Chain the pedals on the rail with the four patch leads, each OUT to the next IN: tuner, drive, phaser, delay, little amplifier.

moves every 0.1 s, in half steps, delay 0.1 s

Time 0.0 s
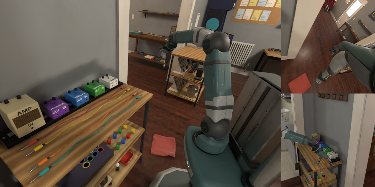C531 R549585508500600500476500597096t515488623i521606624m504606625e582524396

hold
Rm500498500
Ri498500500m500481499
Ri496500500m500456485
Ri495500500m501445462
Rm502460457
Ri498500500m502483470
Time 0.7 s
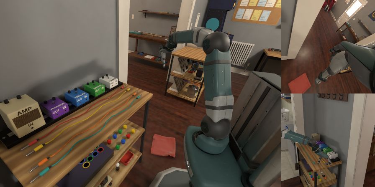C531 R549585508500600500476500597073t515488623i516604624m505547591e582524396

hold
Rm500499494
Rt500501500i500499500m500500495
R506500481t500512501i500489501
R513500451t500513501i500487501
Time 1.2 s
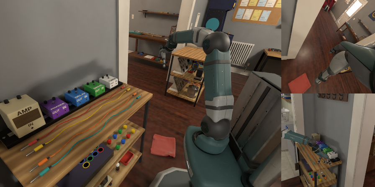C531 R549586507500600500476500597066t515492624i516601625m506544575e582523394

R523498421t500513499i499485495
R529498400t500511493i500486487
R531498390t500513485i500487484
R532498388t500511484i501490488
R532500388498502499500t501511489i501490495
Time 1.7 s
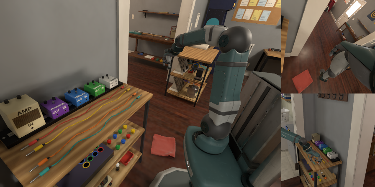C531 R556585482500600501476499597031t516514611i516577609m506544574e588516371

R532500388t501511495i501491499
R529500400t501508499i501495500
R524498419t500502500i500496500
R514500449i500498500
R507500477t500500499
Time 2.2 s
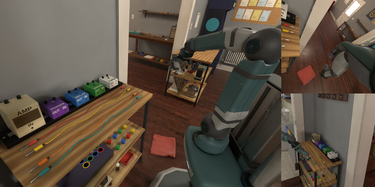C531 R563585460500600501477499597018t516523607i517567608m506544574e594515348

Rt501503500
Rt500502500
Rt500505499i501494498m500500498
Rt500502499i500496499m500500499 B501500504
Rt501508497i501492496m500500498 B505500514
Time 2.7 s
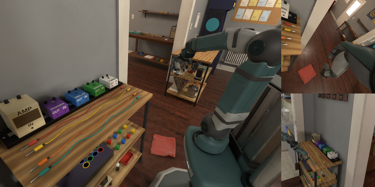C531 R563585459500600500476500597011t517527606i518563607m506543573e594515348

Rt501500501i500503501m500500501 B511500528
R496500499 B517501542
Ri499505502 B521501555
R498500499 B525501565
B528502571
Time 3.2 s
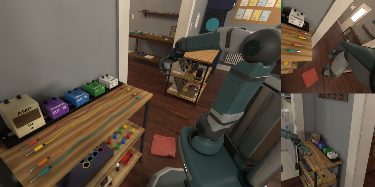C531 R538585451500600500462500592012t518528607i517566608m506543574e586515346

B530502577
R498500499 B530502579
B530502578
B529502576
B527502570
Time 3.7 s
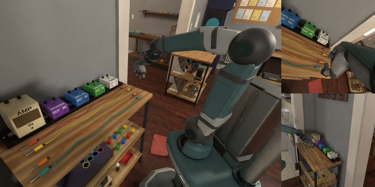C531 R499586429500600500438500578012t518528607i517566608m506543574e574515341

B524502560
B520501549
R500500500 B515501536
B509501523
R502500501
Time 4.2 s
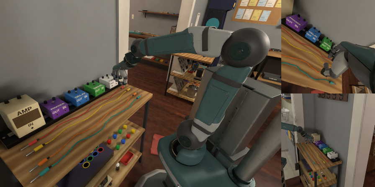C531 R479586411500600500426500567012t518528607i517566608m506543574e568515336

R501500503
hold
hold
hold
R518512524503502497500i500501500
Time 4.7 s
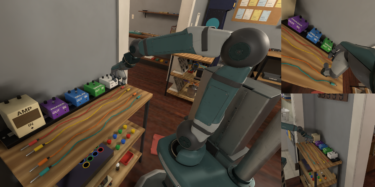C531 R479586411500600500426500567012t518527607i517566608m506543574e568515336

R539528552507506494500
R557542579509508493500
R571548593513508490500
R578554602513508488500
R579558605513508488500
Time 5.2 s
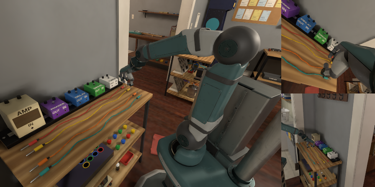C531 R493596430507599508430500571013t518527607i517567608m506543574e562515341

R576568597511508489500
R567576585508508490500
R551572561505506493500
R534560539503506497500
R520538521
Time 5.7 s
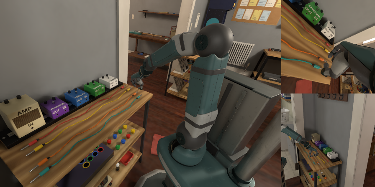C531 R507613448515598512435500576013t518527607i517567608m506543574e555515354

R510520508
hold
R502502501
hold
hold
R502524501
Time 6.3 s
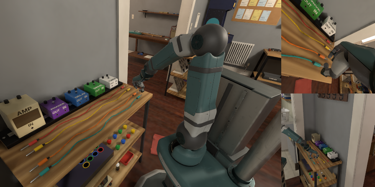C531 R508615449515598513435500576013t518527607i517567608m506543574e554516356

R504550500500500500500
R504566500
R502564501
R501550498
R500530500
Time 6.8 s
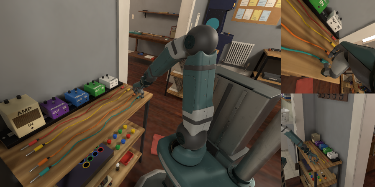C531 R509629449515598513435500576013t518527607i517567608m506543574e550518364

R500516500
R500512500
R500508500i500499500
hold
hold
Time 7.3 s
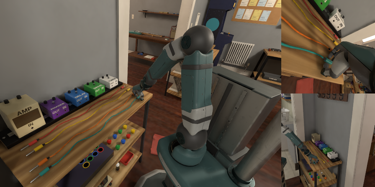C531 R509632449515598513435500576013t518527607i517567607m506543574e550518366

R501500498t500505500i501496501
R501496498
Ri500495501
Ri500495500
Rt500501500i500494500
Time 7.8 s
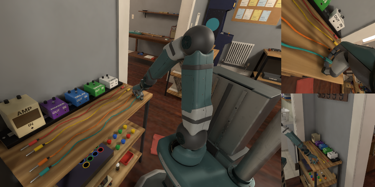C531 R509631449515598513435500576005t518532607i518561608m506543574e550518365

Rt500498500i501494500
Rt500503498i501495497
R500498500t502515491i503487490m500500497
R500496500t503525484i505480483
R500492500t503525484i505478483m500500497
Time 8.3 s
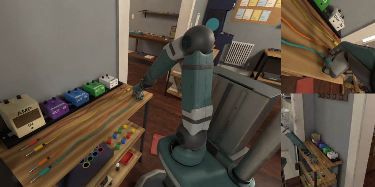C531 R509631449515598513435500576001t518535604i519557607m506544572e550518365

R500486500t503525485i505476482m500500497
R500480500m500500497
R500478500i506475481m500500497
R500480500m500500497
hold
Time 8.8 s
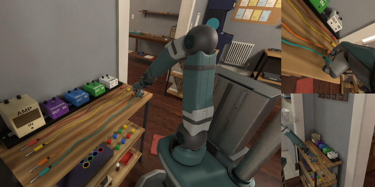C531 R509627449515598513435500576000t518536605i518557608m506544567e551517362

Ri506475480m500500497
hold
hold
R492492503499488491500m500501498
R482486508499472480500
R470484510498458471500
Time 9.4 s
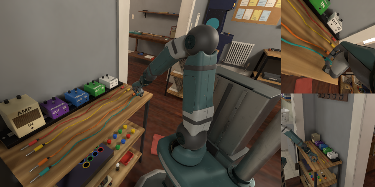C531 R507625450520597514429504570000t518536605i518557608m506544563e551517362

R465486512496450466500
R459488512497444464500
R457492511496442466500
R455494510496440466500
R457498511497440469500
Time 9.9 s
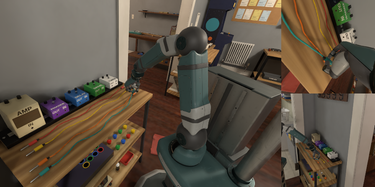C531 R498622453539588527409531529000t518536605i518557608m506545563e544520369

R454500512497440471500
R455502510496440473500
R454504512494438472500
R454504512493438474500
R454504512493438476500
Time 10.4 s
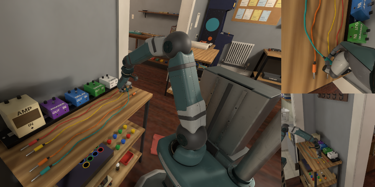C531 R487622457540579545418554478000t518536605i518557608m506545563e535526378

R454504512494438478500i506475479
R455506516493440480500
R454506518493448484500
R458506520496466490500
R465504518497484497500
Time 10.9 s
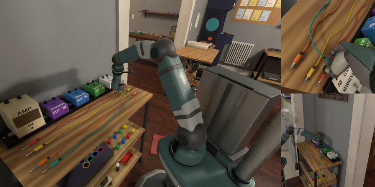C531 R475623462529577557447562443000t518536605i519557608m506545563e525535386

R480502512
R491502505500498500500
R500500500
hold
hold
hold
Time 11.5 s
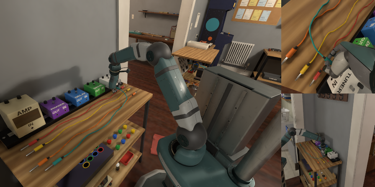C531 R472624463527577558449563441000t518536605i519557608m506545563e523537387

R499500502
R495500502
R492500503500498500500
R492500503
R491500505
R489500506
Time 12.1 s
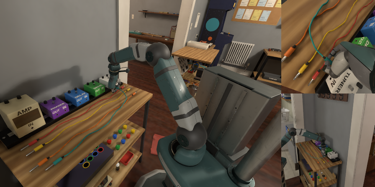C531 R471624464527577558449563441000t518536605i519557608m506545563e522538388

R489500506
R494500504
Rt503524485i506475478
hold
hold
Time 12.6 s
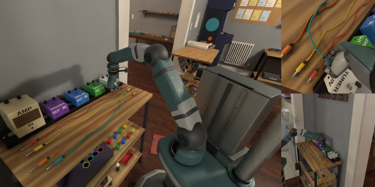C531 R469624465527577558449563441000t518536605i519557608m506545563e521539389

hold
R488496508500498500500
R479492515499494497500
R474494518
R474494516
R479496515503498503500
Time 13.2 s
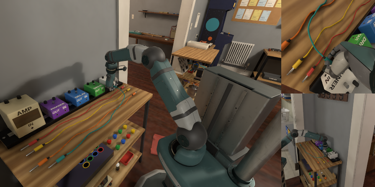C531 R466623467527577558452562438000t519536605i519557608m506545563e519543392

R479496515507496505500t503524483i506475479
R482496512512490509500
R486496509520484514500
R483496510524480516500
R483494510525480514500
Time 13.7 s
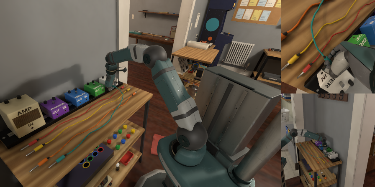C531 R463623469514571569454566441000t520536605i519557608m506545562e521539388

R483494510518488509500
R483494510509496506500
hold
hold
R497494501t500519489i504480485
R506494496t500507497i501492496
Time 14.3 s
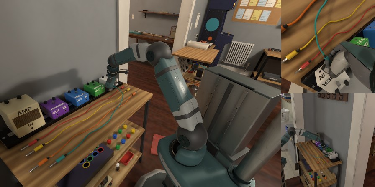C531 R463623469507567574455568443000t521536604i519558608m506545563e523536386

R507496494t500499500i500501500
R506496496t501497500i500502500
Rt501495500i500503499
Rt499490502i499508498m500499505
Rt498494502i499508498m500498507
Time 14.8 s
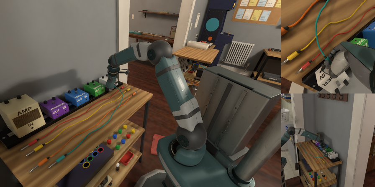C531 R464622469507566574454568443007t521532605i518562609m506545563e524535385

Rt497497501i499504499m500499509
hold
Ri500498500m500501504
R500496496
R503478477499502502500
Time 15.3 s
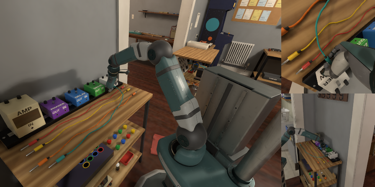C531 R464622469507566574454568443013t518527606i517567607m506543573e524534385

R510454454499504504500m500500501
R527432431497516507500
R543420420495530513500i500501500
R540424404493540517500t500499500
R524438387490542520500
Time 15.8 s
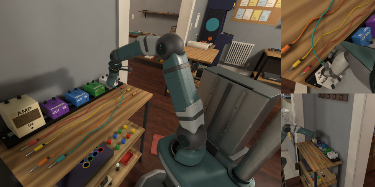C531 R470608454513569572441564450013t518527606i517567608m506544574e536522369

R496466376487542523500
R474488371484540524500
R460502368483538526500
R454506366481536525500
R453508365479534526500
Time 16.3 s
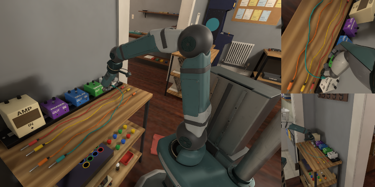C531 R467602422520580557416543468014t518526606i517568608m506544574e547516353

R452508367477532525500
R453506365475532525500
R453506363471530523500
R453508365470530522500
R453508365468528522500
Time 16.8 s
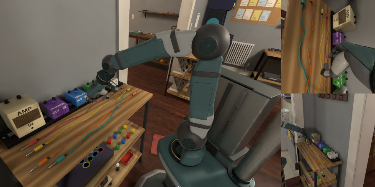C531 R456604389515593534403520488014t518526606i517568608m506544574e552515347

R453508363466528521500
R455508364465528518500
R455512364463528518500
R454516366461526517500
R459534376463524513500
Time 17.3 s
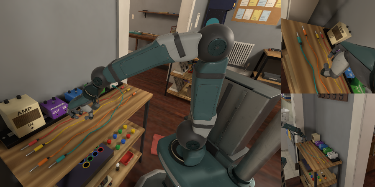C531 R445607355503600503400503509014t518526606i517568608m506544574e551515344

R466552392466520510500
R476560419476516507500
R486554449483510504500
R493538474
R496520488
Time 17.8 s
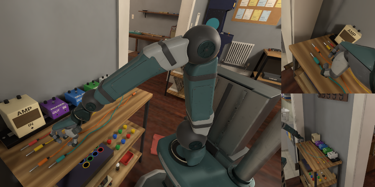C531 R438619335496598481403500523014t518526606i517568608m506544574e541517343

hold
hold
R500500500
hold
R498504499
R491518490500498500500
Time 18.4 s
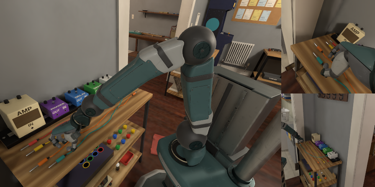C531 R438621334496598481403500523014t518526606i517568608m506544574e540517343

R484532481500496500500
R482542480500496500500
R489540485
R494532493499498502500
R499522497t500505500i500495500
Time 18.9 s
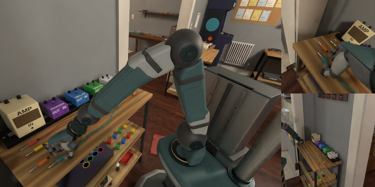C531 R435630330496598480402500520014t518526606i517568608m506544574e531520342

R500514500
R500506500500500500500i501495500
R500502500i501495500
Rt500501500i501495500
Rt500502500i500495500
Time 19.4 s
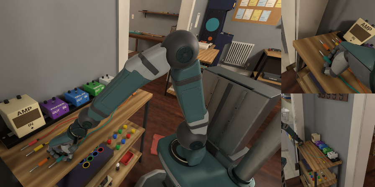C531 R435632330496598480402500520006t518531606i518560608m506544574e530520342

Rt500499500i500499500
Rt501509496i502491495m500500498
Rt502519489i504482487m500500497
R500496500t503526483i505478482m500500497
R500492500t504524484m500500497
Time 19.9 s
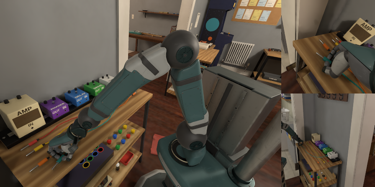C531 R435631330496598480402500520001t518535605i519557607m507544571e530520342

R500484500t504525484i505476482m500500497
R500480500m500500497
R500480500m500500497
R500482500t503524483m500500497
R500488500
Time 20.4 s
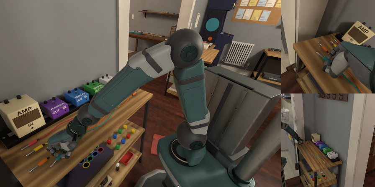C531 R435627330496598480402500520000t518536606i519557608m507544567e533519342

Ri506475480m500500497
R500500500
hold
Rm500501498
hold
hold
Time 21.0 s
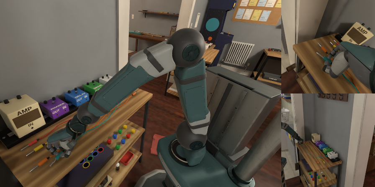C531 R435626330496598480402500520000t518536606i518557608m507545563e534519342

R503474519495510496500
R508446540490522492500
R514420563487534490500
R518414580484542487500
R525422598482550486500
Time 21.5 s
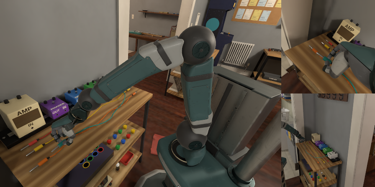C531 R437613341497596472409509540000t518536606i518557608m507545562e543516344

R532440614480556486500
R538466627481560488500
R540488632481560488500
R543502635483562489500
R546510639482562491500
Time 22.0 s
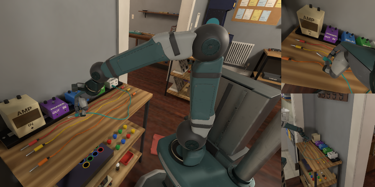C531 R446604370489591459442527577000t518536606i518557608m507545562e549515347

R548512640484562491500
R548512640484562491500
R549512638483562493500
R549514638483562493500
R550514638483560493500
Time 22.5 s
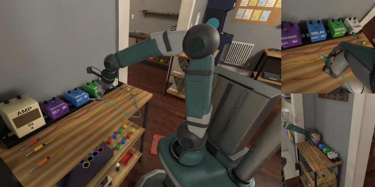C531 R456607403471585456491543590000t518536606i518557608m507545562e545517354

R549520638485560494500
R543536631484556496500
R531552622484552496500
R511568601487542495500
R495570578491528496500
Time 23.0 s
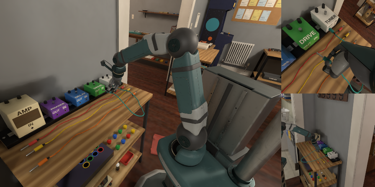C531 R464616433456581462534554577000t518536606i518557608m507545562e535523370

R483552549496514499500
R477524530
R483506515
hold
hold
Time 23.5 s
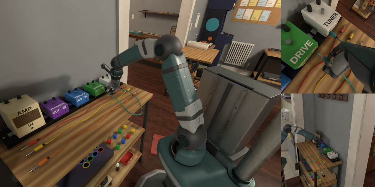C531 R459623441454581463539556574000t518536606i518557608m507545562e529528377

hold
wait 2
R499500502500502500500
R497498503
R493498506
R491498507
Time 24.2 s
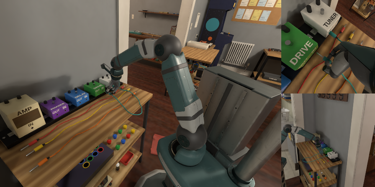C531 R459623441454581463539556573000t518536606i518557608m507545562e529528378

R491500507
R491500507
R489498506
Ri506475479
R497500501
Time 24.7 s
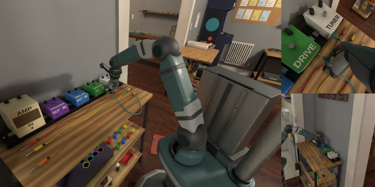C531 R456623443454581463539556573000t518536606i518557608m507545562e527530379

R500500500
hold
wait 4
R490498504500500500500
R478496511
R470496516
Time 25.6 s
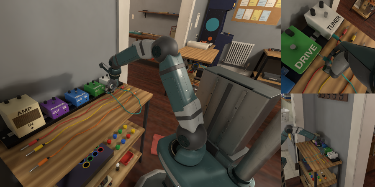C531 R455623444454581463539556573000t518536606i519557608m507545562e526531380

R467496517
R468496515
R470498516
R479496509
R482496508
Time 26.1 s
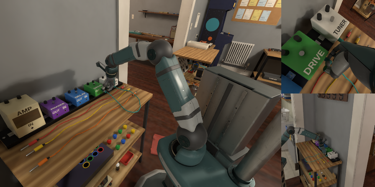C531 R451623446454580463540556572000t516536606i518558609m507545562e523534383

hold
R482496508502498501500
hold
R484496507t505519487i505480485
R496496500502498501500t502507496i502492496
R507496494t500499500i500501500
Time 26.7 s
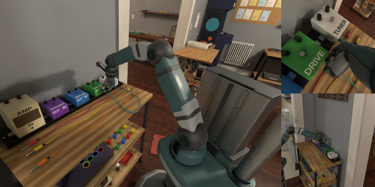C531 R451623446453580463540556572000t515536606i518558609m507545562e523533382

R507498492t500496500i500502500
Rt499494500i499504499
Rt500490502i499508499m500499505
R501500498500500500500t501494501i499508499m500499506
Rt502497500i500504499m500500506
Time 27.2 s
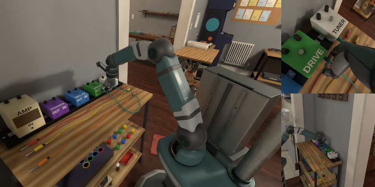C531 R451622445453580463539556573013t516527607i517567608m507544566e524532381

Ri500500499m500500506
Ri500498500m500500506
hold
R504496500
R520474504502496501500
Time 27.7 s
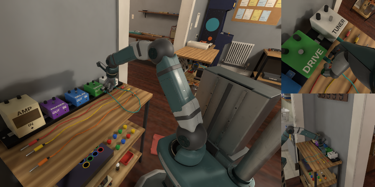C531 R452622445453580464539556573013t517527606i517567608m507544574e525532381

R541448505506488500500
R561432494514470501500
R572432481522452500500
R576446483527442496500
R574462497531440493500
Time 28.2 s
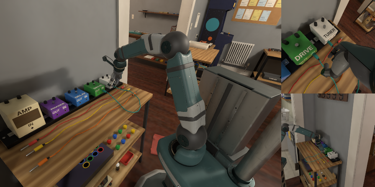C531 R467608443464586463515544589013t517527606i517567608m507544574e538522371

R568480514532440491500
R562490523533442487500
R562498529534444485500
R560504533535444482500
R559510536536444480500
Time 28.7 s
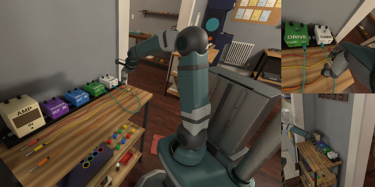C531 R484606449490597479470517594013t517527606i517567608m507544574e546519365

R558516538537448478500
R561532537537452476500
R559546534536456475500
R549556528525468480500
R532554521516482487500
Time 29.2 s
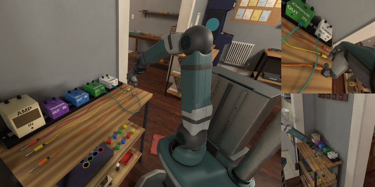C531 R499615459513599510437501577013t517527606i517567608m507544574e548518366

R517538511
R507520503
R504506501500500500500
hold
hold
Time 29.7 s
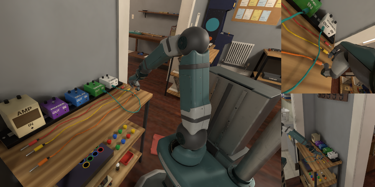C531 R501620461515598513434500575013t517527606i517567608m507544574e548519369

hold
R500516496
R498534493
R498544495
R499540497
R499530497500498500500
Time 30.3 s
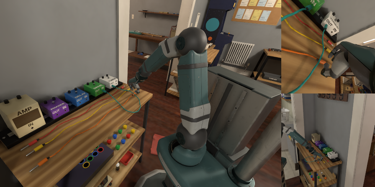C531 R501627460515598513434500575013t517527606i517567608m507544574e546521372

R499520497
R497508497
R498504495
R498502495
R497502497500498500500t501505500i501495500
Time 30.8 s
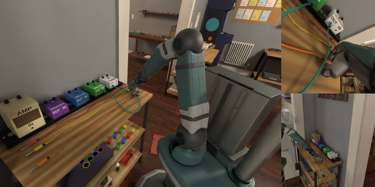C531 R501631459515598513434500575013t517527606i517567608m507544574e545521373

R499502497
R499504497i500495500
R500502500t500502500i500495500
Ri501495500
Rt500502500i501495500
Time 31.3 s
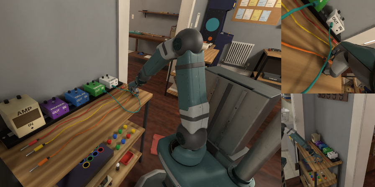C531 R500631459515598513433500574005t518532606i518560608m507544574e545521373

Rt500503498i501495497
Rt502514492i503487491m500500497
Rt503523485i505479483
R500496500t503524485i506478482m500500497
R500492500t503525485i506475481m500500497
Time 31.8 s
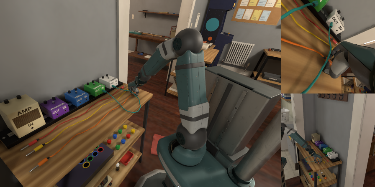C531 R500631459515598513433500574000t519535604i519557607m507544571e545521373

R500486500m500500497
R500480500m500500497
R500478500t503525484m500500497
R500480500
R500488500i506475479m500500497
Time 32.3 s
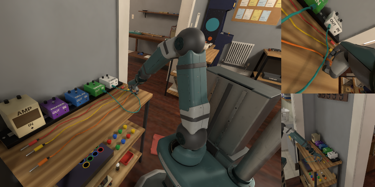C531 R500627459515598513433500574000t519536605i518557608m507544567e546520371

hold
hold
Rm500501498
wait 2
R491480496499488491500
R480458492497472480500
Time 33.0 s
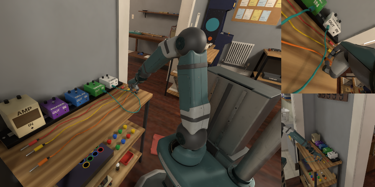C531 R500626459515598513433500574000t519536605i519557608m507545563e546520370

R467444485497458471500
R459444477495448468500
R450450469496442466500
R446460461495440468500
R443474454495440470500
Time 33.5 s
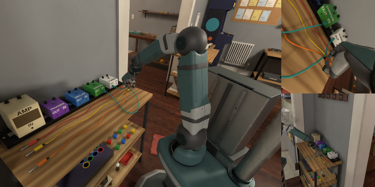C531 R492613454533592522411523540000t519536605i519557608m507545563e544519367

R438484450494440472500
R436492444496438473500
R435500442495436474500t503526482i506474479
R435506442496436477500
R436514444496438477500
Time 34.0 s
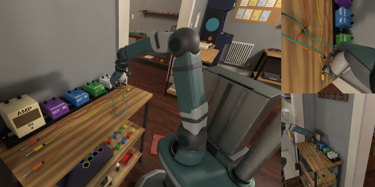C531 R477609441538584539412546488000t519536605i519557608m507545563e537521367

R438524450494438476500
R442536457494438476500
R443556475495442481500
R445566491496452483500
R452552507496470490500
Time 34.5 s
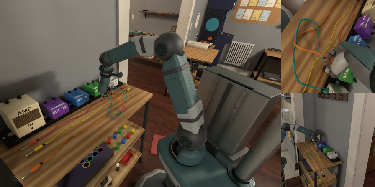C531 R461619432529579554441559445000t519536605i519557608m507545563e523528372

R463526513498486495500
R481506510
R494500504
hold
hold
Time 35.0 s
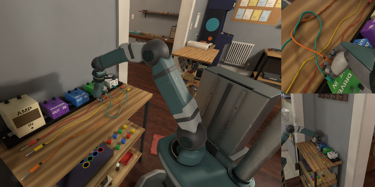C531 R455624434526579556449560438000t519536605i519557609m507545563e518532375

hold
R498500499
R495500502
R491500505499500497500
R489500506
R489498506
R489498506
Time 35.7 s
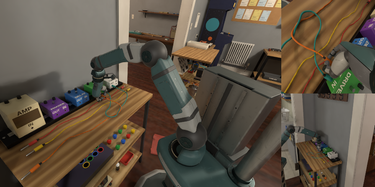C531 R453624435527579555450560438000t519536605i519557609m507545563e517534376

R491500505
R491500505
R494500504500498500500
R497500501
R500500500500500500500
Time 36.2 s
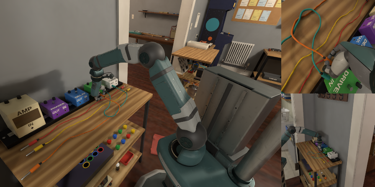C531 R451624436527579555451560437000t519536606i519557609m507545563e515536377

hold
hold
hold
hold
R489496506499496497500
R480492513499494497500
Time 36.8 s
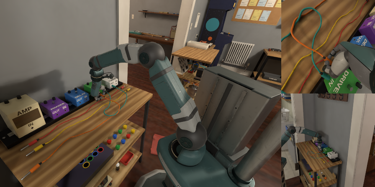C531 R450623437527579555451560437000t519536606i519557609m507545563e515536378

R474494518
R476494516500498500500
R480496513501498503500
R482498512505496504500
R486496509509490510500t503526481i507473477
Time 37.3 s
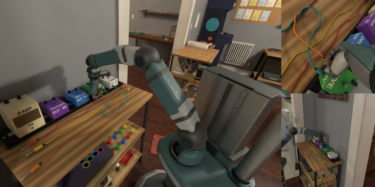C531 R446623440525579556453561435000t519536606i519557609m507545563e512540380

R486496509513486516500
R483496510517484517500
R480496512517484517500
R481496510512488513500
hold
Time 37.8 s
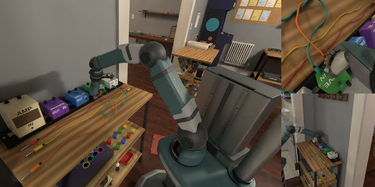C531 R445623440508574567455563436000t521536605i519557609m507545563e516534376

R483494510503500503500
hold
R486494509t500520488i505478484
R495496502t500507497i502491496
R506496496t500499500i500501500
R508496497t500497501i499503500
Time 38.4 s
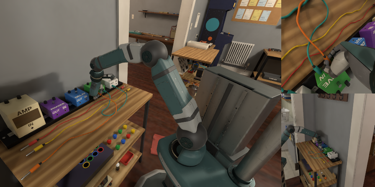C531 R445622440507573568454563437002t521535605i519558610m507545563e518533375

R505498498t500495501i499504499
Rt498490501i499509498m500499505
Rt498494501i499508497m500499506
Rt497498500i499504499m500500506
Rm499500506
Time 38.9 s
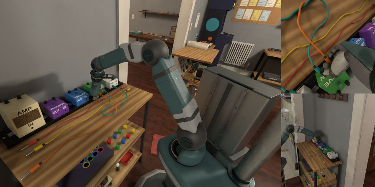C531 R446622440507573568454563437015t519527607i517568607m507544568e518532375

Ri500498501m499500505
Rm500500504
R501496496i500499500m500500502
R504478478499500502500
R509454456499502504500
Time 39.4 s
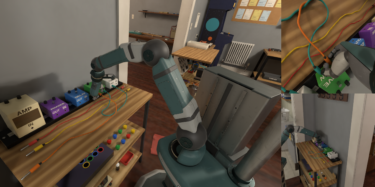C531 R446621438507573568454563437013t518527606i517567608m506544574e519531373

R526432435497514507500
R542424422494528510500t500499500i500501500
R538428405491536516500
R520442390488540519500
R492466379486542520500
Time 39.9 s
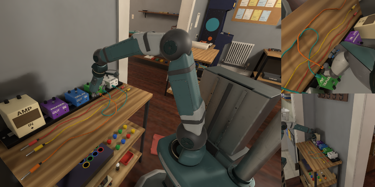C531 R454604417513578562434553447014t518527606i517568608m506544574e535520358

R470488374482540523500
R454502372480538522500
R448506372479536522500
R447508373476536523500
R448508372474536522500
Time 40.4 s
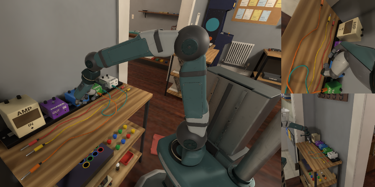C531 R444604385515589542411531467014t518527606i517568608m506544574e540517350

R448508370470536520500
R448508370468536520500
R448510372467536519500
R448510372465534518500
R448512372463534518500
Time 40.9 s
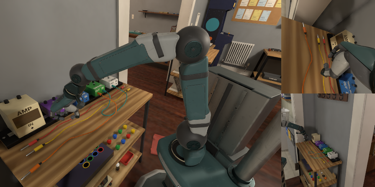C531 R431606353508599513401509491014t518527606i517568608m506544574e537518346

R451516373462534515500
R456534383463530513500
R462552401468526511500
R472560429476518507500
R484554455485510505500
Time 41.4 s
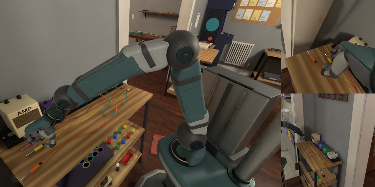C531 R421615327498599483401500514014t518527606i517568608m506544574e528521341

R492536477493504502500
R497520490
hold
hold
R500500500
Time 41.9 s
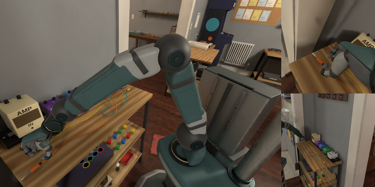C531 R420620324497598481401500516014t518527606i517568608m506544574e525522340

hold
R498504499t500501500i500499499
R493518491i500499500
R486532481500498500500i500499500
R487542480500496500500
R489540485
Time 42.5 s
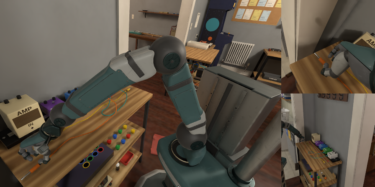C531 R418626321497598480401500515013t518527606i517567608m506544574e520525339

R494532493
R499522497t500504500i501495500
R501512498
R500506500i501495500
Rt500502500i500495500
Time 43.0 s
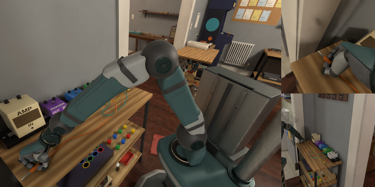C531 R417631320497598480401500514007t518531606i518562608m506544574e517527338

Rt500502500i500495500
Rt500502500i500495500
Rt500503498i501495497
Rt502514492i503486491m500500498
Rt503523485i505479483m500500497
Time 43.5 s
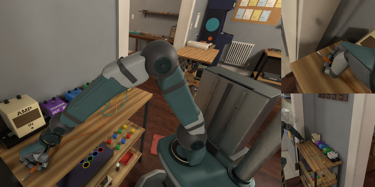C531 R417631320497598480401500514002t518534605i519557607m506544573e517527338

R500496500t504525484i505478483m500500497
R500492500t504526484i505476482m500500497
R500486500m500500497
R500480500t504525483m500500497
R500478500i506476480m500500497
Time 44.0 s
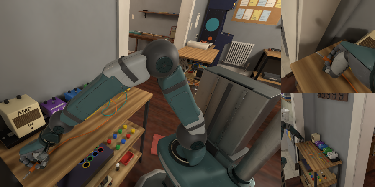C531 R417629320497598480401500514000t518535606i519557608m506544568e518526338

R500480500
R500488500m500500497
hold
Rm500500497
hold
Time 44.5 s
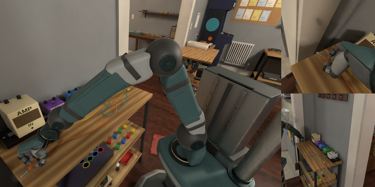C531 R417626320497598480401500514000t518536605i518557608m506544564e520525339

hold
R502480512493512495500
R502460527485528490500m500501500
R505446543477542487500
R508444555472552483500
R511450565473556481500
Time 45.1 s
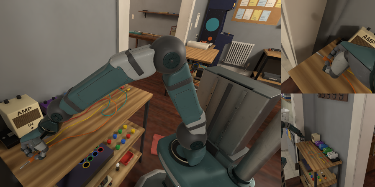C531 R418618326499595469407510534000t518536606i518557608m506545563e524523341

R515458571473558481500
R517470576474560483500
R522480580476560484500
R524490585478560485500
R524496587477562487500
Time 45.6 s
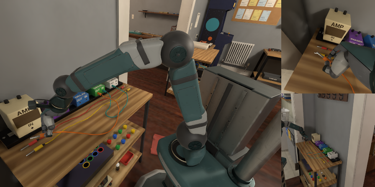C531 R422609343491586450439535571000t518536606i518557608m506545563e529521346

R525500588479562487500
R526502586479562487500
R526506586482562486500
R523512582482564486500
R518524580482564486500
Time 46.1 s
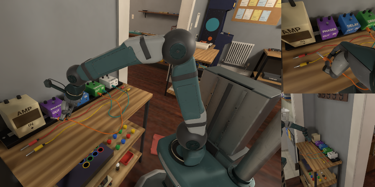C531 R428610364470578446489554584000t518536606i518557608m506545563e530521351

R512538574484562487500
R499556566485556488500
R487564555488548491500
R477548542493532495500
R474524528497514497500
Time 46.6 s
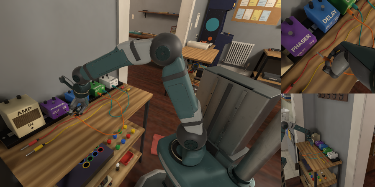C531 R427622380452575455534563570000t518536606i518557608m506545563e520526357

R483506515
R493502506
hold
hold
hold
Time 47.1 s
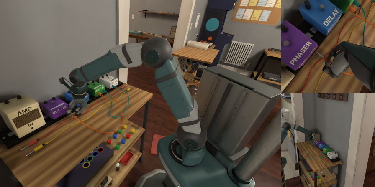C531 R424623383452576456537563568000t518536606i518557608m506545563e517528358

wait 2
R497500501
R494498504501500503500
R491498505
R491498505
R491500507
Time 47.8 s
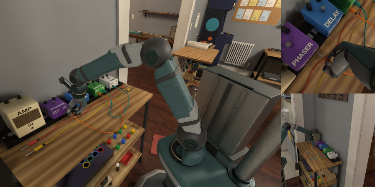C531 R422623384451575456536563569000t518536606i518557608m506545563e516528359

R489500506
R489500506
hold
hold
hold
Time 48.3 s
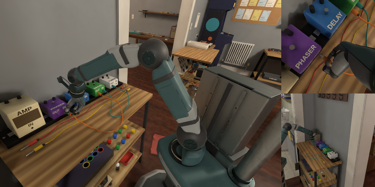C531 R420623385451575456536563569000t518536606i518557608m506545563e515529359

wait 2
R489498506
R478498513500498500500
R470498516
R467496517
R467496517501502503500
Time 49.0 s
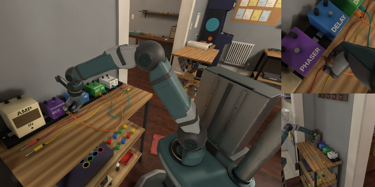C531 R417623388452576456536563569000t516536605i518557608m506545563e511532361

R467498517502504505500
R477498510
R482496508
R482496508501498503500
R482496508
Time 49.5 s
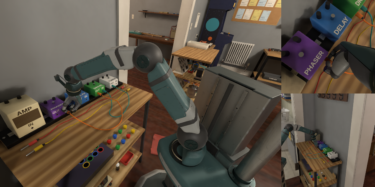C531 R415623389449575457536564568000t515536605i518557608m506545563e510533362

R484496507t505519488i505480486
R494496500t502507496i502492496
R505496493t500499500i500501500
R507498492t500497500i500502500
Rt499495500i499504499
R501500496t500490501i499508499m500499505
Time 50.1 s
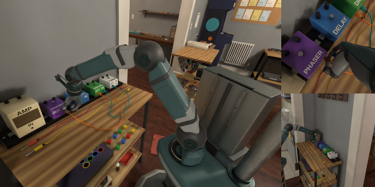C531 R416623388449575457535564568004t515534605i518561609m506545563e512532361

Rt502494501i499508499m500498507
Ri499504500m500499507
Ri499500500m500500506
Ri500499500
Ri500499500m500500503
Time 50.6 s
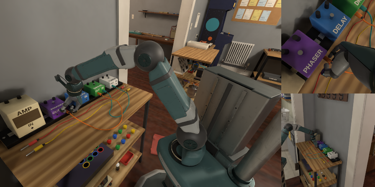C531 R416623388449575457535564569014t517527606i517567608m506543572e512532361

R503496499500498500500
R517474500504494501500
R534452496505484504500
R541440473512466507500
R536444448516448509500
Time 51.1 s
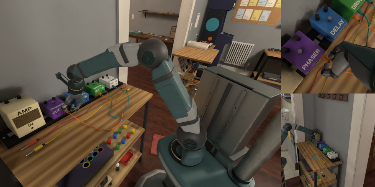C531 R420616387451575455528562573013t517527606i517567608m506543574e520526358

R523452436520438510500
R514462437522436511500
R500474440523434511500
R491484441524436510500
R482490441526436510500
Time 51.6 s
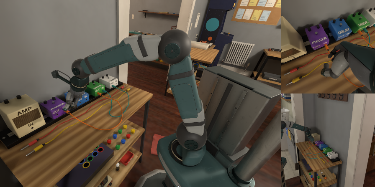C531 R425606372471581448478547586013t517527606i517567608m506543574e530521352

R475496443528438511500
R471500443528438511500
R468504444530438512500
R466510444532440513500
R465518443532440513500
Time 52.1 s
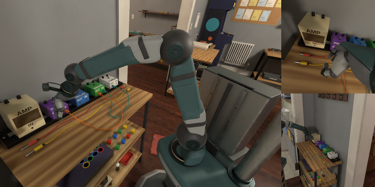C531 R419607359490591459430522568013t517527606i517567608m506543574e528521349

R465530441532444513500
R467542442529448514500
R474552451522460511500
R480554464515474506500
R488538480507486503500
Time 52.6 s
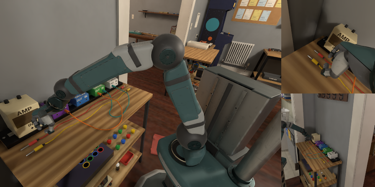C531 R411617346494598479406502534013t517527606i517567608m506543574e520525346

R497520490
hold
hold
hold
R494516489500498500500
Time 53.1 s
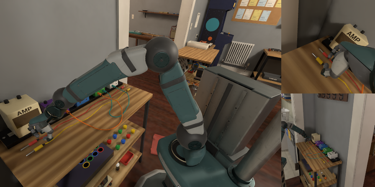C531 R411621345494598481405500530013t517527606i517567608m506543574e519525346

R489534478500496500500
R487544478
R491540484500498500500
R497532490
R500524496t501505500i501495500
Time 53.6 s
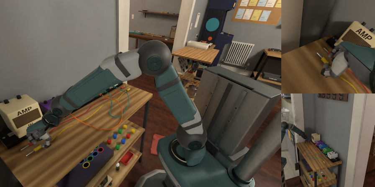C531 R408629341495598481404500528013t517527606i517567608m506543574e513529344

R500512500
R500506500t500504500i500495500
Ri500495500
Rt500501500i501495500
Rt500502500i501495500
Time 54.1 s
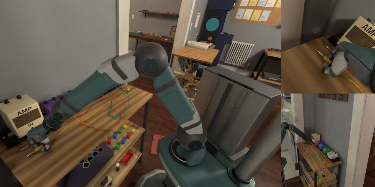C531 R408632340495598481404500528005t518532606i518560608m506543574e512530344

Rt500501500i500499500
Rt501509495i502491494m500500499
Rt503519489i504482487m500500497
R500496500t503526483i505476481
R500492500t504524484m500500497
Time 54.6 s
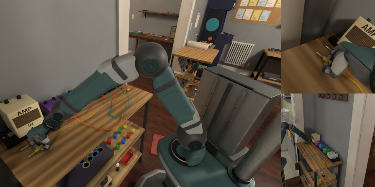C531 R408632340495598481404500528000t518535605i519557607m506543572e512529344

R500484500t504525484i506476482m500500497
R500480500500500500500m500500497
R500478500m500500497
R500480500t503525483m500500497
R500488500
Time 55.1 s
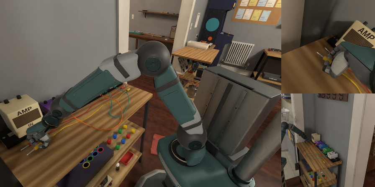C531 R408627340494598481404500528000t518536605i518557608m506543568e514528344

Ri506475480m500500497
hold
hold
R500466504493508497500m500501498
R499430508486520492500
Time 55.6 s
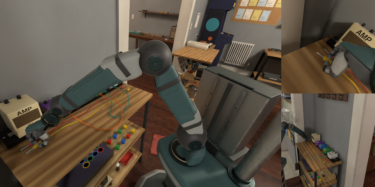C531 R408624341495598479405501530000t518536606i519557608m506544564e515527345

R501394513481530488500
R505380521476538484500
R517388539474546483500
R534414561472554483500
R553458583474560483500
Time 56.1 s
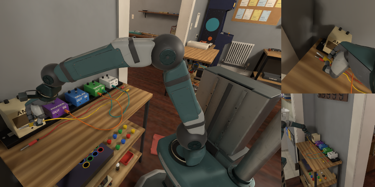C531 R412598348496592461422522559000t518536606i519557608m506544563e524523347

R565494601476562484500
R573520609478562485500
R576530612479562487500
R578534613481564488500
R580534613483564489500
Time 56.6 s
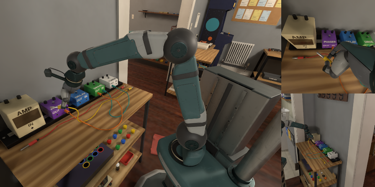C531 R429600373480584450468543584000t518536606i519557608m506544563e533519351

R578536613483564489500
R574538611483564489500
R564552609483564489500
R552566607485562490500
R528578593486552492500
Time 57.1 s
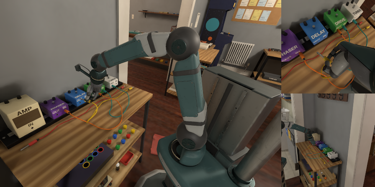C531 R445611399460579454520557580000t518536606i519557608m506544563e534520358

R502580576490540494500
R483560554495522496500
R475530535498510499500
R484508517
hold
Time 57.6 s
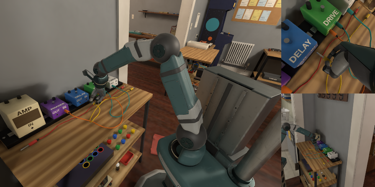C531 R442623412453578459537560571000t518536606i519557608m506544563e524526367

hold
hold
R500500500
hold
hold
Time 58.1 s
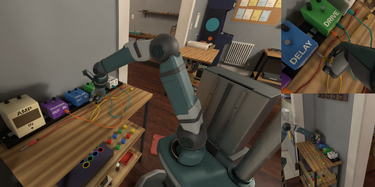C531 R442623412453578459537560571000t518536606i519557608m506544563e524526367

R497498501
R497498503499498497500
R493498506
R491500507499500497500
R489500506
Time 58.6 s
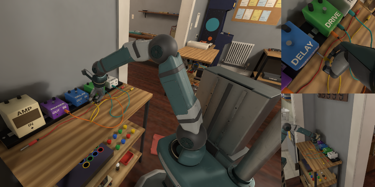C531 R440623413455579458537560571000t518536606i519557608m506544563e523527368

R489500506
R489498506
R494500504
hold
hold
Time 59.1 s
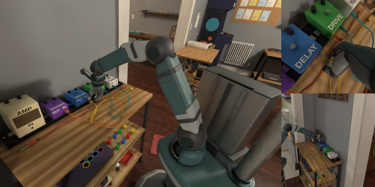C531 R438623414455579458538560571000t518536606i519557608m506544563e521528369

R489498506
R476498512
R470498516
R467496517
R468496515502502505500
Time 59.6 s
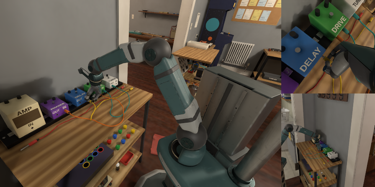C531 R435623416455579458538560570000t516536605i518557608m506544563e518531371

R468498515503504508500
R478496511
R482496508
R482496508
hold
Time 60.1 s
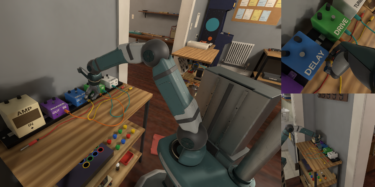C531 R432623418452578460539560570000t514536605i518558608m506544563e517532372

hold
R494496500t505517490i504482488
R505496493t501504498i501495498
R505496493t500498500i500501500
R502498494t499496500i500502500
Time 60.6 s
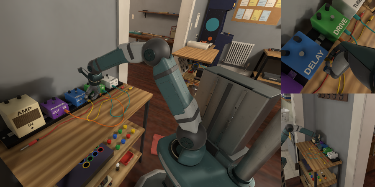C531 R433623417451578460538560570001t515536605i518560609m506544563e519530371

R501500496500498500500t499493501i499506499m500500501
Rt500491501i499507498m500499506
Rt502495501i499507498m500500507
Ri500502499m500500506
Rt502500500i500499500m500500506
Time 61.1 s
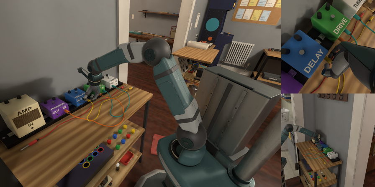C531 R433623417452578460537560571014t516527606i517568607m506544569e519530371

hold
R504496501
R519476507502500501500m500500501
R540452514504496501500
R569432506508482501500
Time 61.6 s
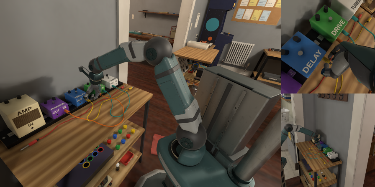C531 R437618418452578460536559572013t517527606i517567607m506543574e523528369

R589426499514466501500
R601432516523454503500
R601448544528448500500
R590474577532446495500
R577494598535446492500
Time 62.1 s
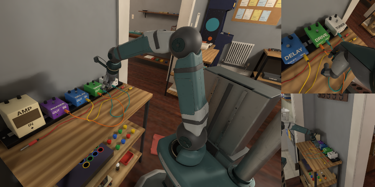C531 R461604426467586461504543590013t517527606i517567607m506543574e541519362

R571506608537448489500
R568508611537448487500
R567508608539450483500
R565508608540450481500
R564512603539452477500
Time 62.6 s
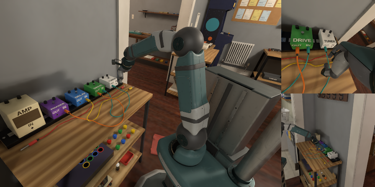C531 R478606454492598482464514592013t517527606i517567607m506543574e543520369

R562516600538454474500
R558534592534458475500
R553550583531464476500
R538558560522476483500
R526552536513488490500
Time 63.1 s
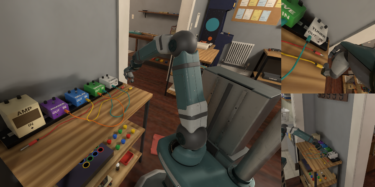C531 R492615477513599510437501578013t517527606i517567607m506543574e542525380

R513536516506494496500
R506518507
R502506501
hold
R500500500500500500500
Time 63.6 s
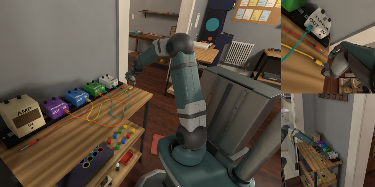C531 R494620479515598513435500576013t517527606i517567607m506543574e541526382

hold
R499502497
R498516495
R495532491500498500500
R495544491
R497542492
R500532496
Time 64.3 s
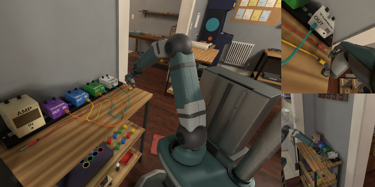C531 R493627477515598513434500575013t517527606i517567607m506543574e540528384

R499522497t501505500i501495500
R500512500
R500506500i500495500
Rt500502500i500495500
hold
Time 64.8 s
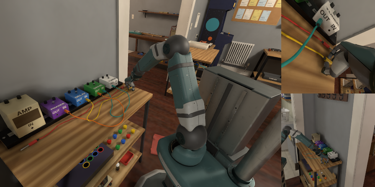C531 R493631477515598513434500575005t518532606i518561608m506543574e539529386

Rt500502500i501495500
Rt500502498i501496498
Rt502513493i503487492m500500498
Rt503523485i505479484m500500497
R500496500t503524484i504477481m500500497
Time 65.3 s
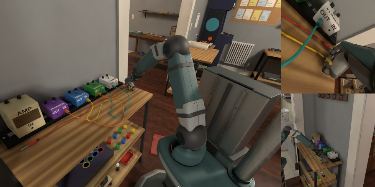C531 R493631477515598513434500575001t518535605i521557607m506543573e539529386

R500492500t503524485i503475481m500500497
R500484500t504525485m500500497
R500480500m500500497
R500478500t504524483i506475479m500500497
R500482500
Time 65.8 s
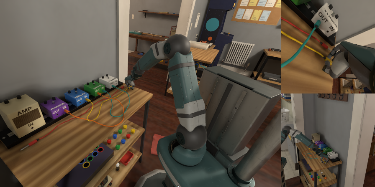C531 R493628477515598513434500575000t518536605i519557608m506543568e540528384

R500488500m500500497
hold
hold
Rm500501498
R497496497500498500500
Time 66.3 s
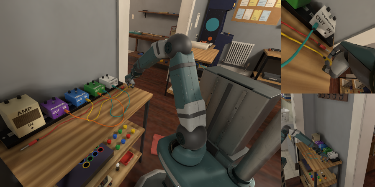C531 R493626477515598513434500575000t519536605i518557608m507544564e540527383

R488474482498492495500
R474446464496482490500
R456418442493472484500
R442408425493462480500
R433420404492456477500
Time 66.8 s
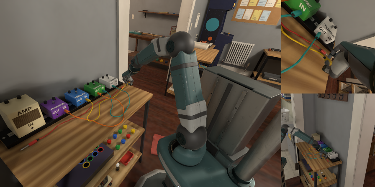C531 R487614468521597513424508565000t519536605i518557608m507544563e541523375

R426442389492452477500
R422472377492448477500
R418494371492446477500
R419508369493446480500
R419512367495446481500
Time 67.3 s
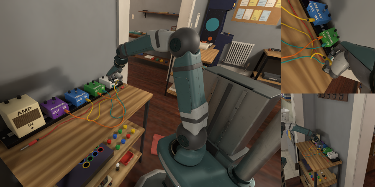C531 R469604440533592520407528525000t519536605i518557608m507544563e538520365

R420514365495444481500
R418514364495444481500
R419514362495444481500t502524484m500501500
R421514363497442481500
R423514364497442481500
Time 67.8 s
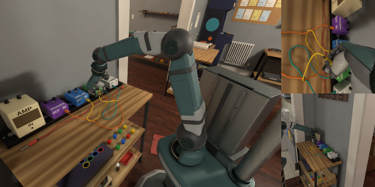C531 R450607408535588534413543478000t519536605i518557608m507545563e529522359

R422518366498442482500
R418530371499444480500
R417546385499448480500
R420568421498458484500
R429578457500470489500
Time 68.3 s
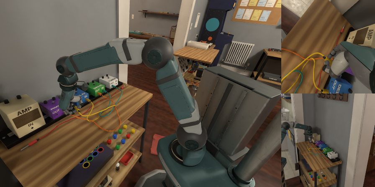C531 R430614378529583548442555440000t519536605i518557608m507545563e510532354

R444560490500486494500
R458530509
R477508510500500500500
Ri507475477
hold
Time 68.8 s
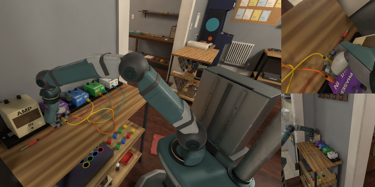C531 R419624377528582551450557435000t519536605i518557608m507545563e500541355

hold
R499500502
R495500502
R491500505500498500500
R491500507
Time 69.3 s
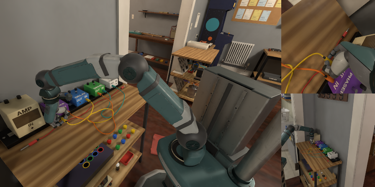C531 R418624377528582551450557435000t519536605i518557608m507545563e499541355

R491500507
R489500506
R489500506
R491500507
R494500504
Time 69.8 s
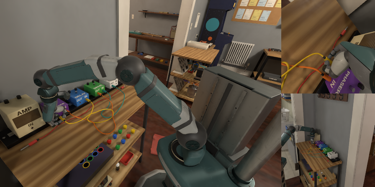C531 R416624379527581551451558435000t519536605i518557608m507545563e497544356

hold
Rt502523485
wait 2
R491496507501496498500
R480492513499494497500
R474492516501494498500
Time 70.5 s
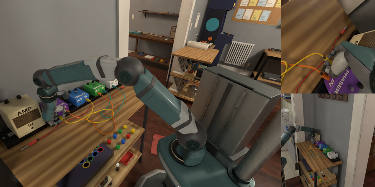C531 R414624380527581552452558434000t518536605i518557608m507545563e495546357

R476494516
R480496513501498503500
R480498512500498504500
R482496512503494514500t503525483i506475480
R482496512506488522500
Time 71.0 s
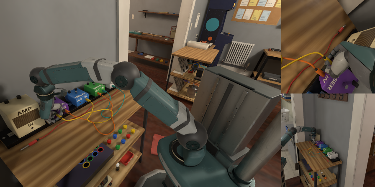C531 R410623382523581554455558432000t519536605i518557608m507545563e494547357

R483494510507486524500
R482494512509486525500
R482496512507492520500
hold
R483496510500500504500
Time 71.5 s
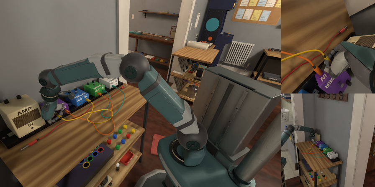C531 R409623383502580560453554430000t521536605i519558609m507545563e501540356

hold
hold
R495496502t500520488i504478484
R507496494499500502500t499508496i501490495
R509496495t500499500i500501500
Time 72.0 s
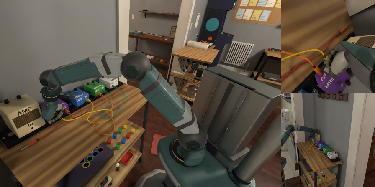C531 R409623383501580560453553430001t521536605i519558609m507545563e502538356

Rt501497501i500502500
Rt502495501i501503499
R501500498t499490502i500508498m500499505
Rt497494501i499507498m500499506
Rt497497500m500500506
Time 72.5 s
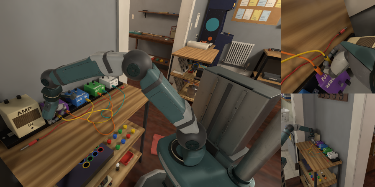C531 R410622383501580560452553430012t520528606i518566608m507545566e503538355

R501500498i499500500m500500506
Rt499500500m500499505
R503496499t499500500
R506478485499502502500i500499500
R513456468496510505500m500500501
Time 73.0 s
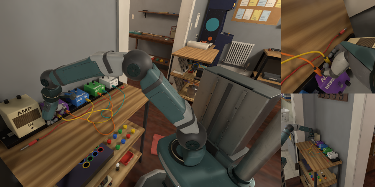C531 R410622382501580560452553430013t518527606i517567608m507543573e504537355

R528444457492528510500
R541448456486544514500t499494500i499506500
R544454459483552517500t498485506i498517508
R535460460480556518500t498482514i498524517
R520468461478556517500t500480516i499517514
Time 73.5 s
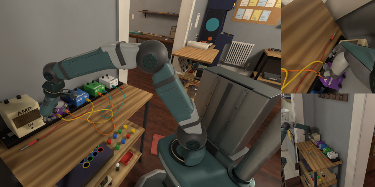C531 R419610371509586549427540444029t516518610i515579614m507544574e518526350

R507478460476554518500t502487511i500507507
R494488461474554518500t501495504i500501502
R484494464472554517500t499498501
R477500465471552519500t499499500
R472504463469550518500t498499500
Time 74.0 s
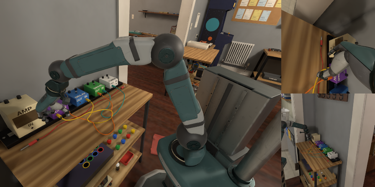C531 R419606361513597522404517480051t516502624i515592626m507544574e523523348

R470510462468550520500
R465518463467550519500
R465532463465546516500
R466542461468540515500
R470548467476528512500
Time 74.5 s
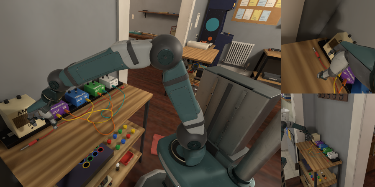C531 R410611350500600491402502520051t515501624i515592626m507544574e519525346

R480546475484518509500
R489534485
R496518494
R500506500
hold
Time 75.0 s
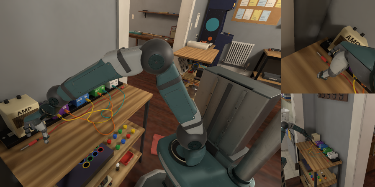C531 R406619346494598481405500531051t515501624i515592626m507544574e515527346

hold
hold
R500516500
R498534499
R498540499
R501532498
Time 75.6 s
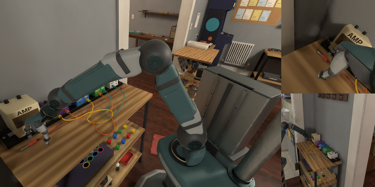C531 R406624345494598481405500531051t515501624i515592626m507544574e513529346

R503516497
R509506495
R514500491500498500500
R520500488t500503499i500497498
R520498487500498500500t501508494i500489486
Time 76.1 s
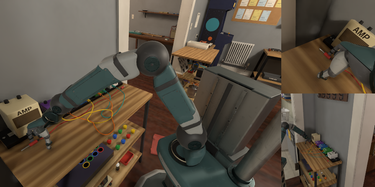C531 R408627344494598481405500530051t515501624i515592626m507544574e514528345

R520498488500498500500t501512485i501488482
R512488492t501511484i502490486
R503478497t501510489i500501501
R497474503t501511495i499506507
R493478506t501509498i499506505
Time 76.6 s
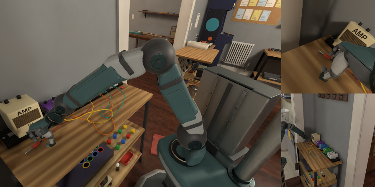C531 R411624342494598481404500529028t517518608i516579612m507544574e517526345

R490484509500502500500t500503499
R487490512
R486496514500502500500
R486498514500502500500
R486498514500504500500
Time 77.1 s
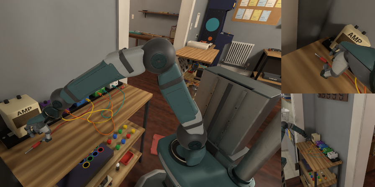C531 R408621345494598481405500530025t517523606i515584615m507544574e516527346

R486498514t500497500i500499500
R487498512500502500500t500502499i501490499m500500499
R489498511500502500500t500499500i501496494m499500500
R493500508t500501500i501491493
Ri501493495m500500501
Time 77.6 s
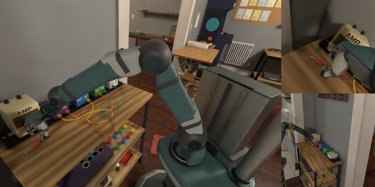C531 R405621348494598481405500532022t517523606i516577611m506544574e514528347

Ri501492498
Ri501494499
Rt500502500
Rt500503500
Rt501503500i500499500
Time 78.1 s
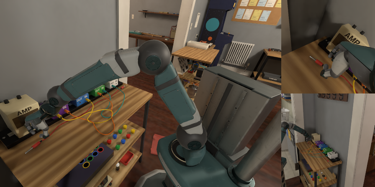C531 R404621348494598481405500532016t517525606i517567607m506544575e514528347

Rt501507498i501492497m500500498
R501502498t500501500i500499500m500500499
R497516490500498500500t500506498i501494498m500500498
R494532483500496500500t500498501i499504502m500500501
R492542482
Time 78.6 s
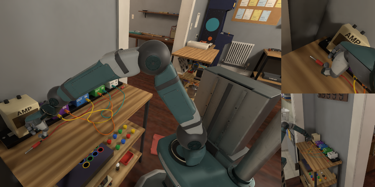C531 R404623347494598481405500532007t517531605i518562606m506543573e512529346

R494542487500498500500
R497532492i500501500
R499522497t500504500i501495500
R500512500
R502506501t500504500i500495500
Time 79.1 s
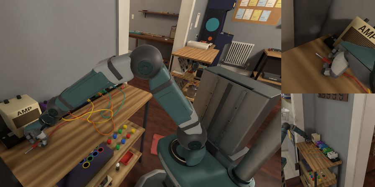C531 R403631345494598481405500530009t517530606i518564608m506543574e509532346

Ri500495500
R500500500t500502500i500495500
Rt500502500i501495500
Rt500498500i500499499
Rt501509495i502490494m500500498
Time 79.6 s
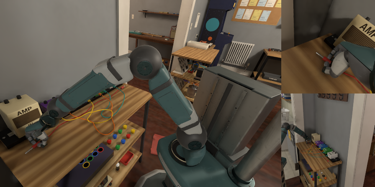C531 R403631345494598481405500530003t517533607i518558609m506543574e508532346

Rt503520488i504482487m500500497
R500496500t504526482i506477482m500500497
R500492500t503525484m500500497
R500486500t503525483i506475481m500500497
R500480500t503525483m500500497
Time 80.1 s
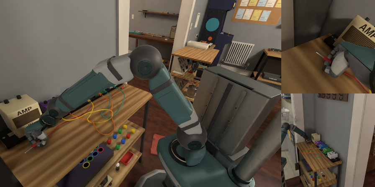C531 R403631345494598481405500530000t518535605i518557607m506544570e509532346

R500478500m500500497
R500480500
R500488500t503525482i506475479m500500497
hold
Rm500500497
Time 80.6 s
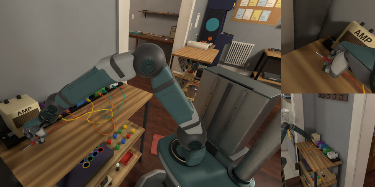C531 R403626345494598481405500530000t518536606i519557608m507544566e511530346

hold
hold
Rm500501499
R500500500496504499500
R502498501489516496500
R504496501480528492500
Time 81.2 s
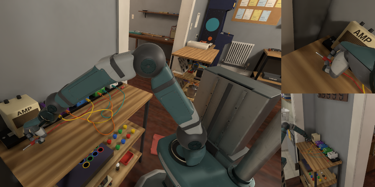C531 R403626345494597478406502534000t518536606i519557608m507545563e511530346

R506494502472540489500
R506494502468548487500
R506494502467552487500
R506494502467552485500
R507494503469552486500
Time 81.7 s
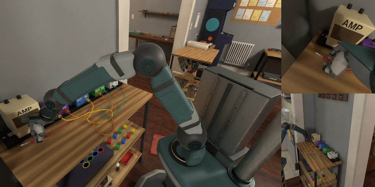C531 R405624344491589455429526565000t518536606i519557608m507545563e511530346

R508494501471554486500
R508494501471556486500
R508494501474556485500
R510494502474556483500
R510494502476556484500
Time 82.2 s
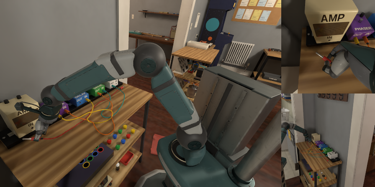C531 R406623344475578442471551581000t518536606i519557608m507545563e511530346

R508496501478558485500
R507498503480558486500
R507498505483558484500
R504500512484556485500
R497504518488552487500
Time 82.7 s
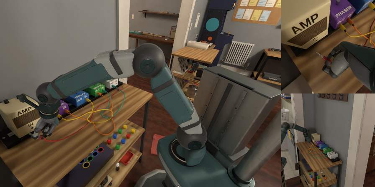C531 R407622345456572447519566573000t518536606i519557608m507545563e510531346

R487506523491540490500
R479506522496524494500
R478506517499510497500
hold
R497500503500502500500
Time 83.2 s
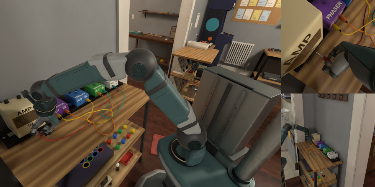C531 R403623350449572453536567565000t518536606i519557608m507545563e505535347

hold
hold
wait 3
R497498503
R494498504
R491498505
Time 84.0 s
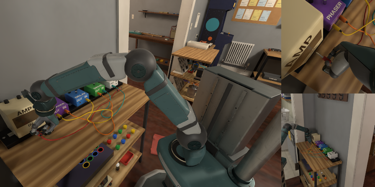C531 R403623350449572453537567564000t518536606i519557608m507545563e505535348

R491498507
R491500507
R491502507
R490500504
R494498504
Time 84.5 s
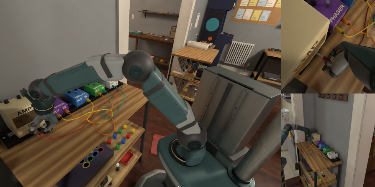C531 R400623352449572453537567564000t518536606i519557608m507545563e503537348

hold
R500500500
hold
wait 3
R489498506
R477496510
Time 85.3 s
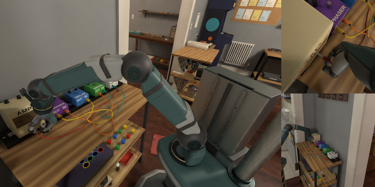C531 R400623352449572454537567564000t518536606i519557608m507545563e502538349

R469498513
R468496515
R470496516501500503500
R470496516500500504500t504524483i507474478
R477496510
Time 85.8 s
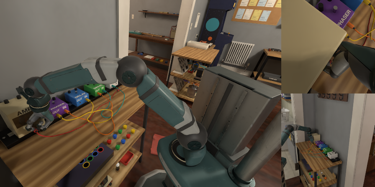C531 R394623355449573454537567564000t517536606i518558608m507545563e498542350

Rt505524482i506474479
R482496508
R484496507501500503500
hold
hold
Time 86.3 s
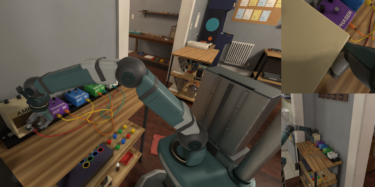C531 R394623356448572454537567564000t515536605i518558608m507545563e498542350

R494496500t505519488i505479485
R504496495t502507496i502492496
R505496493500496500500t500499500i500501500
R503496493t499497500i499503500
Rt499495501i499504499
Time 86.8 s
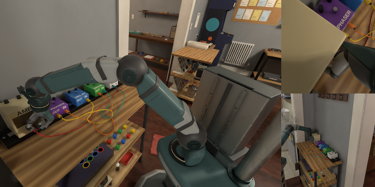C531 R394622355448572454536567564002t516535606i518560609m507545563e499541350

Rt500490500i499508498m500499505
R501500496t501494500i499508498m500498507
Rt502497500i500504499m500498507
Rm500500506
R499500502i500498500m500501504
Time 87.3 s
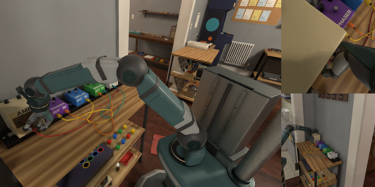C531 R395622354448572454536567565013t517527606i517568607m507542570e499541349

R503496503m500501503
R520476510502498501500i500499501
R543450517501494503500
R571426511505480504500
R589418503510466506500t499494500i499506500
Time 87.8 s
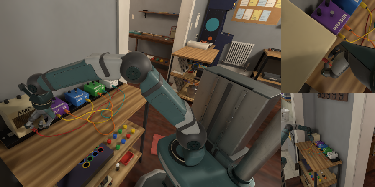C531 R400616356449572453533567566013t517527606i517567608m507543574e508533350

R599426522514454508500t498485506i498517508
R599444554519452507500t499482514i498524517
R587470590523454507500t500480517
R574492611523460507500t500487511i500508507
R568504622526464506500t500495504
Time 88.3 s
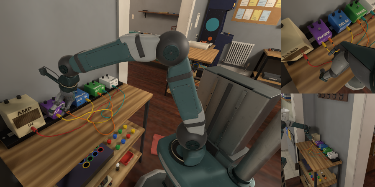C531 R424602369463576447499556583048t516505623i515592625m507543574e531520352

R566508625526466504500t499499500
R566508627530466501500
R566506627530466499500t499499500
R566506627531466497500
R566506625532468495500
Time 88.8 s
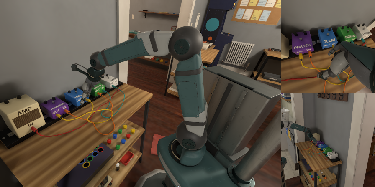C531 R441604400476588458472535589051t515502624i515592626m507543574e539518356

R568508626533468492500
R568508626534466490500
R566508625535466488500
R567508624536466486500
R567508624537466482500
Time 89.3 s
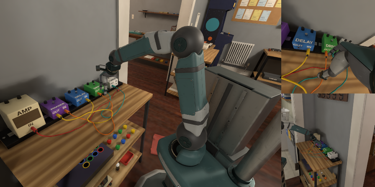C531 R458606432493598481447512584051t515502624i515592626m507543574e540519363

R568512622536466480500
R563530613534468479500
R554546601531472482500
R541554575523480485500
R527550545514488491500
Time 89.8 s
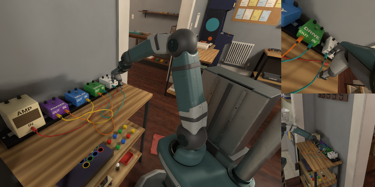C531 R474613460510599510427500569051t515502624i515592626m507543574e538523374

R515534521507494494500
R505518509
R501506503
hold
hold
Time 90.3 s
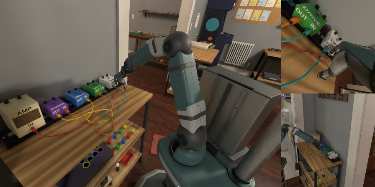C531 R476619465513598515424500565051t515502624i515592626m507543574e537525377

hold
R501518498
R501534498
R501540498
R501530498
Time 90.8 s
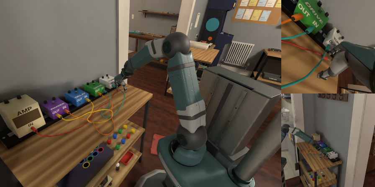C531 R477625464513598515424500566051t515502624i515592626m507543574e536526378

R507518494
R514506493
R522500487500502500500
R529498481t500502499i500497498
R534500479500504500500t501508494i500489486
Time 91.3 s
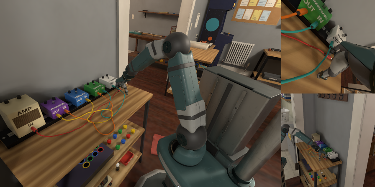C531 R481627462513598515425500566050t515502624i515591625m507543574e538525377

R533498481t501512486i501487482
R522488489500502500500t501511484i501490486
R506476496t501510488i502491494
R496472505t501511494i501490499
R491476512t501509498i501495500
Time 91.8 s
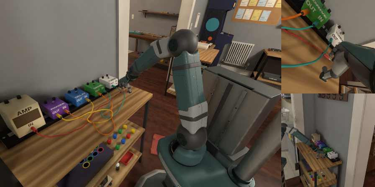C531 R485623459513598515426500567022t517520607i517571608m507543574e541522373

R488484515t500503499i500495500
R487492516
R486496518i500498500
R486498518t500502500
R485498516t500503500
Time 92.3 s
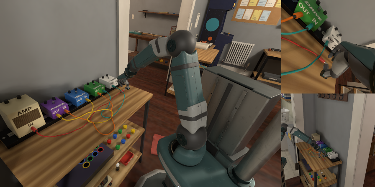C531 R481621464514598514426500567016t517524606i517567608m507543574e539524375

R486498514t500500501i500499500
Rt501503499i501495498m500500499
Rt500502500i500499500m500500501
R500498500t500502500i500501500
hold
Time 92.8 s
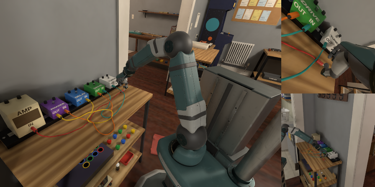C531 R480620466513598515426500567012t517527606i518565607m507543574e538525377

hold
hold
hold
R498518499500498500500
R497534497
R495544496
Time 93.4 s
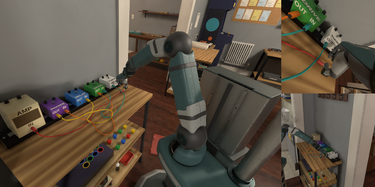C531 R479624465513598515426500567012t517528606i518566607m507543575e537525378

R497542497
R498532499
R500522500t500504500i500495500
R500512500
R500506500t501504500
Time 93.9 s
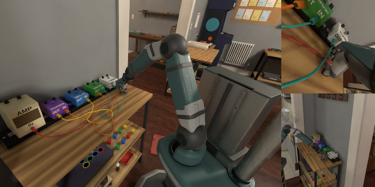C531 R479631465513598515425500567008t517530606i518563608m507543575e535527381

Ri501495500
Rt500502500
Rt500502500i501495500
Rt500499500i499500500
Rt501509495i501491495m500500498
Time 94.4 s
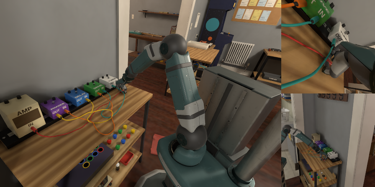C531 R479631465513598515425500567004t518532607i518558608m507543575e535527381

Rt503520488i504482487m500500497
R500496500t504526482i506477481m500500497
R500492500t503524484m500500497
R500486500t503525484i506475481m500500497
R500480500m500500497
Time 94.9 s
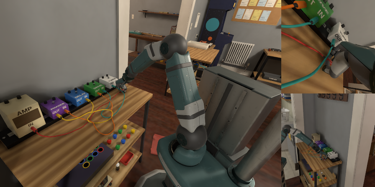C531 R479630465513598515425500567000t519536605i518558607m507544570e536527380

R500478500m500500497
R500480500
R500488500i506475479m500500497
hold
Rm500500497
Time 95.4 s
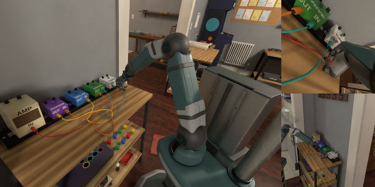C531 R479626465513598515425500567000t519536605i519557608m507544566e537526379

hold
hold
R495470485499488491500m500501499
R492440467497474481500
R482418443496460473500
R473418427495450468500
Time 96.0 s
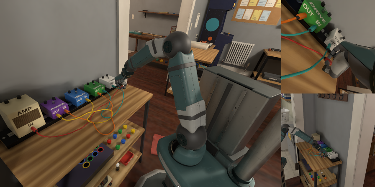C531 R478618461520597516419507558000t519536606i519557608m507544563e538523374

R463432414495444468500
R456456405495442468500
R446482399495440470500
R441498395494438472500
R440510392494436472500
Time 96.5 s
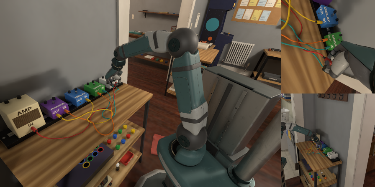C531 R468606439534590527406533511000t518536606i519557608m507545563e537521365

R440512392495436474500
R439516394496436477500
R440520397496438477500
R437532404496438477500
R434546416496440477500
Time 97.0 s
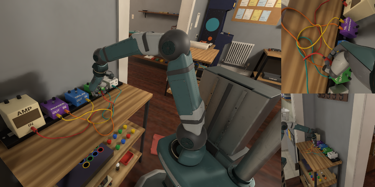C531 R454609414533583544424551460000t518536606i519557608m507545563e527523362

R433566441495448479500
R436572470496460483500
R446554496497476490500
R460526510
R478506511
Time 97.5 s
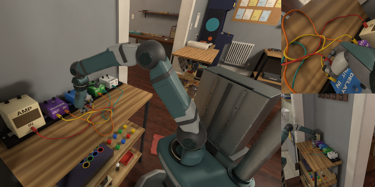C531 R438623405528580553451559436000t518536606i519557608m507545563e510534365

hold
R500500500t502524484i506475478m500501499
hold
hold
hold
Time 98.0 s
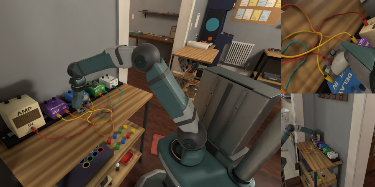C531 R436624406527580553451559436000t518536605i519557608m507545562e510535365

hold
hold
hold
R495500502
R491500505499500497500
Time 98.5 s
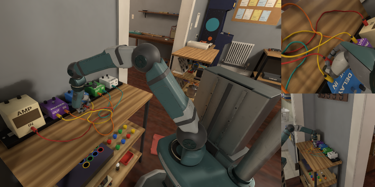C531 R436624406527580553451559436000t517536605i519557608m507546562e510535365

R489500506
R489500506
R491500505
R491500505
R491498507
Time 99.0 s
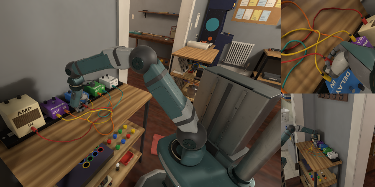C531 R434624407528580552452559435000t518536605i519557608m507546562e507537367

R492500503
hold
hold
R489496506501496498500
R480492513499492497500
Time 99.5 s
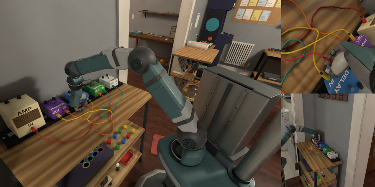C531 R433624408528580552451559435000t518536606i519557608m507546562e506538367

R474492518t504524485i507475477
R476496516
R479496515501498503500
R481496514504496506500
R486494509507488516500
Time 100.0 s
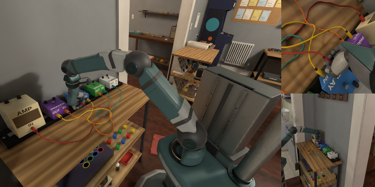C531 R428623411527580553455559433001t519536606i518557608m507546562e503542369

R486494509512482524500t503525482i506475480
R483494510517480528500
R483494510517480528500
R483494510512486520500
hold
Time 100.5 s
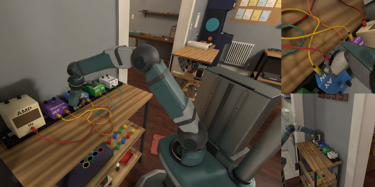C531 R427623412503576565455559433001t521536605i519558609m507546562e511534365

hold
hold
R495496502t499513493i502485491
R505496498t499500500i500499500
R506496496t500498500i499502500
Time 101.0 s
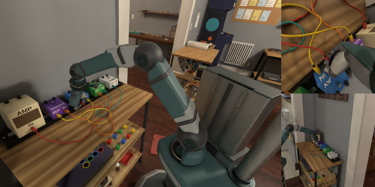C531 R427623412500575566455559433002t521535605i520558609m507546562e512533365

Rt501496500i499504500
Rt500491501i499508498m500499503
R502500501t498491502i499508498m500498507
Rt497496501i499505499m500498507
Ri499500500m500499507
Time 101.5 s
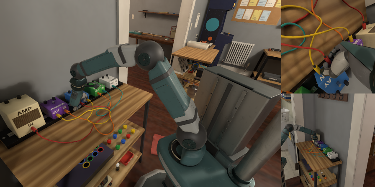C531 R427622411500576566454558433015t519526607i518568608m507543568e512532364

Rt498501500m500500505
Rt499501500
R501496496m500500502
R506478485500498500500
R513456473500496500500t499494500i499506500
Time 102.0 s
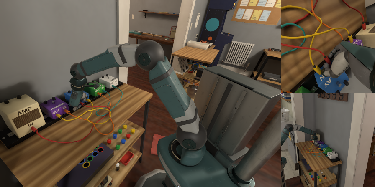C531 R428621410500576565455558433013t518527607i517567608m507543574e514531364

R534436473t498485506i498517508
R556428479500500500500t497482512i498518512
R569426482499506502500t498486512i499512510
R571426479499512504500t498493507i500505505
R571428472497518507500
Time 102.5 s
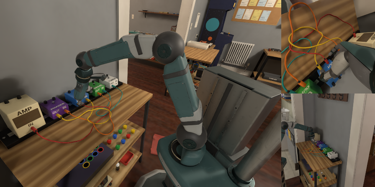C531 R441603404500576565452557434042t515508619i515586621m507543574e530521356

R569428467496522509500t500499501
R569430463496526511500t501499500
R568432460493528512500
R568434460492528514500
R562438462492526514500
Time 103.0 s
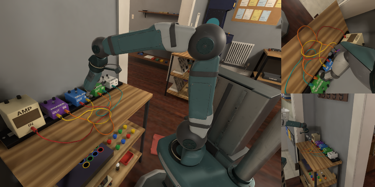C531 R459585394506579561432548444044t515506620i515587621m507543574e554515346

R549452470494520510500
R532468480495514507500
R516484491497508503500
hold
hold
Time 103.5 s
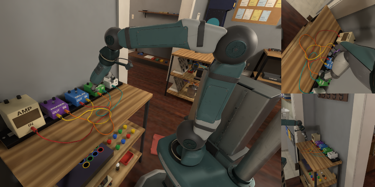C531 R467578390507581558423542451044t515506620i515587621m507543574e564515342

hold
hold
hold
hold
hold
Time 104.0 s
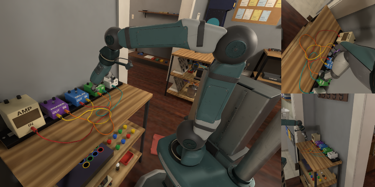C531 R467578390508581558424542451044t515506620i515587621m507543574e564515342

hold
hold
hold
hold
hold
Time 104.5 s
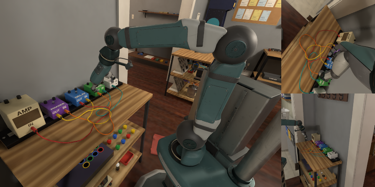C531 R467578390508581558424542451044t515506620i515587621m507543574e564515342

done
